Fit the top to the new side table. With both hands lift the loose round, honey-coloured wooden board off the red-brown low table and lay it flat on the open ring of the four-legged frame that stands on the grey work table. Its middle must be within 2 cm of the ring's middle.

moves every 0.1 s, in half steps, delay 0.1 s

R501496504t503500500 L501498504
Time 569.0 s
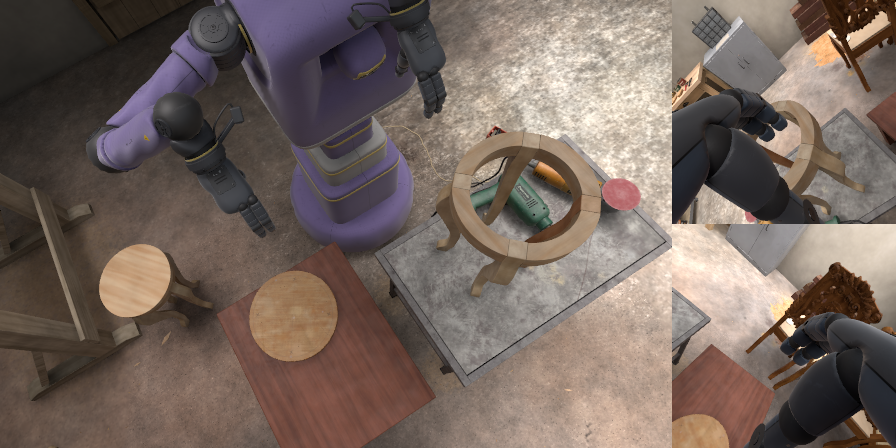C567 R441666328500600499551499414083t517489604i526592607m507592607e369664363 L518657377501600500448500586083t517511604i526408607m507408607e571620437

Rt515501500
hold
Rt512501500
Rt512501499
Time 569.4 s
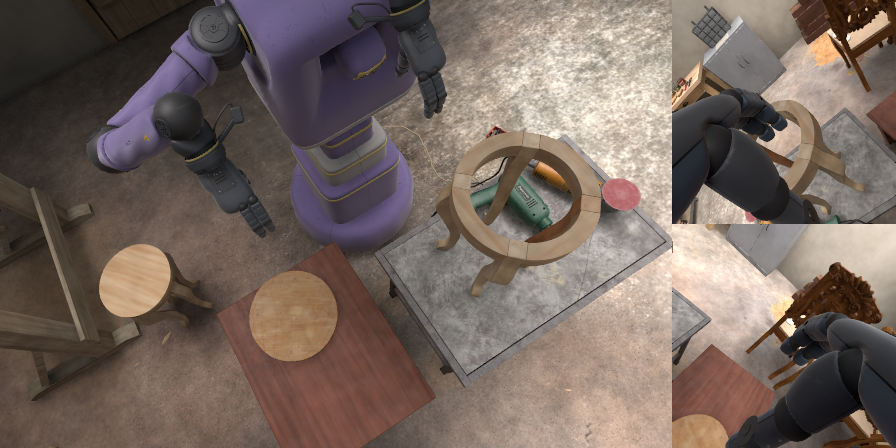C567 R442666328500600499551500414083t530490604i526592607m507592607e369664363 L519657377501600500448500586083t517511604i526408607m507408607e571620437

Rt512501498
Rt514500497
Rt513500497
Rt511500497
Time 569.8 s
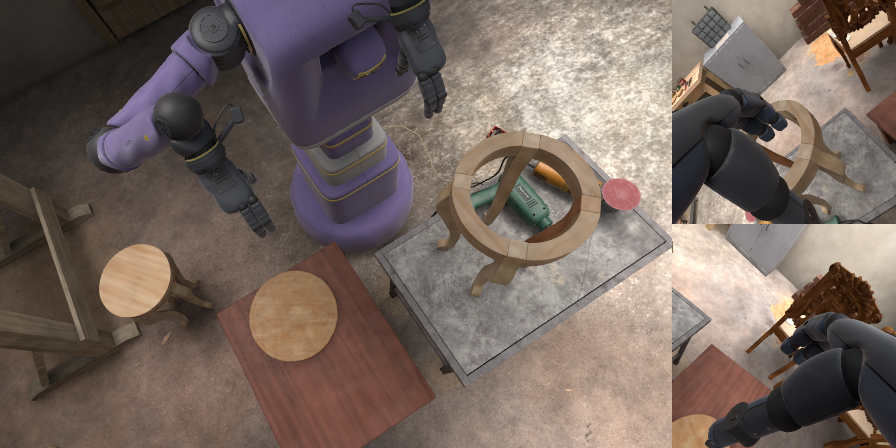C567 R442666328500600499551499414083t545490602i526592607m507592607e369664363 L519657377501600500448500586083t517511604i526408607m507408607e571620437

Rt513501495
Rt513501495
Rt512502495
Rt511502495
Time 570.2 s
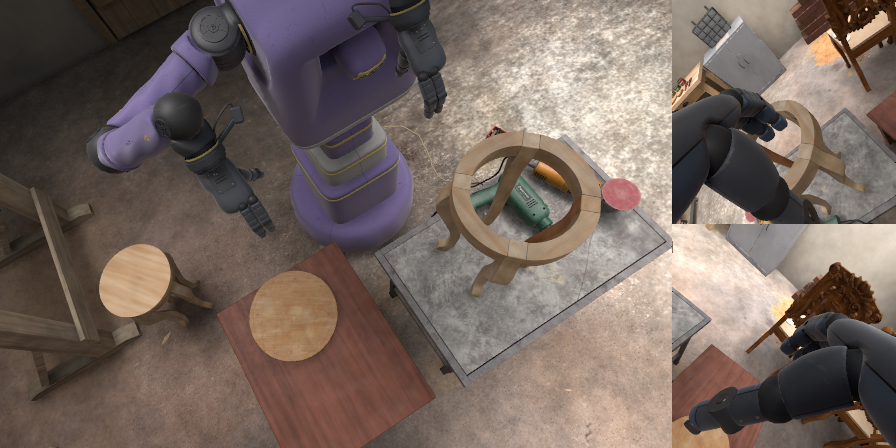C567 R442666328500600499551499414083t560492596i526592607m507592607e369664363 L519657377501600500448500586083t517511604i526408607m507408607e571620437

Rt512502493
Rt512503492
Rt512503492
R500496506t510503492
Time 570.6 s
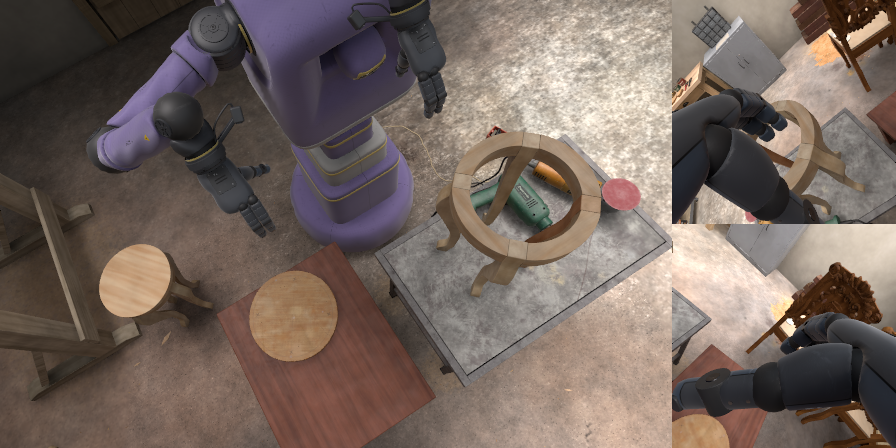C567 R442666328500600499551500414082t575494588i526592607m507592607e369664363 L518657377501600500448500586083t517511604i526408607m507408607e571620437

Rt508503493
Rt508503492
Rt506503494
Rt505502495
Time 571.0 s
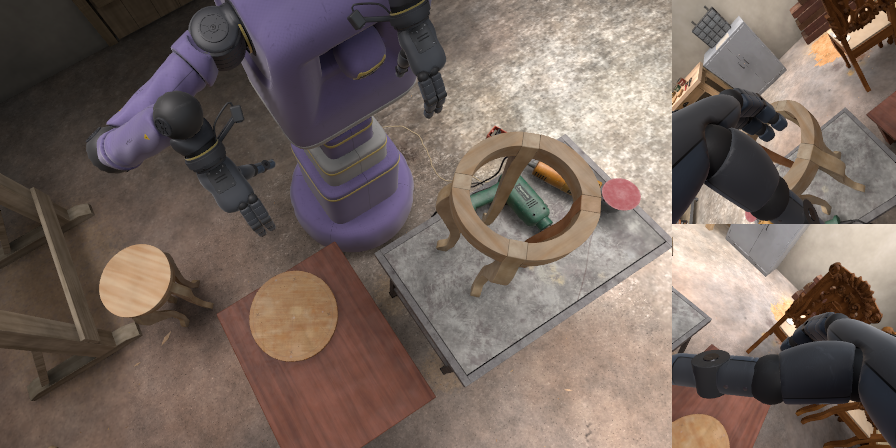C567 R441666328500600499551499414078t585498579i526592607m507592607e369664363 L518657377501600500448500586083t517511604i526408607m507408607e571620437

R499496503t504502496 L499498503
R491504493498502501500t504502496 L493506494498500501500
R480514482497506499500t505502495 L486518482497498503500
R466528468497510499500t505502494 L478536470498498505500
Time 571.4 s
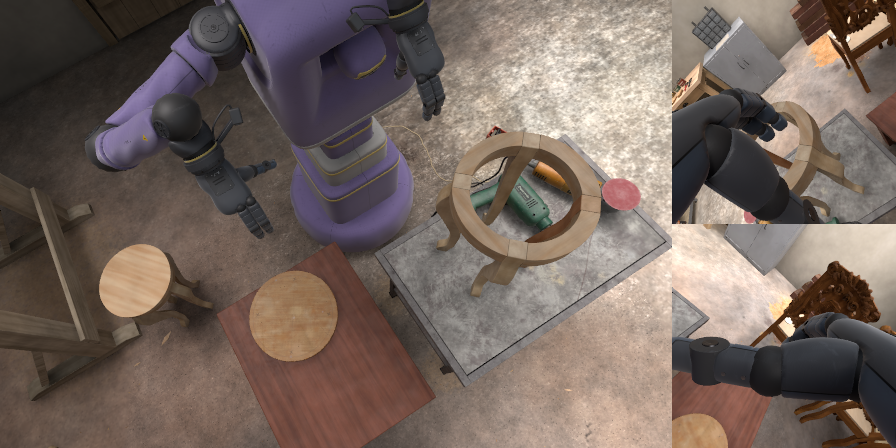C567 R439667326500600499549499413075t592501572i526592607m507592607e366664365 L517659375500600499448500585083t517511604i526408607m507408607e570621435

R456538457497512499500t506504492 L473552459496498506500
R451548450496516500500t507505490 L470568456495498508500
R447554447494518500500t507505488 L470580456495498508500
R448556449496518500500t506505488 L471588460495498508500e477548462
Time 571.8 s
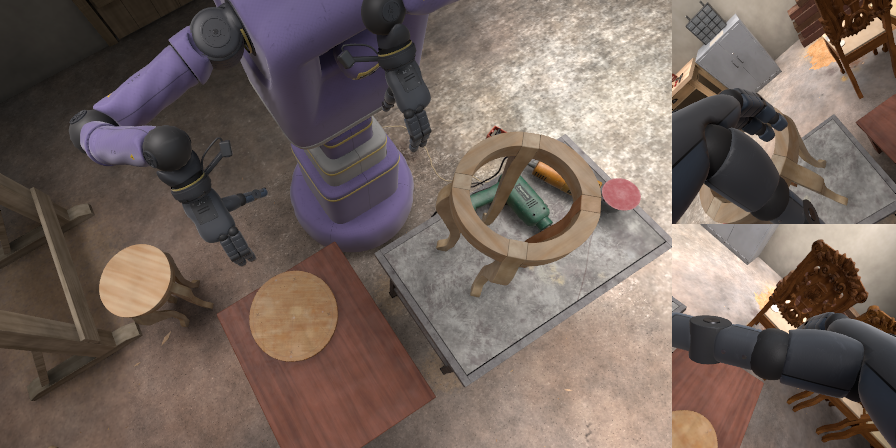C567 R430676316500600496541497409071t598505563i526592607m507592607e360662372 L511671366495600497447500585083t517511604i526408607m507408607e566627429

R451556452495516498500t506506488 L474590465495498508500
R455558455493516498500t504505490 L477594473495498508500
R459558460494516500500 L478596476495496508500
R462558463496516500500 L480598482495496508500
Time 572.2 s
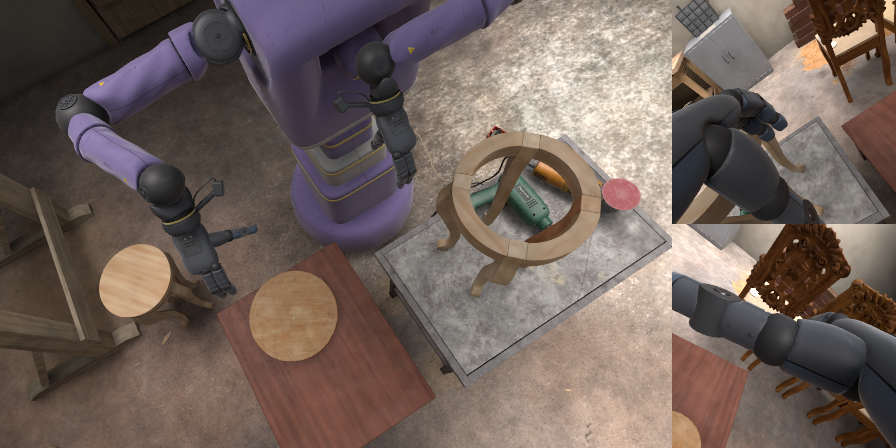C567 R419690305500600492529493405064t605512549i526592607m507592607e355657378 L505692358489599494446499584083t517511604i526408607m507408607e562638422

R465560464496516500500 L482600488494498507500
R466560468496516500500 L482600492494498507500e492598484
R469562471496516500500 L483600496495498508500e498626494
R473564474496516500500 L483602500495498508500e495634504
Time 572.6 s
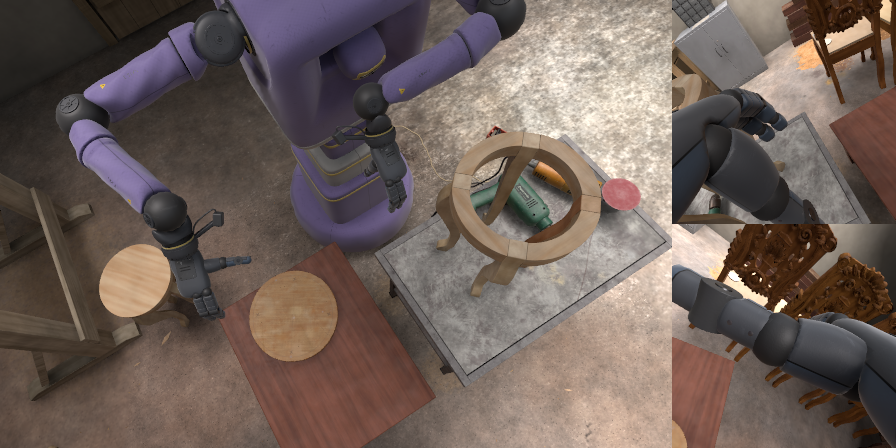C567 R411703297500599490517490402063t605513547i526592607m507592607e354658379 L500715355484598490444499583083t517511604i526408607m507408607e560655417

R475564475494516500500 L484600504494498507500e489630515
R477568479496516500500 L483602511495498508500e485630527
R478568481495516498500 L484600515495496508500e483612533
R480572482493516498500 L484602519494496507500e479598534
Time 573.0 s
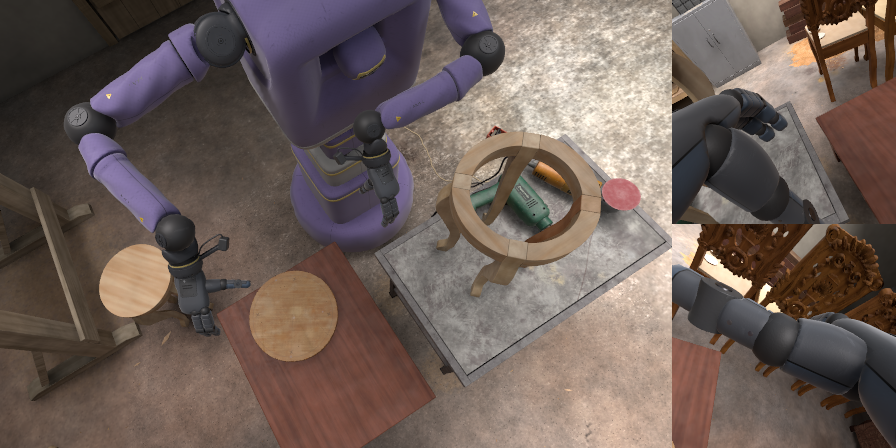C567 R406719291499599487505487401063t606513547i526592607m507592607e356662377 L496738356478597486443498582083t517511604i526408607m507408607e558684420

R483574483494516500500 L481600522494498507500e476588537
R483578485496516500500 L479598528495498508500
R487580488496516500500 L479594534495498508500e474574544
R488586492496518500500 L477592539e466576552
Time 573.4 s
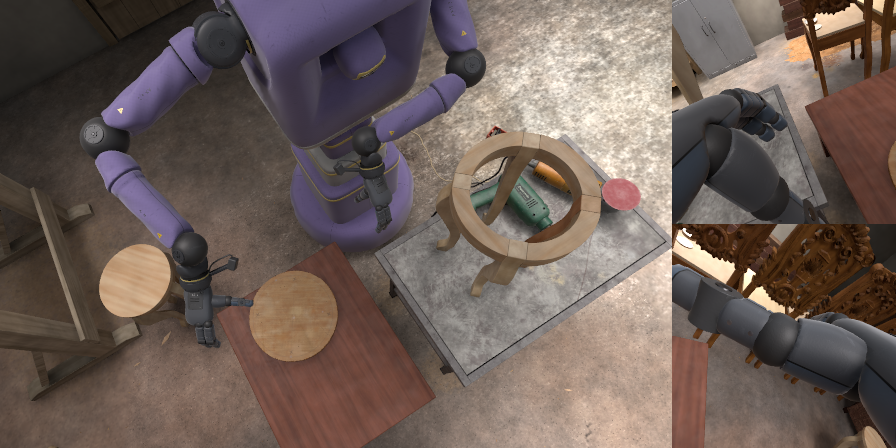C567 R402736287498599483493483402063t606513547i526592607m507592607e359670374 L491760361472595482441498581083t517511604i526408607m507408607e553703428

R491588493494518500500 L474588544e459578559
R494582496494516500500 L472574545e457570560
R497572499496514500500 L474560544e459556555
R498554501496510500500 L480542536e470534539
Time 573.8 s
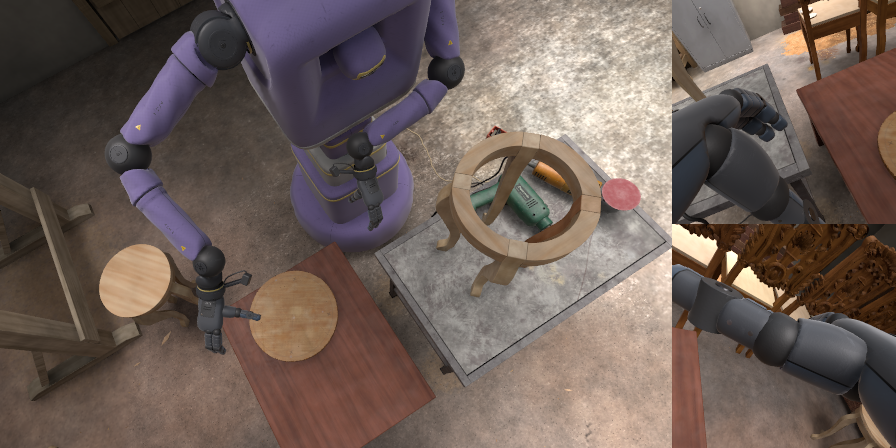C567 R400755285496598480481480404063t606513547i526592607m507592607e364683371 L486778370471594482441498581083t517511604i526408607m507408607e545720441

R501540502498508501500 L486528529e483518522
R501520502 L491512516
hold
R499496503
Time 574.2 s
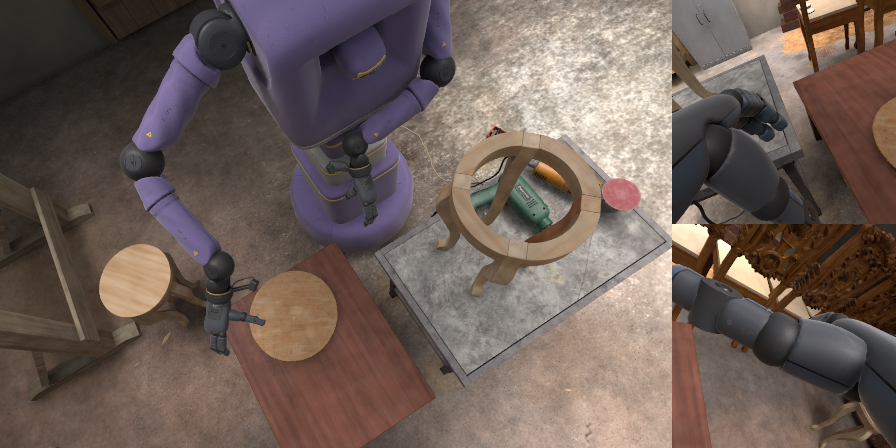C567 R400763284495598479476479405063t606513547i526592607m507592607e369690371 L483783375471594481441498581083t517511604i526408607m507408607e541725447

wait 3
L503496503
R501494502
L501496504
hold
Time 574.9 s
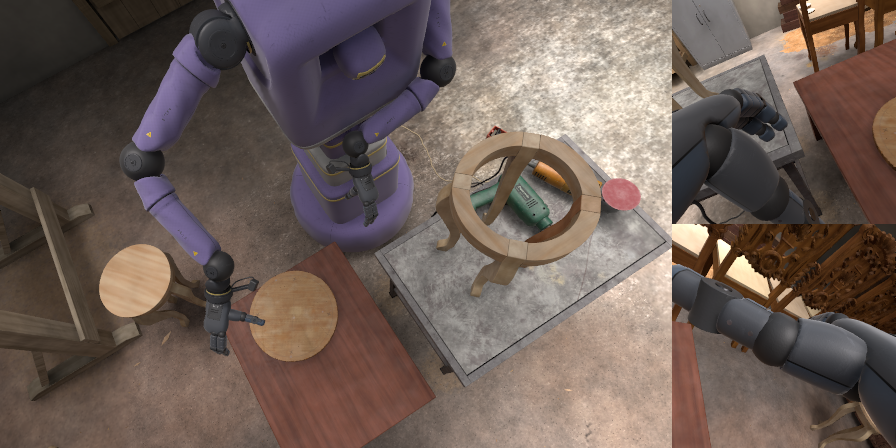C567 R399763284495598479476479405063t606513547i526592607m507592607e368690371 L483783375471594482441498581083t517511604i526408607m507408607e541725447

hold
hold
R501500502 L501500502
R501508502e502516499 L501508502e499512496
R501518504e501528502 L499518503e500522496
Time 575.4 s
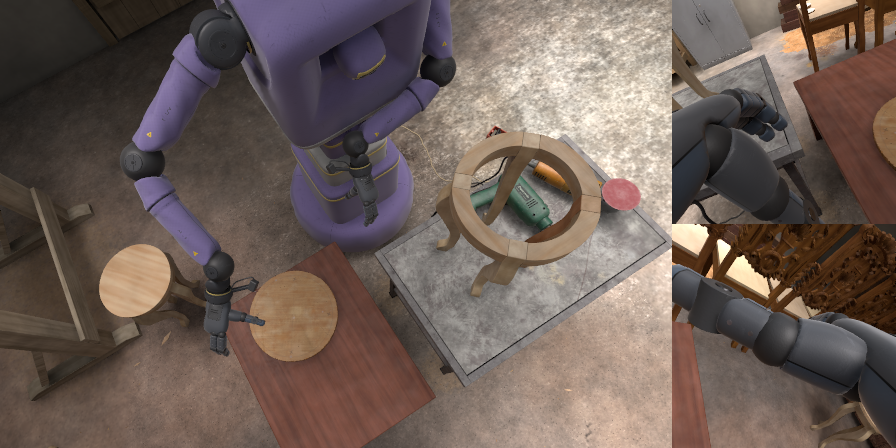C567 R399764284495598479476479405063t606513547i526592607m507592607e369690371 L483784375471594482441498581083t517511604i526408607m507408607e541725447

R501526504e499536503 L501526502e502532495
R501530502e500540500 L501530502e502538495
R499538503e500548500 L501538504e502544495
R499544503e503552501 L501544502e500546496
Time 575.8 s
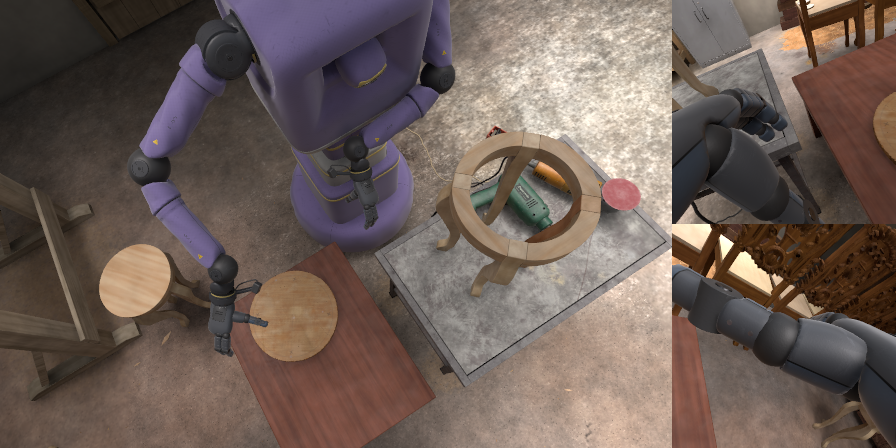C567 R400771284495598479476479405063t606513547i526592607m507592607e368697371 L483791375471594482441498581083t517511604i526408607m507408607e542732446

R501548504e504554500 L501550502e499546496
R501542502e504548499 L499544503e500544496
R501536502e501542497 L499536503e502544495
R501534502e500540496 L501536502e504544494
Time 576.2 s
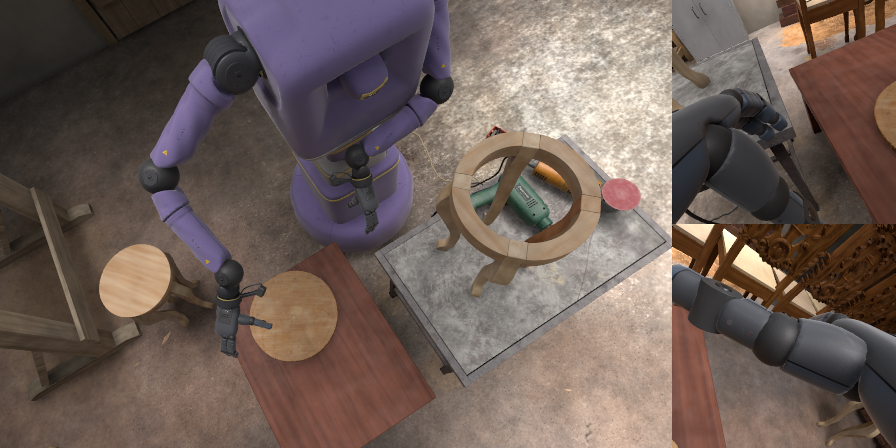C567 R399782284495598479476479405063t606513547i526592607m507592607e368708371 L483801375471594482441498581083t517511604i526408607m507408607e542742446

R499536503e500542496 L501538502e504544494
R499538503e501542497 L501540502e504546494
R501536502e500540496 L501536502e504546494
R501538504e500542496 L501538502e504546494
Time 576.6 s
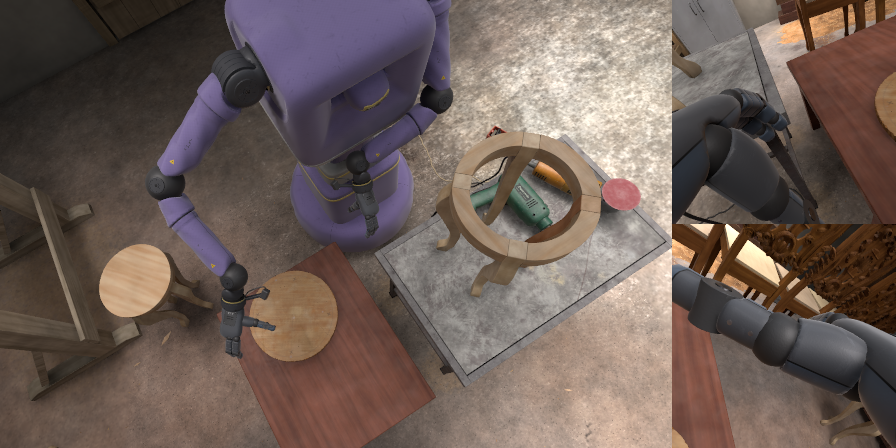C567 R399791284495598479476479405063t606513547i526592607m507592607e368716371 L483810375471594482441498581083t517511604i526408607m507408607e543752445

R501536504e500540496 L501538502e503544492
R499534503e500538494 L501536502e503544492
R499536503e502540495 L501538502501500502500e504544494
R501538502e502540495 L501538502e502544495
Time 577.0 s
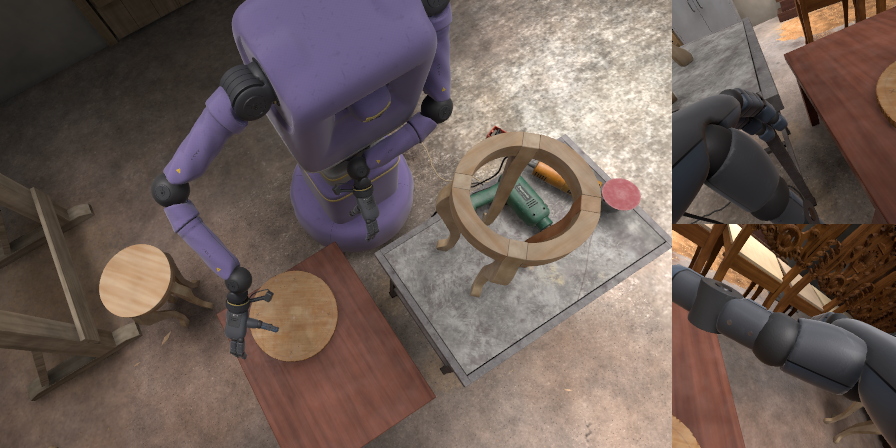C567 R399799284495598479476479405063t606513547i526592607m507592607e367724370 L483819375471594482441498581083t517511604i526408607m507408607e544762444

R501536502e502538493 L501536502e502544493
R499532503e502536493 L501536502e503544492
R499534503501500502500e500536494 L501536502e503544492
R501534502e502536493 L501534502e503544492
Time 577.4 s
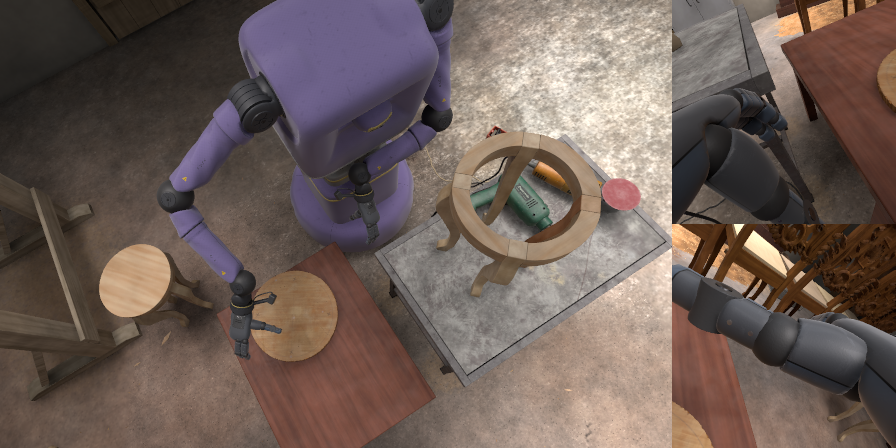C567 R399809284494598480476479405063t606513547i526592607m507592607e367734369 L483829375471594482441497581083t517511604i526408607m507408607e545774442

R501536504e502538493 L501538502e502544493
R499534503e502534493 L499536503e502544493
R499532503e501532491 L499534503e503544492
R501532502e502534493 L501534502e503544492
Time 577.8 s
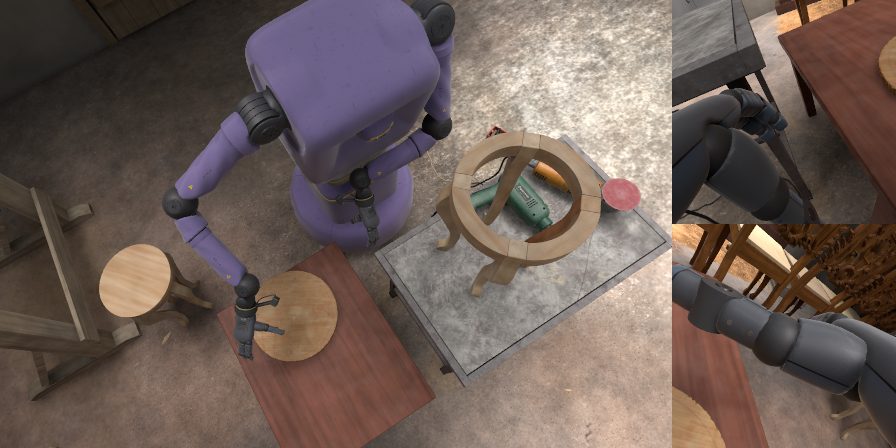C567 R399817284494598480476479405063t606513547i526592607m507592607e367739368 L483836375470594482441497581083t517511604i526408607m507408607e546781442

R499536503e502536493 L503536501e503544492
R499536503e502534493 L501536502e503546492
R501534502e501534491 L501536502e503546492
R501534502e501534491 L501538502e503546492
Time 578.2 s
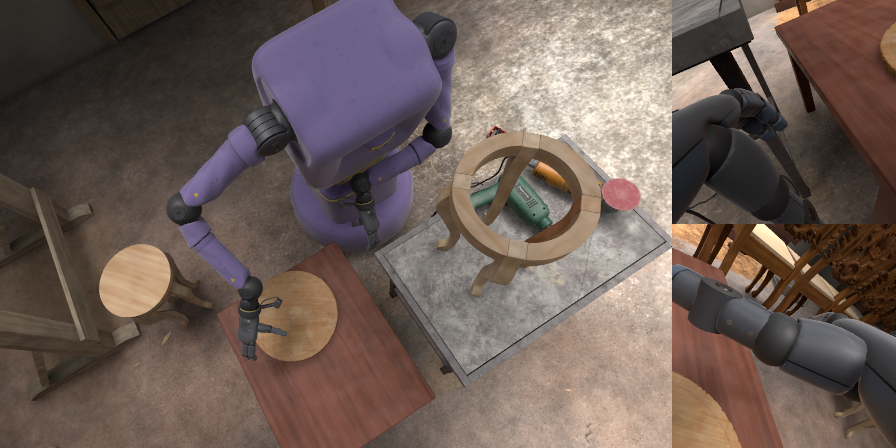C567 R399825284494598480477479405063t606513547i526592607m507592607e367746366 L483845375470594482441497581083t517511604i526408607m507408607e547791440

R499536503499502498500e501534491 L501538502499500498500e502546493
R499536503e502534493 L500538500e502546493
R501534502e502534493 L500536500e503546492
R501528502e501530491 L501532502e505546492
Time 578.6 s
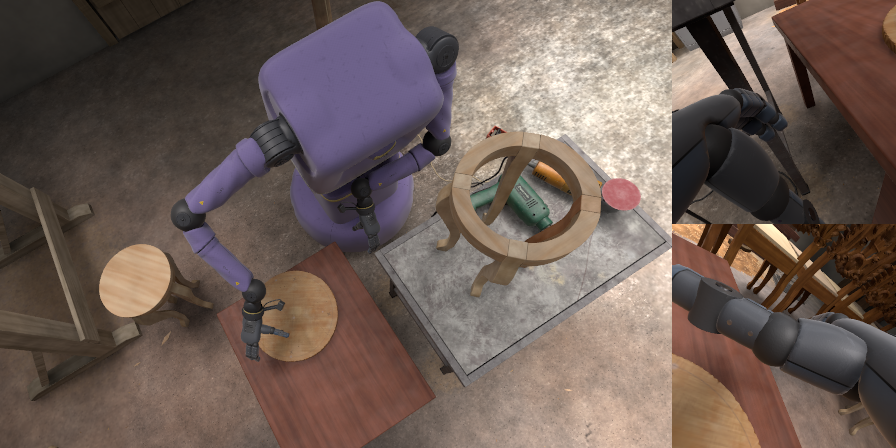C567 R400835284495598480476479405063t606513547i526592607m507592607e367754364 L483855375471594482441498581083t517511604i526408607m507408607e548804439

R499522503e499520487 L501526502e507546491
R499514503e500518494 L500516500e505534492
R499506503e500522504 L500508500e502518495
Re499522513 Le499504498
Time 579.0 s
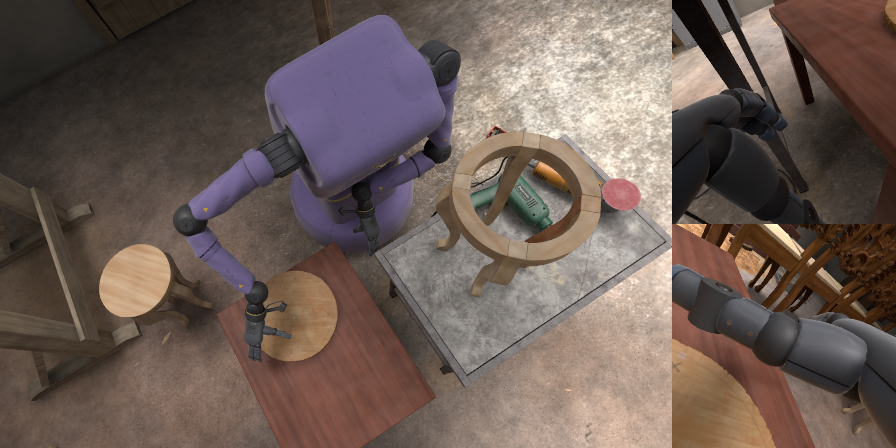C567 R400839284495598479476479405063t606513547i526592607m507592607e367756362 L483859375471594482441498581083t517511604i526408607m507408607e549811437

L501500502
hold
hold
hold
R498510501498500501500
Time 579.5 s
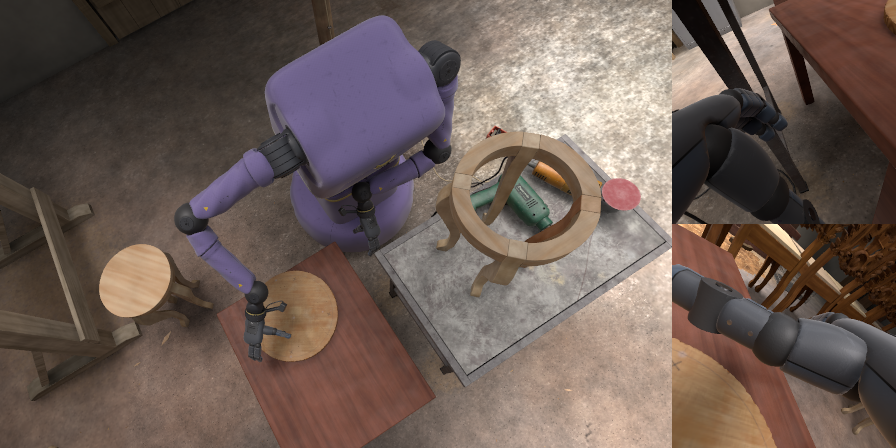C567 R400839284495598480476479405063t606513547i526592607m507592607e366759364 L483859375471594482441498581083t517511604i526408607m507408607e549812437

R497528499
R497548499
R498558501
R501556502
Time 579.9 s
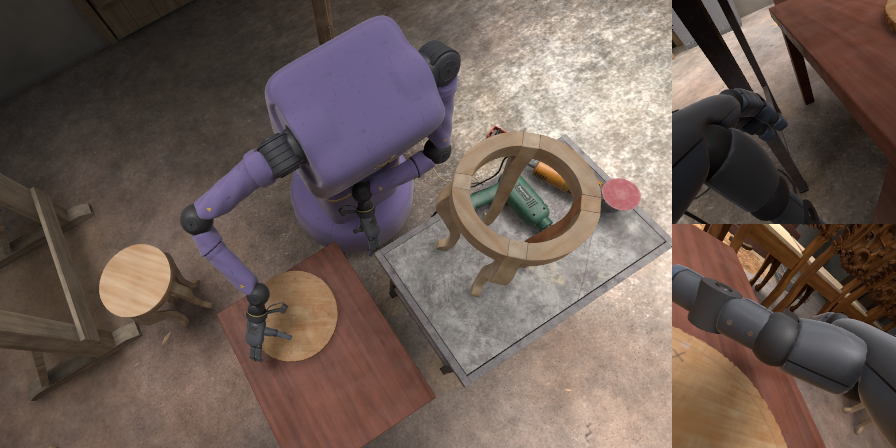C567 R399846284494598479476478406063t606513547i526592607m507592607e368766366 L483859375471594482441498581083t517511604i526408607m507408607e549812437

R501546502
R501534502
R501524502
R501514502
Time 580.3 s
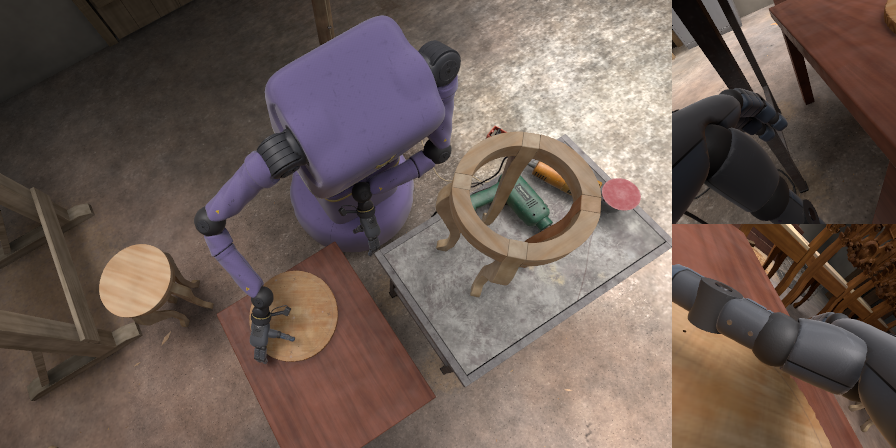C567 R399857284494598479476478405063t606513547i526592607m507592607e373777369 L483859375471594482441498581083t517511604i526408607m507408607e549812437

R499506503499500498500
hold
hold
R504492509502500499500e497490493
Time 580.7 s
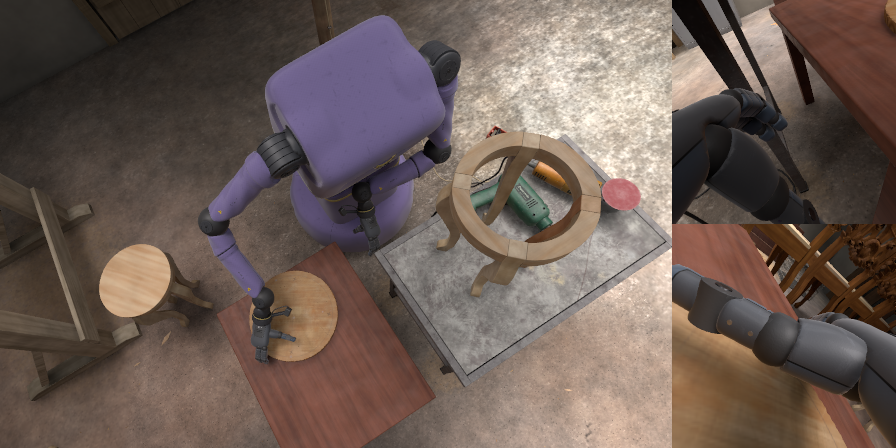C567 R399859284495598478476478406064t606513547i526592606m507592606e374780370 L483859375471594482441498581083t517511604i526408607m507408607e549812437

R510486520504498500500
R517488532508498499500
R522490541510500498500
R529490553512500498500
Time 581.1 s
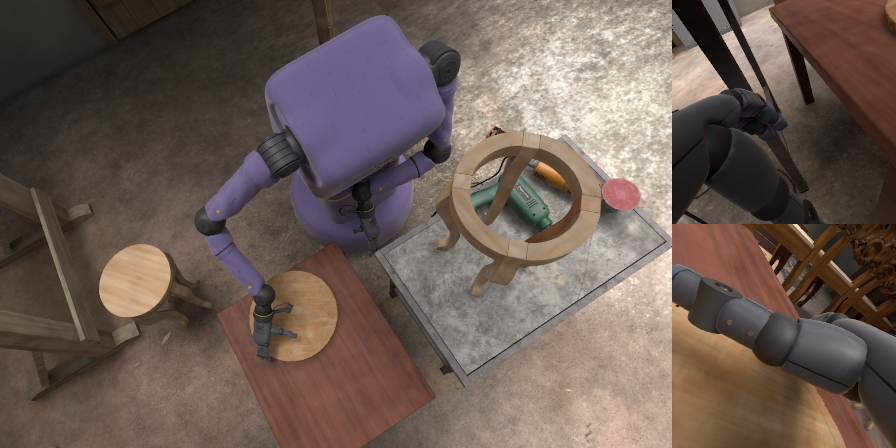C567 R401858287496598481476481405064t606513547i526593606m507593606e372776369 L483859375471594482441498581083t517511604i526408607m507408607e549812437

R538490565512500498500
R542490570514500497500
R540492570512500498500e491488504
R540492570509500496500e494494507
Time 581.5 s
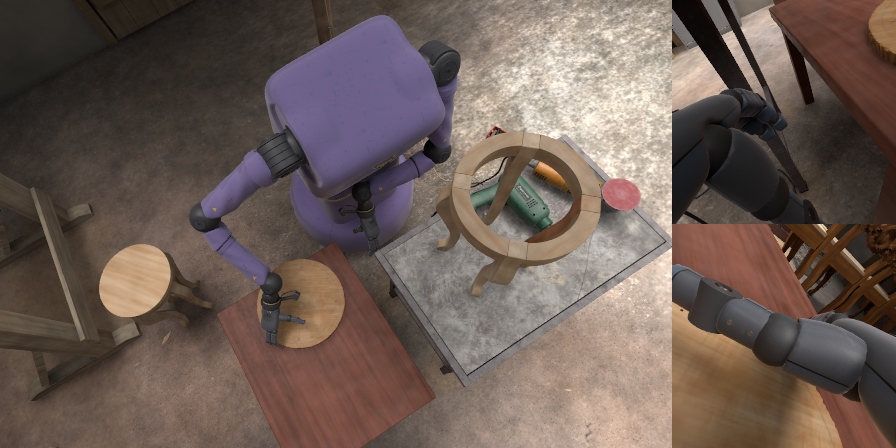C567 R409856300498600490476490404066t606513547i526594606m507594606e369773371 L483859375471594482441498581083t517511604i526408607m507408607e549812437

R540492570509498496500
R540494570508498499500
R539496568506500500500
R537496561504500499500
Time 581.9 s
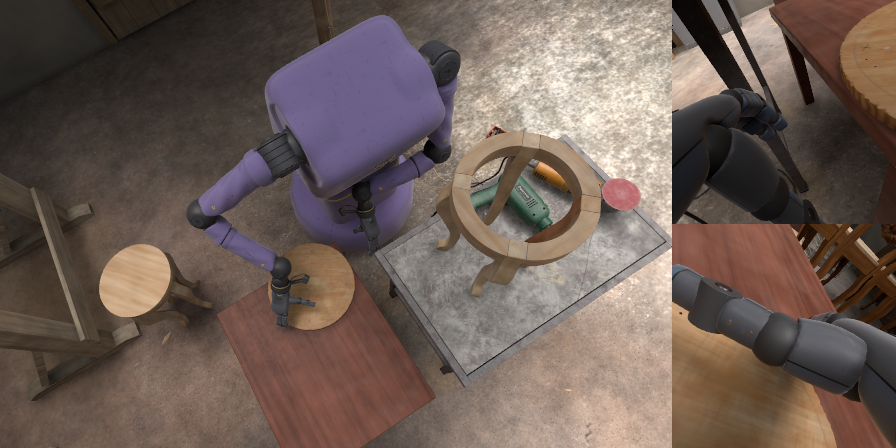C567 R419855317499600498476498403066t606513547i526594606m507594606e368774375 L483859375471594482441498581083t517511604i526408607m507408607e549812437

R530496550
R521496537502500499500
R511496524502498499500
R492498512500492500500
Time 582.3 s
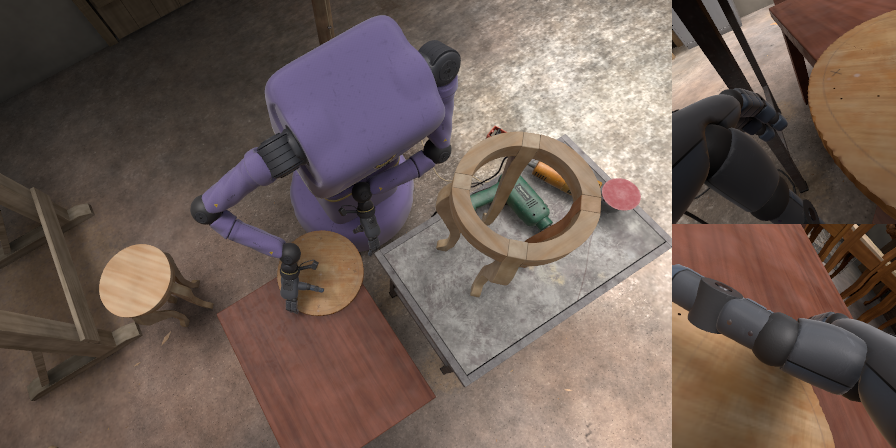C567 R424855326500600499475499403066t606513547i526594606m507594606e368776378 L483859375471594482441498581083t517511604i526408607m507408607e549812437

R469496503500484500500e482454481
R451496500498476501500e475428469
R442494499498468501500e477418468
R443494507498466501500e482420470
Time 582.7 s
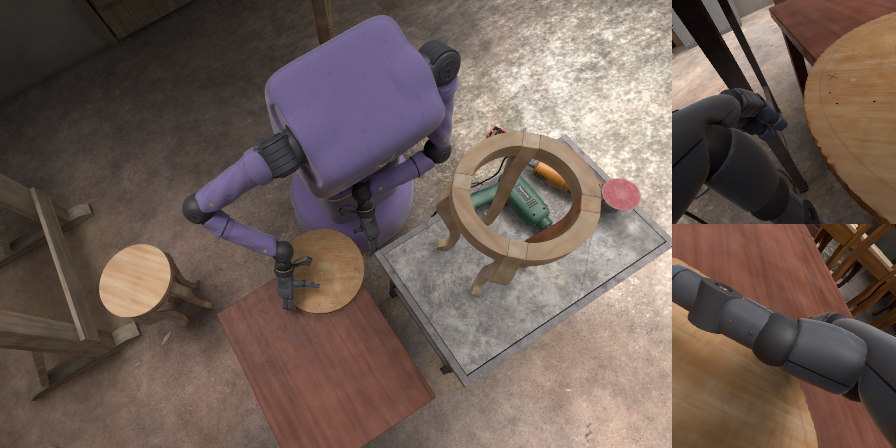C567 R419855327500600499486499401064t606513547i526592606m507592606e365767375 L483859375471594482441498581083t517511604i526408607m507408607e549812437

R449494513497466499500
R456498519499464498500
R457500523500464500500
R461502528498466501500
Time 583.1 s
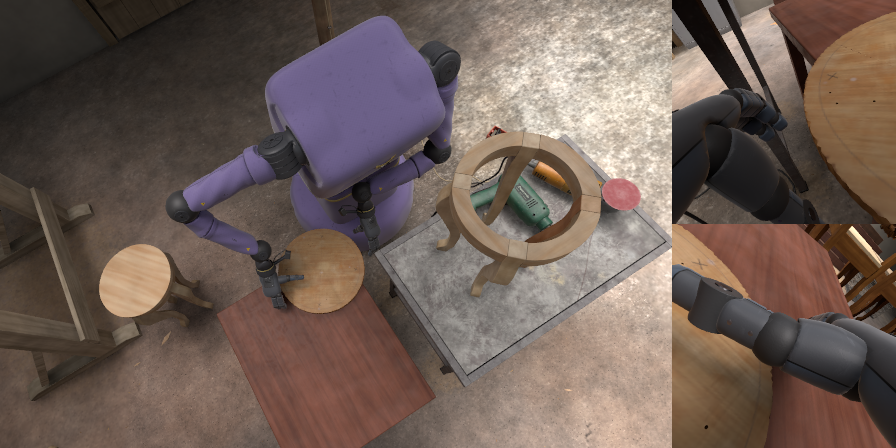C567 R408855329501600498514498401064t606513547i526592606m507592606e361752371 L483859375471594482441498581083t517511604i526408607m507408607e549812437

R466506528498468501500e487498539
R475506523500474500500
R483504517500480500500
hold
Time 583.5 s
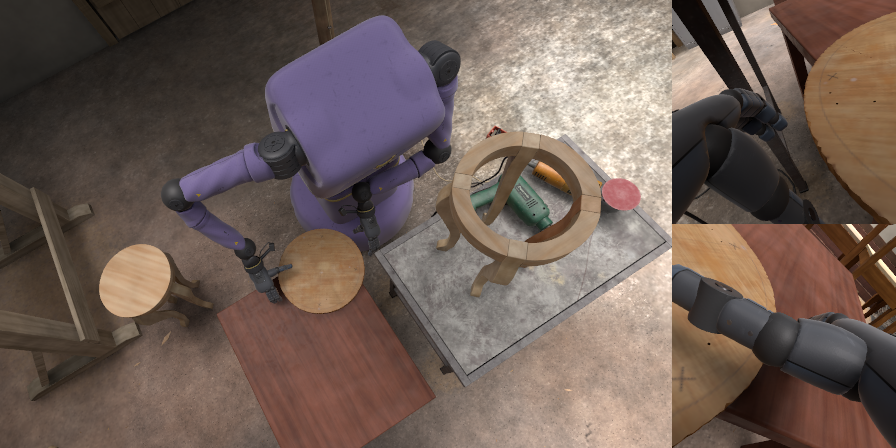C567 R401857334501600498537498407064t606513547i526592606m507592606e359750380 L483859375471594482441498581083t517511604i526408607m507408607e549812437

R498500505
hold
hold
R506498504 L493498494497500499500
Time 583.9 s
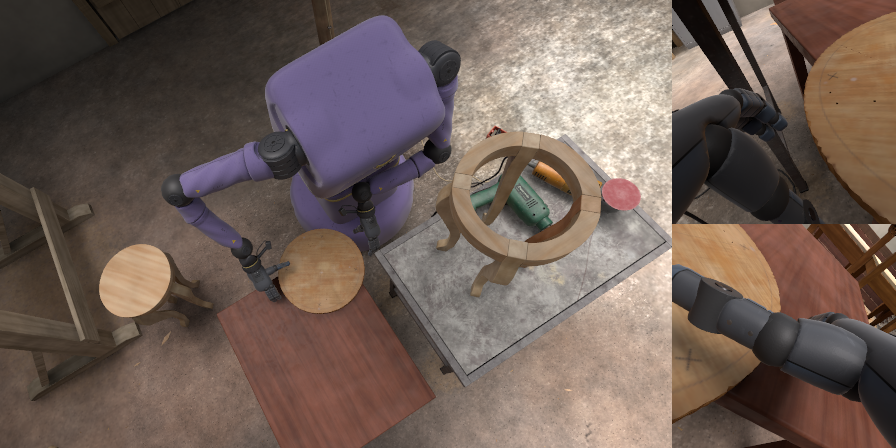C567 R400857335501600498541497409065t606513547i526593606m507593606e358751383 L483859375471594482441498581083t517511604i526408607m507408607e549812437

R510498505 L483500485e474500499
R514498508 L476502482e462502502
R517498511 L473500480e462500496
R515498511 L474498482e468496489
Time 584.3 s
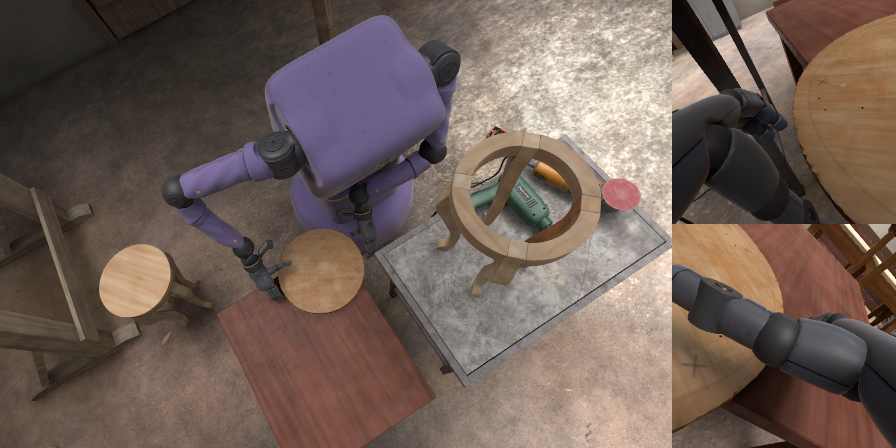C567 R402857336501600498541497409065t606513547i526593606m507593606e358751382 L480860372472594481441499581083t517511604i526408607m507408607e544812437

R514498509 L477498485e473494487
R512498508 L478496487
R513498510 L479492489499500503500
R514494509 L480488493t506499501
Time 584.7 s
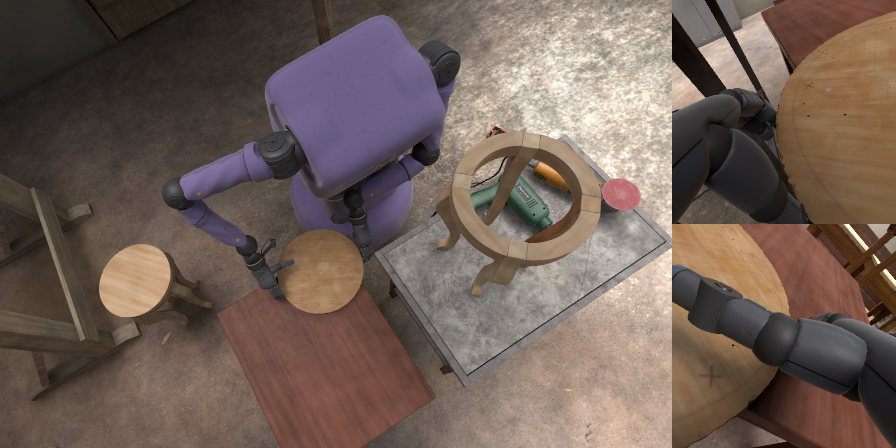C567 R403857337501600497539497408065t606513547i526593606m507593606e359751381 L476861369473594481440499580083t513512603i526406606m507407606e539811435

R514490509 L481484495i500502501
R514484509502492499500 L483478496t509498502i500503501
R516478509 L483470496t511498502
R517476511 L483470496t512498502i500504501
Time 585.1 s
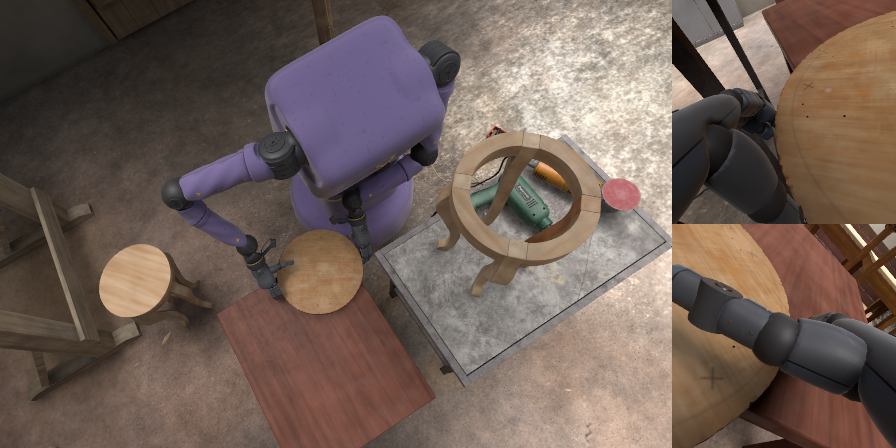C567 R403856337500600497538498407065t606513547i526593606m507593606e358750380 L476860369473594481439498580083t511512603i526406606m507406606e538811435

R517478511 L483472496t513498501
R517484511 Lt514498501i500505501
L485484495t514497501
R517494511 Lt515497502
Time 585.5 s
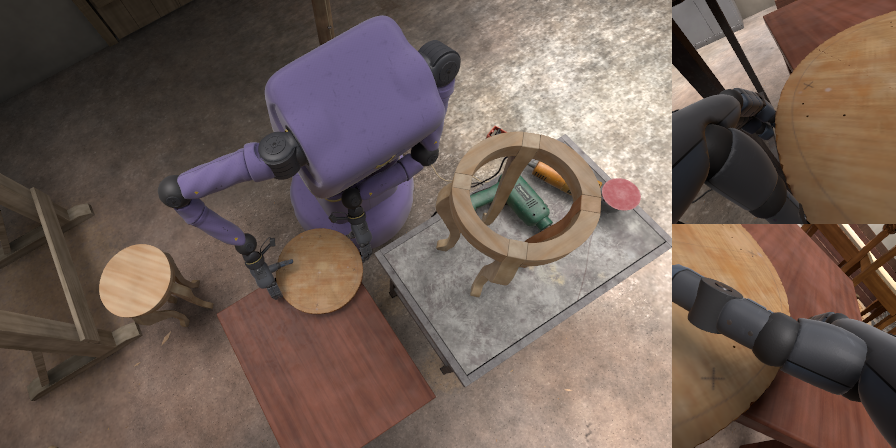C567 R403853337499600497537498407065t606513547i526594606m507594606e358747380 L476857369473594481440499580083t512512603i526406606m507406606e538811435

Lt514496502i500506502
Lt513496502
R517490511e498502507 L485482495t516496501
R517484511e496502519 L485476495i500506501e492484490
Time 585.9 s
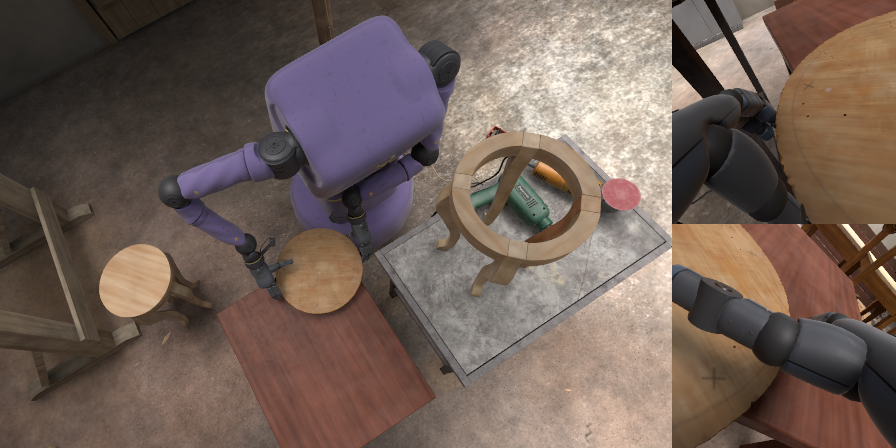C567 R403853337500600497537498407066t606513547i526594606m507594606e358747380 L476857369473595481440499580083t513512603i526407606m507407606e539811435

R517476511e493498522 L485470495t516496501e491476493
R518470512500490496500e495492519 L485464495497502503500t516495501i500506501e490470495
R519466510e495484515 L485458495t517494501i500506501e488464496
R517460511e494478513 L484452493497500503500t516494502e486456497
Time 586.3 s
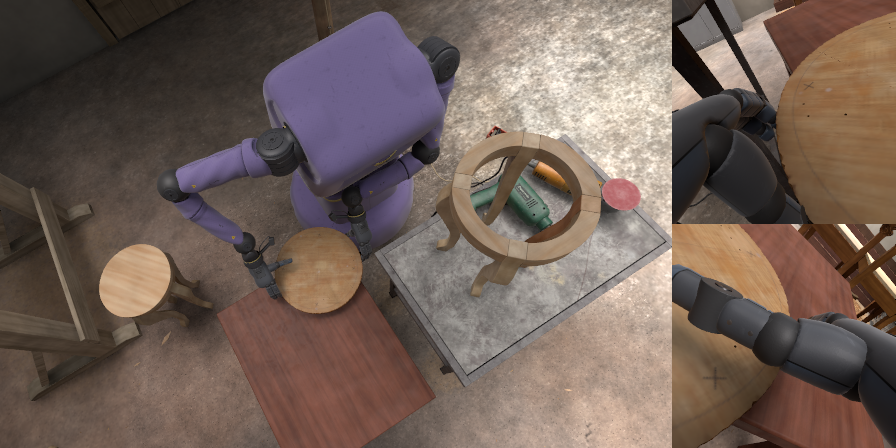C567 R403849337500600497537497407066t606513547i526594606m507594606e357746385 L476853369473595481441499580083t516513603i526408606m507408606e539807435

R518454512e494472511 L483446494e485452499
R518446512e493466509 L483440496497500503500t516493502i500506501e485450499
R520442512e492460507 L483436496e487450499
R520446512e493462505 L485438495t517492502e487450499
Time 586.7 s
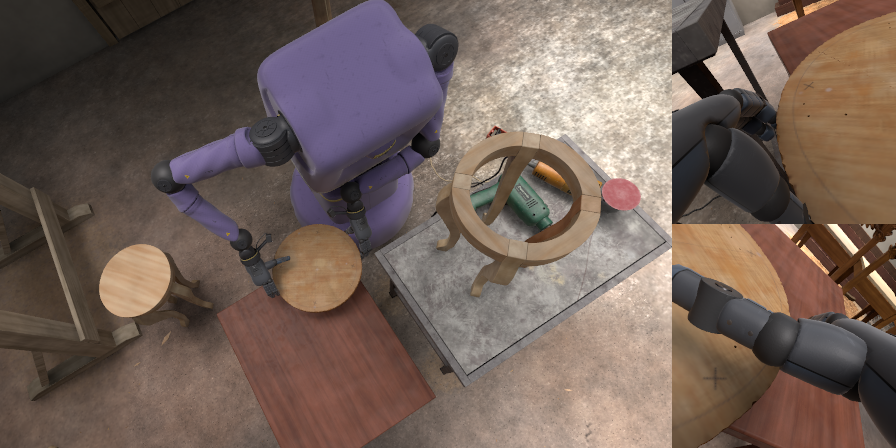C567 R403840337500600497537497407066t606513547i526594606m507594606e355740389 L476844369473594481441500581083t515513603i526408606m507408606e538798436

R518454512e494466502 L485444495e485450499
R518454512e496466500 L484446493e483450500
R518452512e496464500 L484446493t516492502i500507501e483450500
R518452512e496464500 L485446495e485450499
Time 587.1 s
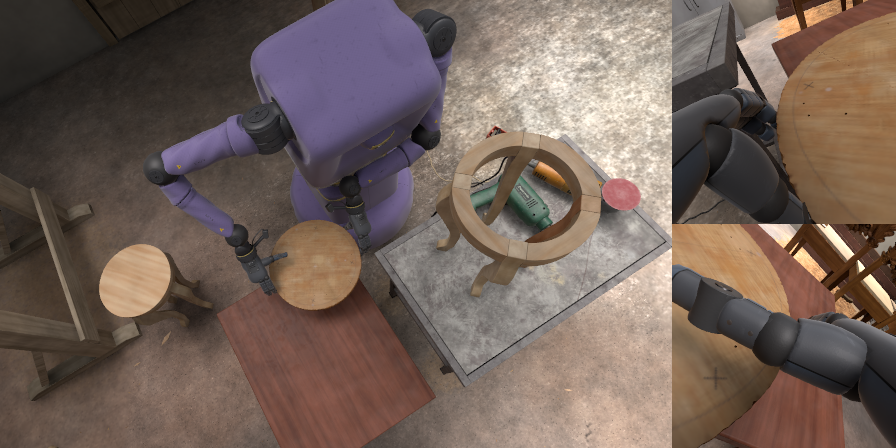C567 R403830336500600497537497407066t606513547i526595606m507595606e353732391 L476834369473594481441500581083t516512604i526407606m507407606e538787438

R518454512e495464498 L483446496e484450498
R520454512e497466497 L483448496t516491502e484450498
R520452512e497464497 L483446496i500507502e483450500
R518454512e497464497 L484446493i500508502e483450500
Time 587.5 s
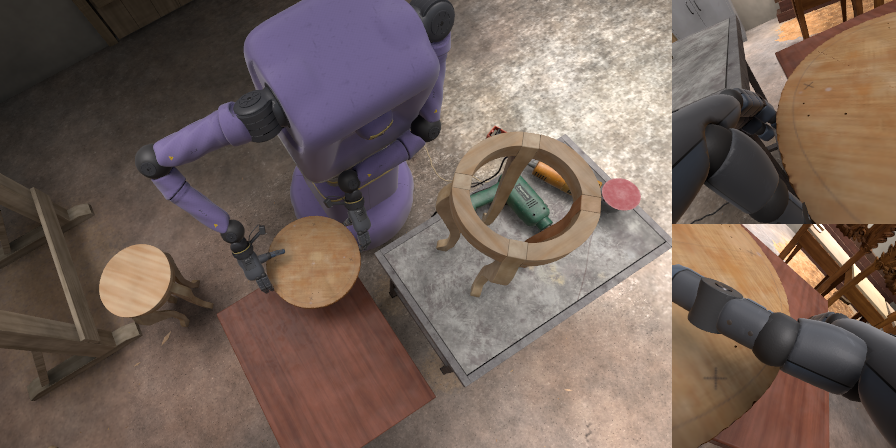C567 R403821336500600497537497407066t606513547i526595606m507595606e352724392 L476825369473594481441500581083t516512604i526407606m507407606e537777439

R516456513e497466497 L483448494e482450498
R518454512e497462497 L483446496e484450498
R518452512e497462497 L483446496t515491502e485450499
R518454512e497464499 L483448496i500509502e483450500
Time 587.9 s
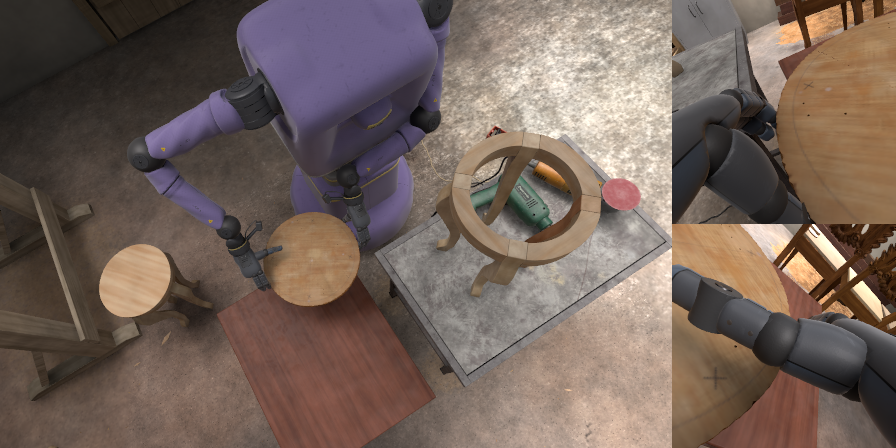C567 R403812336500600497537498407066t606513547i526595606m507595606e351717393 L476816369473594481441500581083t516511604i526407606m507407606e536767440

R518452512e497462497 L483444496e482450498
R518452512e497460497 L483444496e484450498
R518454512e499462496 L483448496t514491502e482450498
R518454512e499464498 L483448494e482450498
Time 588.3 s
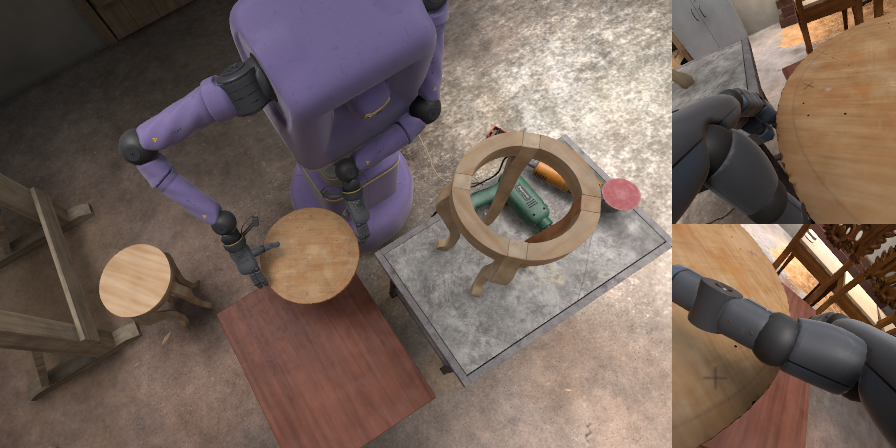C567 R403803337500600497537498407066t606513547i526595606m507595606e350709394 L476807369474595481441500580083t516511604i526407606m507407606e535757441

R516456513e499462498 L483446494i500510502e482450498
R518452512e499460498 L481444496t514491502e484450498
R518452512e497460499 L481446496t513492502e484450498
R518450512e497460499 L483444496e484450498
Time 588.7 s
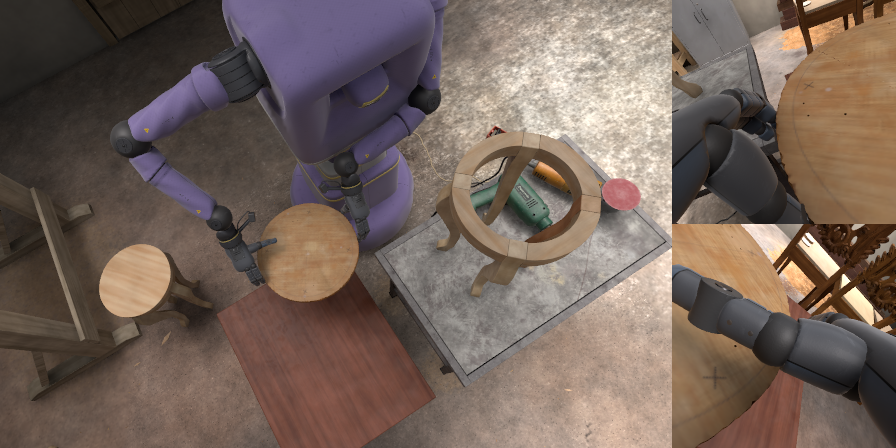C567 R403794337500600497537498407066t606513547i526595606m507595606e350701395 L476798369474595481440500580083t515511604i526407606m507407606e534747442

R516454513e499462498 L481446495t513491502e484450498
R516454513e499460498 L481444495t512491502i500511502e484450498
R518454512e499462498 L481448496e484452498
R518454512e499462498 L481448496e484452498
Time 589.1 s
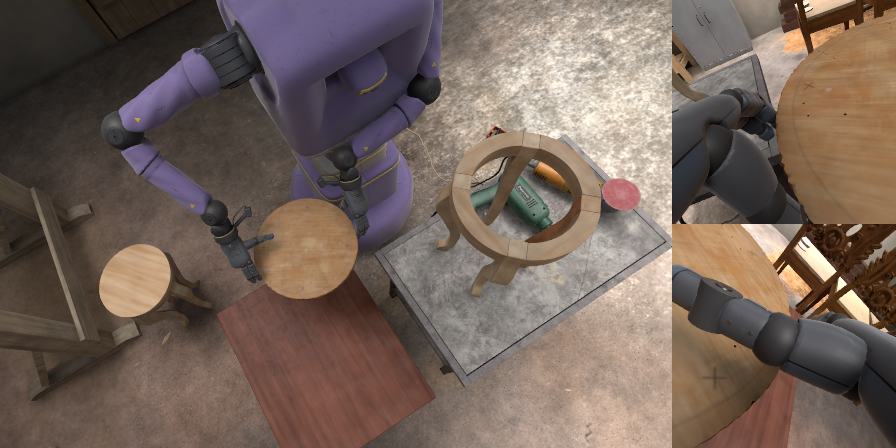C567 R403785337500600497537498407066t606513547i526595606m507595606e349693396 L476789369474595481440500580083t515510604i526407606m507407606e533736443

R518454512e500462500 L481446496t512491502e484452498
R516454513e500462500 L481444496e484450498
R516452513e498462501 L480446497t512492502i500512502e484450498
R517452511e500462500 L481448496e484452498
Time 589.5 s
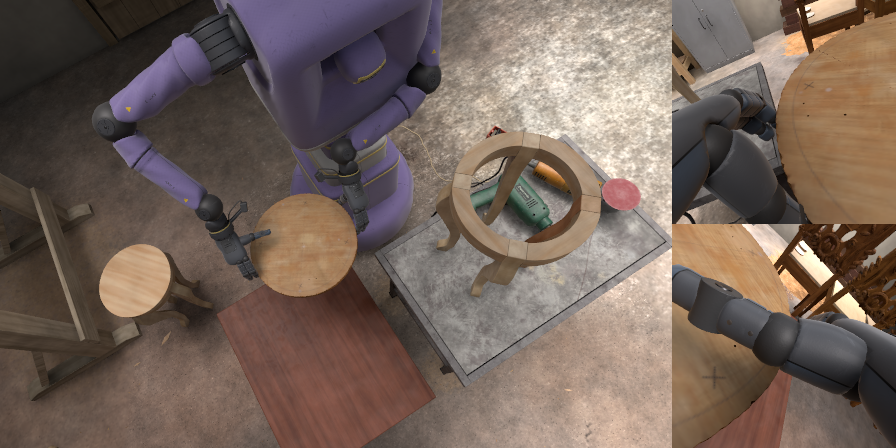C567 R403775337500600497537498407066t606513547i526594606m507594606e349684397 L476779369474595481440500580083t514508604i526407606m507407606e531724444

R518454512e500462500 L481448496t512495501e484452498
R518454512e500462500 L481444496t512496500e486452497
R516454513e500464500 L480446497t512498500e486452497
R516454513e499462503 L480448497t511499499i500512502e486452497
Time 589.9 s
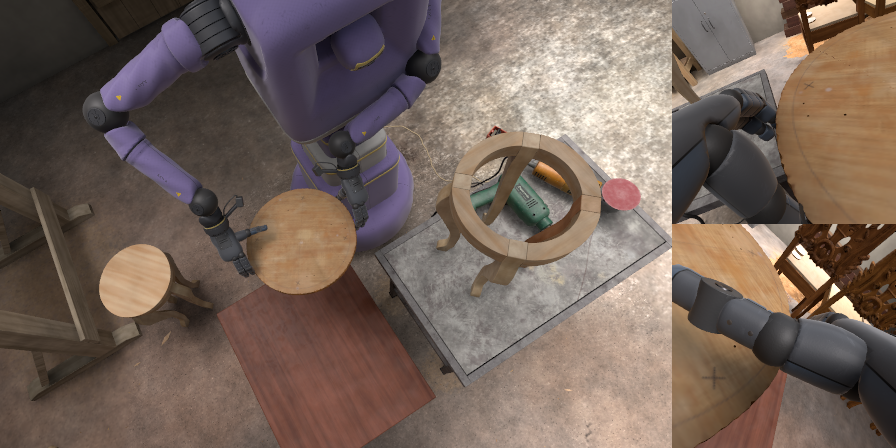C567 R403767336500600497537498407066t606513547i526594606m507594606e349678398 L476771368474595481440500580083t514507604i526407606m507407606e531717445

R516454513e501462502 L480448497t509499500e489450494
R518456512e501464502 L481448496t507498500i500512502e490448491
R518460512e501470504 L481454496500504504500t506497500e488448492
R518466512e503476503 L480460497t507497501e485452495
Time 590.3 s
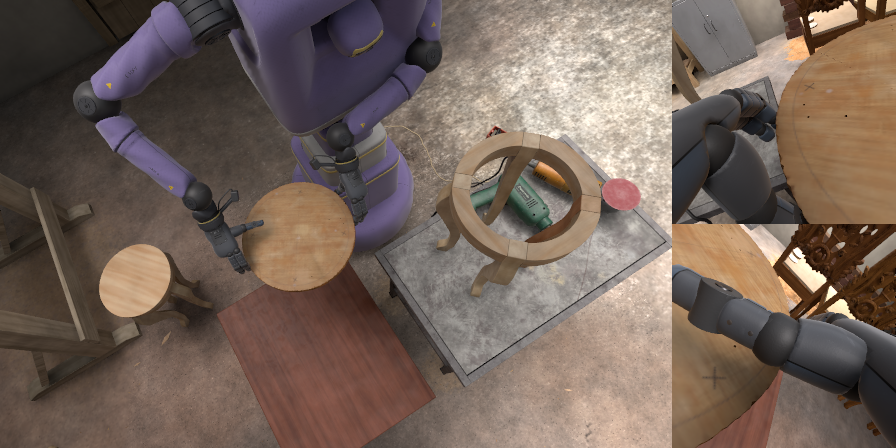C567 R403759337500600498537498407065t606513547i526594606m507594606e348671399 L476763368474595480439500580083t514510603i526409607m507409607e530707445

R518474512e503482503 L480466499t508497501e485466495
R517480511e501490502 L478474500t508497501e490480495
Re500494500 L480480497e491490493
Li500510502
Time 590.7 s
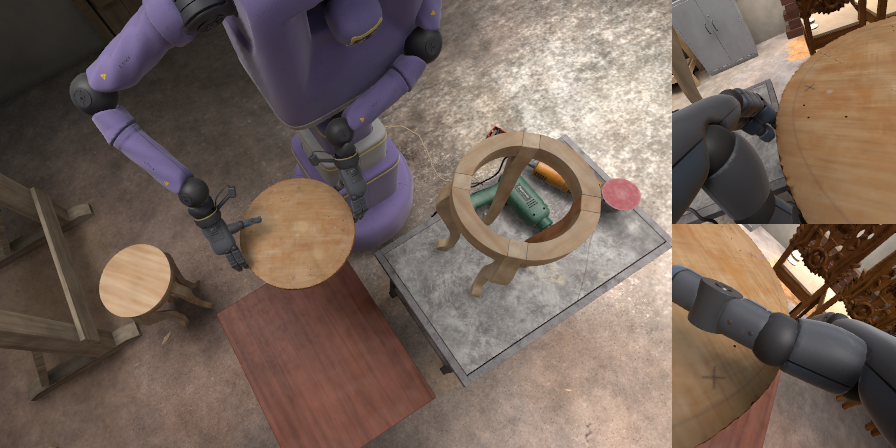C567 R403754337500600498538498407065t606513547i526593606m507593606e349668401 L476758369473595481439499579083t513510603i526409607m507409607e529700445

hold
hold
L480486499
hold
hold
hold
Li500510502
Li500509502
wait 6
Li500509501
hold
hold
hold
hold
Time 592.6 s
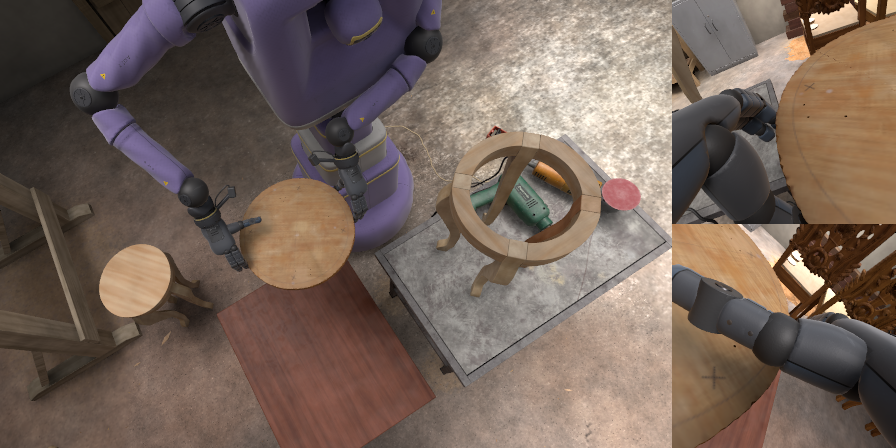C567 R403754337500600498538498407065t606513547i526593606m507593606e349668401 L476758368473595481439499579083t513509603i526408607m507408607e529700445

hold
hold
Li500508502
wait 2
R520490507 L484484491
R526486501 L490478485
R534478489 L496470474
R543468479 L503462464
R550458470 L510450455
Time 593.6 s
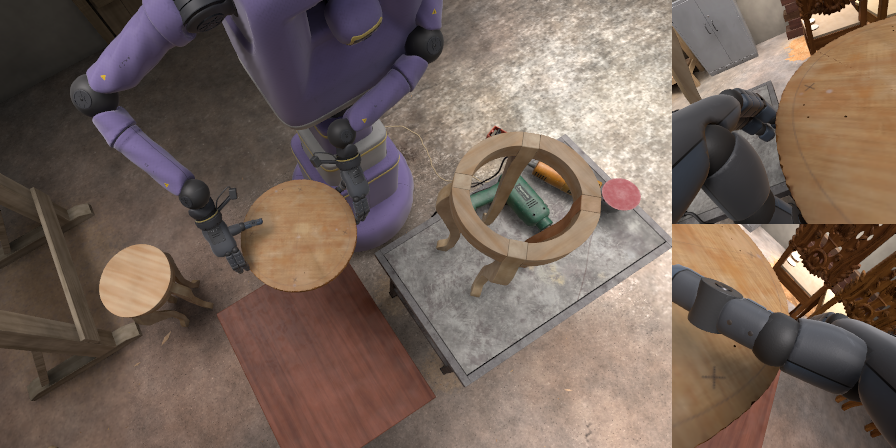C567 R405753334500600498537498407065t606513547i526593606m507593606e350667399 L478757366473595481439499579083t513509603i526408607m507408607e530698444

R556448463 L517440449
R561436457 L521428443e522452453
R564426456 L524418439e528440446
R567418457 L526412440e529434448
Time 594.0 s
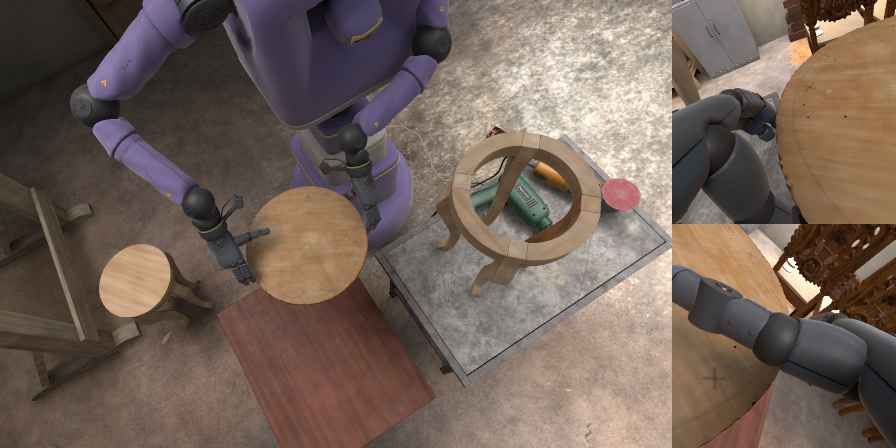C567 R414741322499600498537498407065t606513547i526593606m507593606e354665388 L487745354474595481439499579083t513509603i526408607m507408607e537689435

R566416459 L526410445e525434454
R565414464 L525406448e523436459
R567414468501488497500 L524406452497506503500i500508501e522432462
R570414471 L528406455e522434468
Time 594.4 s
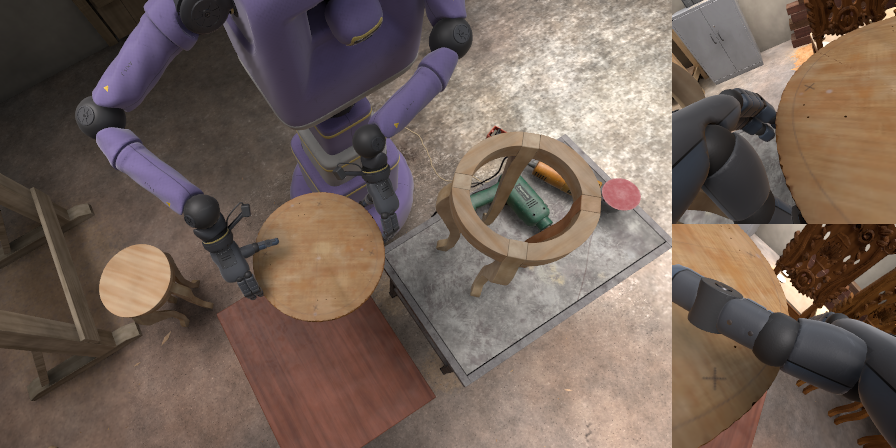C567 R422727312499600497537498407065t606513547i526593606m507593606e358666383 L496731343473595481439499579083t513509603i526408607m507408607e542680429

R572412476 L529404459e524428474
R574412482 L532406466e523432476
R579412487 L536406471e526434484
R585416493 L543410477e530434488
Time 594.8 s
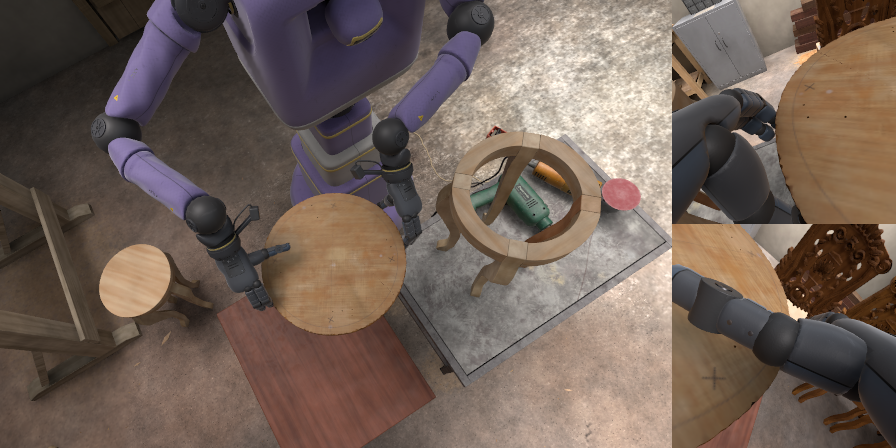C567 R435707302499600498537498407065t606513547i526593606m507593606e370669372 L509711334473594481439499579083t513509603i526408606m507408606e552662423

R592420499 L547414484e533440496
R598426509 L553420492e536454505
R604432520 L560426500e542464514
R608442529 L566438511e549472522
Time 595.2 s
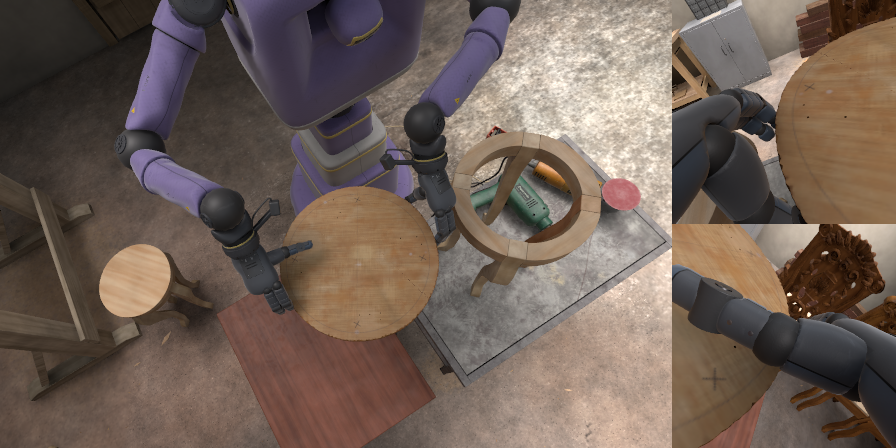C567 R448694299499600498536498407065t606513547i526593606m507593606e381670365 L522698330473594481438498579083t513509603i526408606m507408606e559654424

R611452538 L570448520e551478527
R614462546 L570458526e552486535
R614468550 L572464532i500509502e549500539
R614478557 L572474536e549502543
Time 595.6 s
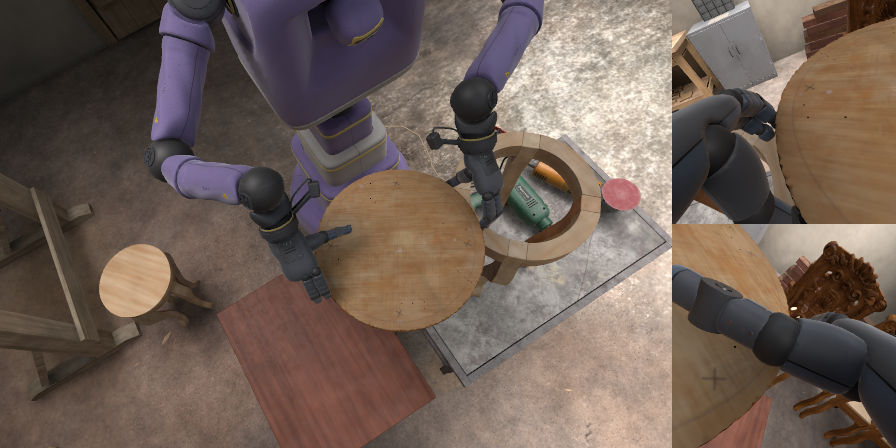C567 R468684303500600498536498407065t606513547i526593606m507593606e398671359 L542688334473594481438498579083t512509603i526408606m507408606e572650431

R613482559 L573482538496506501500e549498548
R612488562 L572486541
R611492564 L570492543
R610496567 L570496543
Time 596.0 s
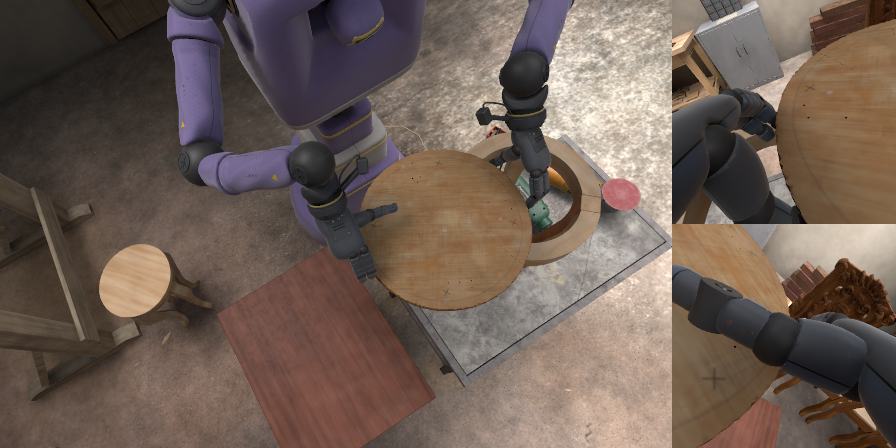C567 R489682311500600498536499407065t606513547i526593606m507593606e415671356 L563686342473594480438499579083t512509603i526408606m507408606e585650443

R610498567 L569498544
R608502568 L567500545e530498549
R606506568 L567504545e526496546
R599508567 L561506541
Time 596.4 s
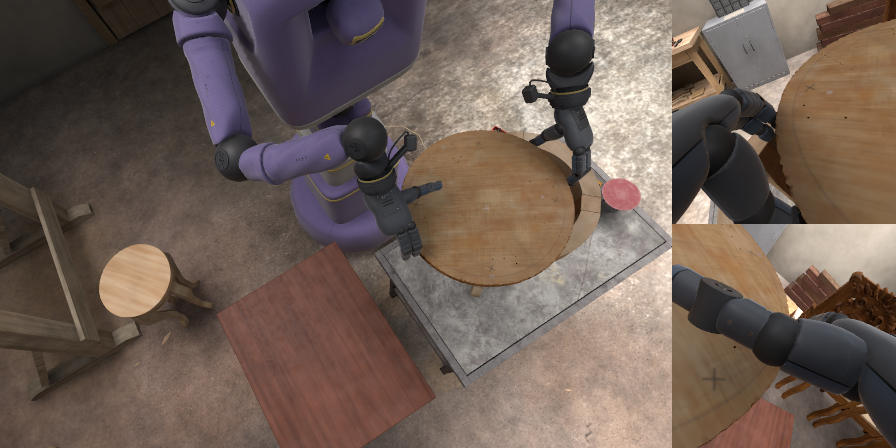C567 R509684322500600499536499407065t606513547i526593606m507593606e433672359 L583688353473594481438499579083t512509603i526408606m507408606e593651456

R590510561 L553510537
R577510556 L539510530
R566512549 L528514523
R552512540 L514514514
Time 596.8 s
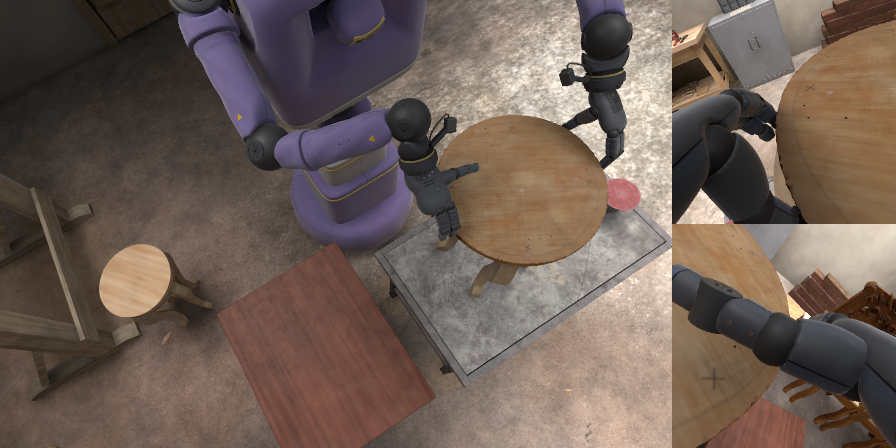C567 R526688331500600499536499407065t606513547i526593606m507593606e447672363 L600691362473594481439498579083t512509603i526408606m507408606e598652466

R539512534 L503514507
R528510528 L492510501
R521506522 L484504498
R516500519 L478500493
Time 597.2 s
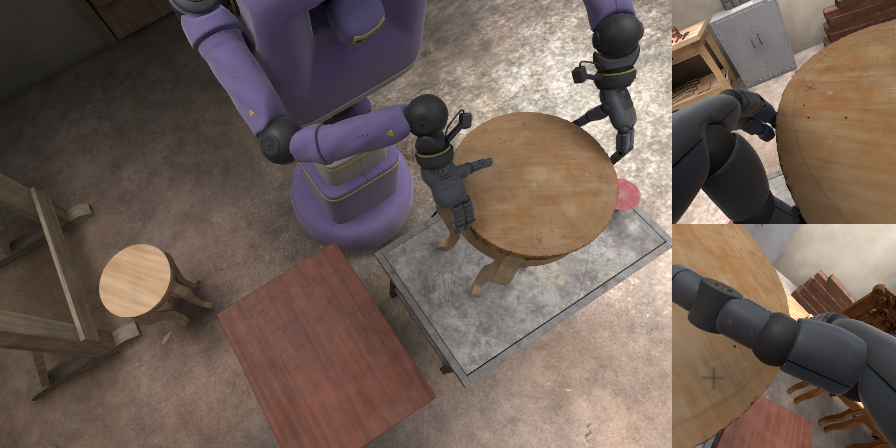C567 R533692335500600499536499407065t606513547i526593606m507593606e452673367 L607696366473594481439498579083t512509603i526408607m507408607e599653469

hold
Li500508502
hold
hold
hold
hold
hold
hold
hold
Li500509502
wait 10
R511500513 L473500487
R511508511 L475510484
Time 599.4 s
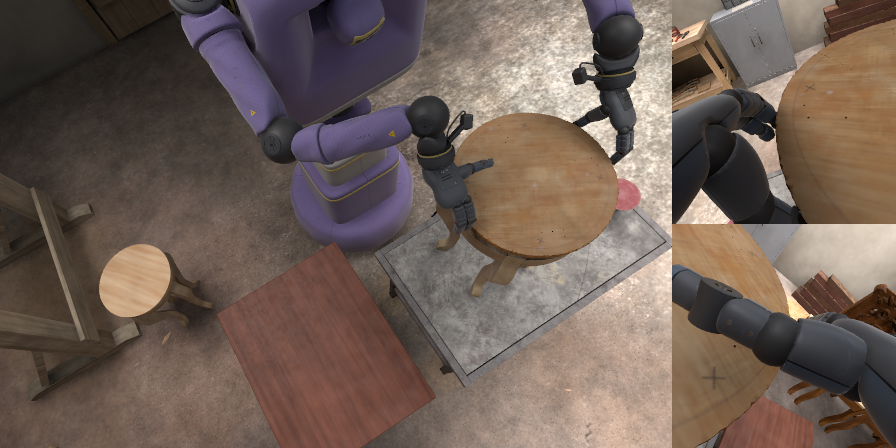C567 R533693335500600498536499407065t606513547i526593606m507593606e452673367 L607697367473594481439498579083t512509603i526408607m507408607e599654469

R511514511 L473518485
R511514511e500500500 L473520485496506500500
R511514513 L473518487
R512508515 L474514489
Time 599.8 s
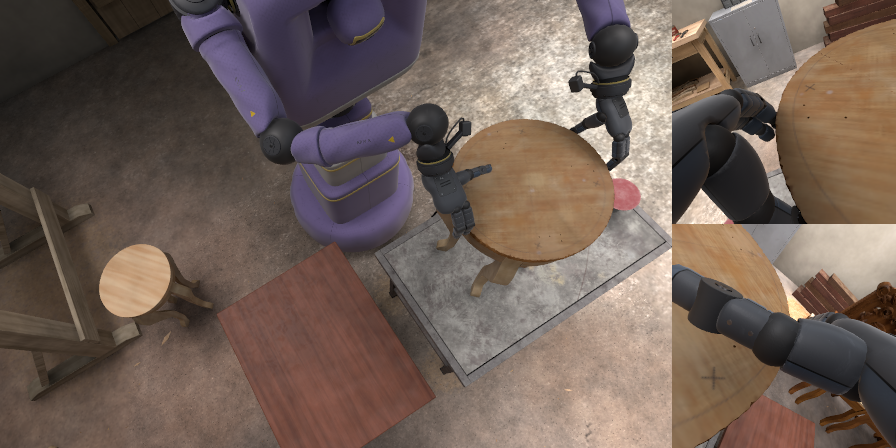C567 R533698334500600498536499407065t606513547i526593606m507593606e451675367 L607703365473594480439499579083t513509603i526408607m507408607e597657468

R511506517 L475508490i500509501
R513502516 L475504490
R513500516 L475502490
R513498516 L475498490
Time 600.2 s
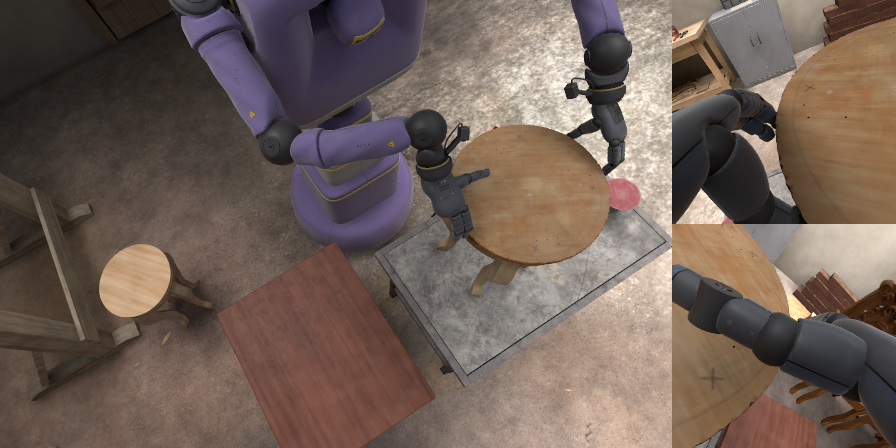C567 R533701334500600498536499407065t606513547i526593606m507593606e451676368 L607706365473594480439500579083t513509603i526408606m507408606e597658468

R511498517
hold
Li500508502
hold
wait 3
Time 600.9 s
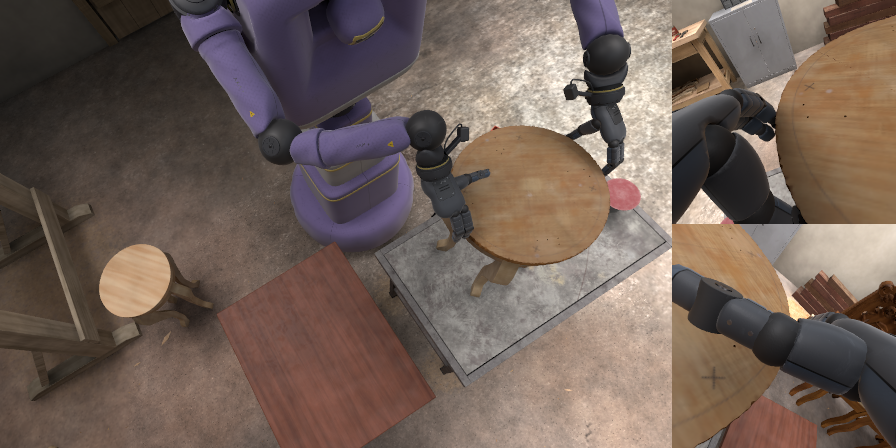C567 R533701334500600497537497407065t606513547i526594606m507594606e450676368 L607707365473594480439500579083t513509603i526408606m507408606e597658468

hold
R508496514 L477494492
R502496512 L481494496
R499496509 L487494499
R496496506 L493494503
R493496503500492500500 L498492505
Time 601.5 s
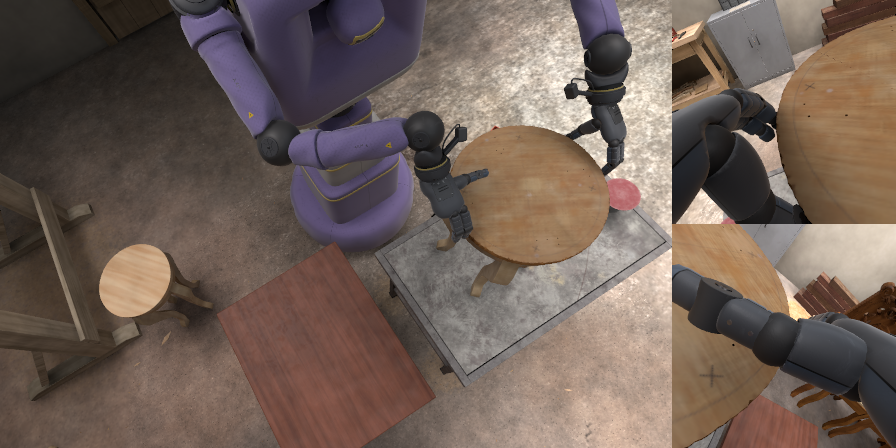C567 R533701334501600498539498408065t606513547i526593606m507593606e449676368 L607707366472594480440500580083t516509603i526409607m507409607e597659469

R487496499 L505492509t504497501e502492499
R477496492 L514492514t504498500i500506501e504490505
R466496485 L522492524i500502500
R453492484 L529490536t499503501i500498499
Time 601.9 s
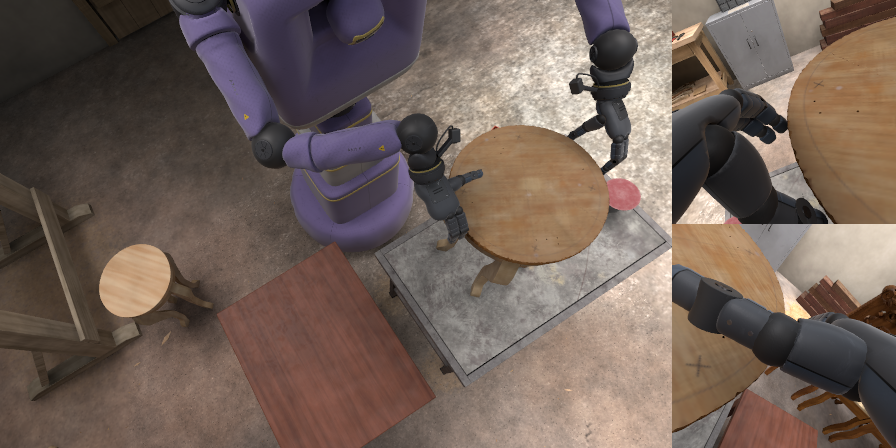C567 R530701332501600498541497409064t606513547i526592606m507592606e447677367 L610706368472594480441500581079t520506604i526411607m507411607e598657470

R442484488 L533484545t497504501i500497499
R433476498 L525476559t498504500
R431470510 L513468568t498502500
R439468519 L502466561i500499500
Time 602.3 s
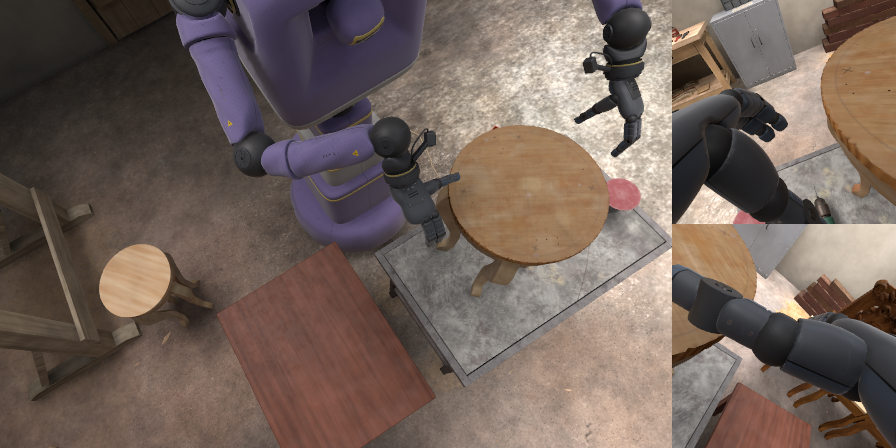C567 R517697331501600498541497409064t606513547i526592606m507592606e436679364 L617703379472594480441500581083t518510604i526409607m507409607e600656479

R453470523e466496490 L494468550
R467474519 L490476536
R478482515 L490482525
R487490510 L492490514
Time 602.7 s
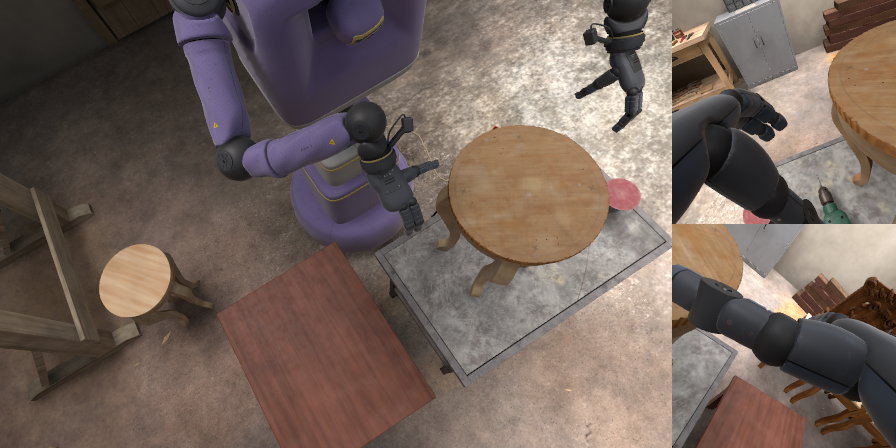C567 R508692335501600497541497409064t606513547i526592606m507592606e428679362 L616697388472594480441500581083t517511604i526408607m507408607e602652490

L496494506
hold
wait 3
L496496500
R496498500 L494496500
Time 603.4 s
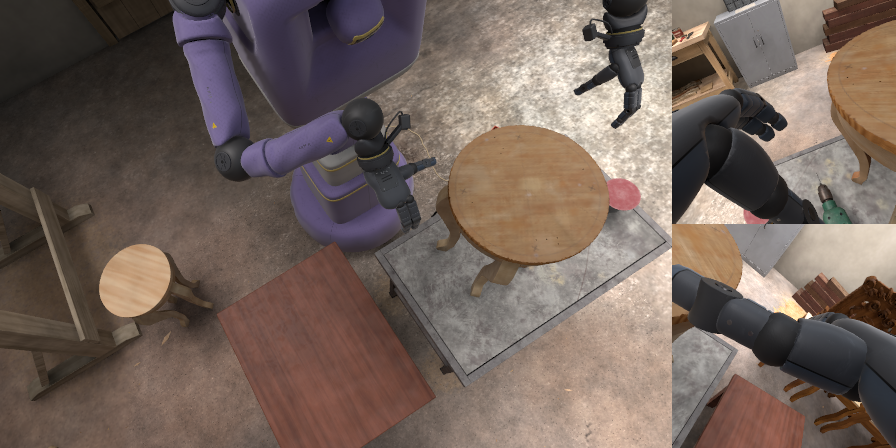C567 R507691336501600498541498409064t606513547i526592606m507592606e427679361 L616696390472594480441500581083t517511604i526408607m507408607e603651492

hold
L496496501
hold
hold
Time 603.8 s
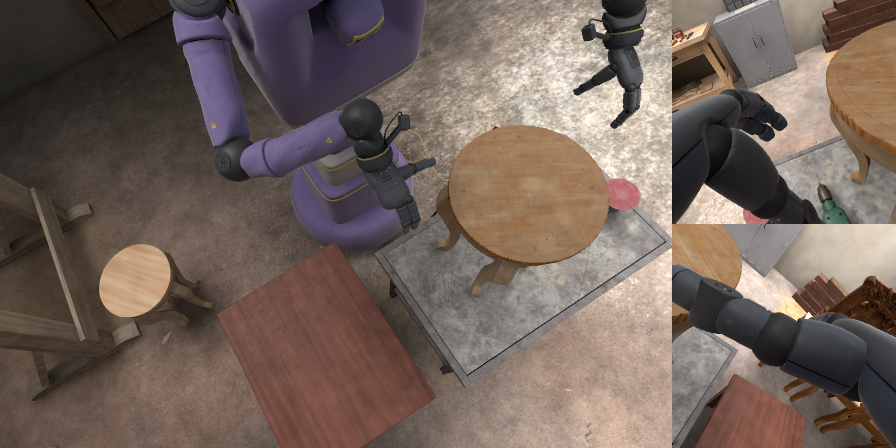C567 R507691336501600498541498409064t606513547i526592606m507592606e427679361 L615696390472594480441500581083t517511604i526408607m507408607e603651492

hold
hold
hold
hold
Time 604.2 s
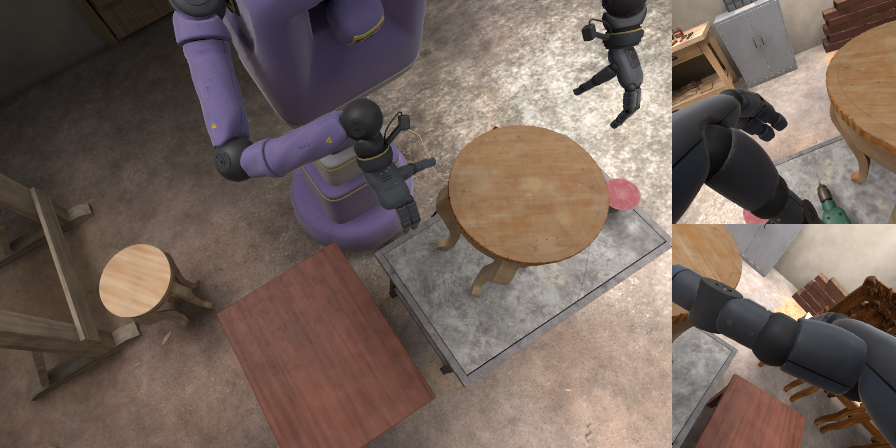C567 R507691336501600498541498409064t606513547i526592606m507592606e427679361 L615696389472594480441500581083t517511604i526408607m507408607e603651492

hold
hold
hold
hold
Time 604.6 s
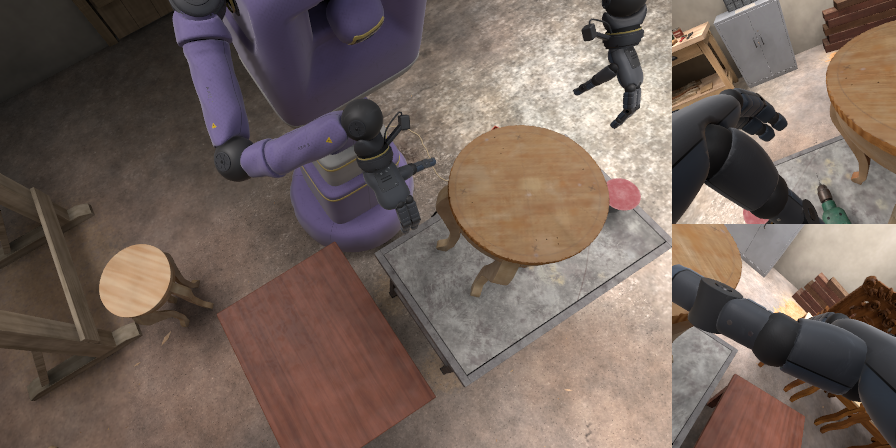C567 R507691336501600498541498409064t606513547i526592606m507592606e427679361 L615696389472594480441500581083t517511604i526408607m507408607e603651492

done
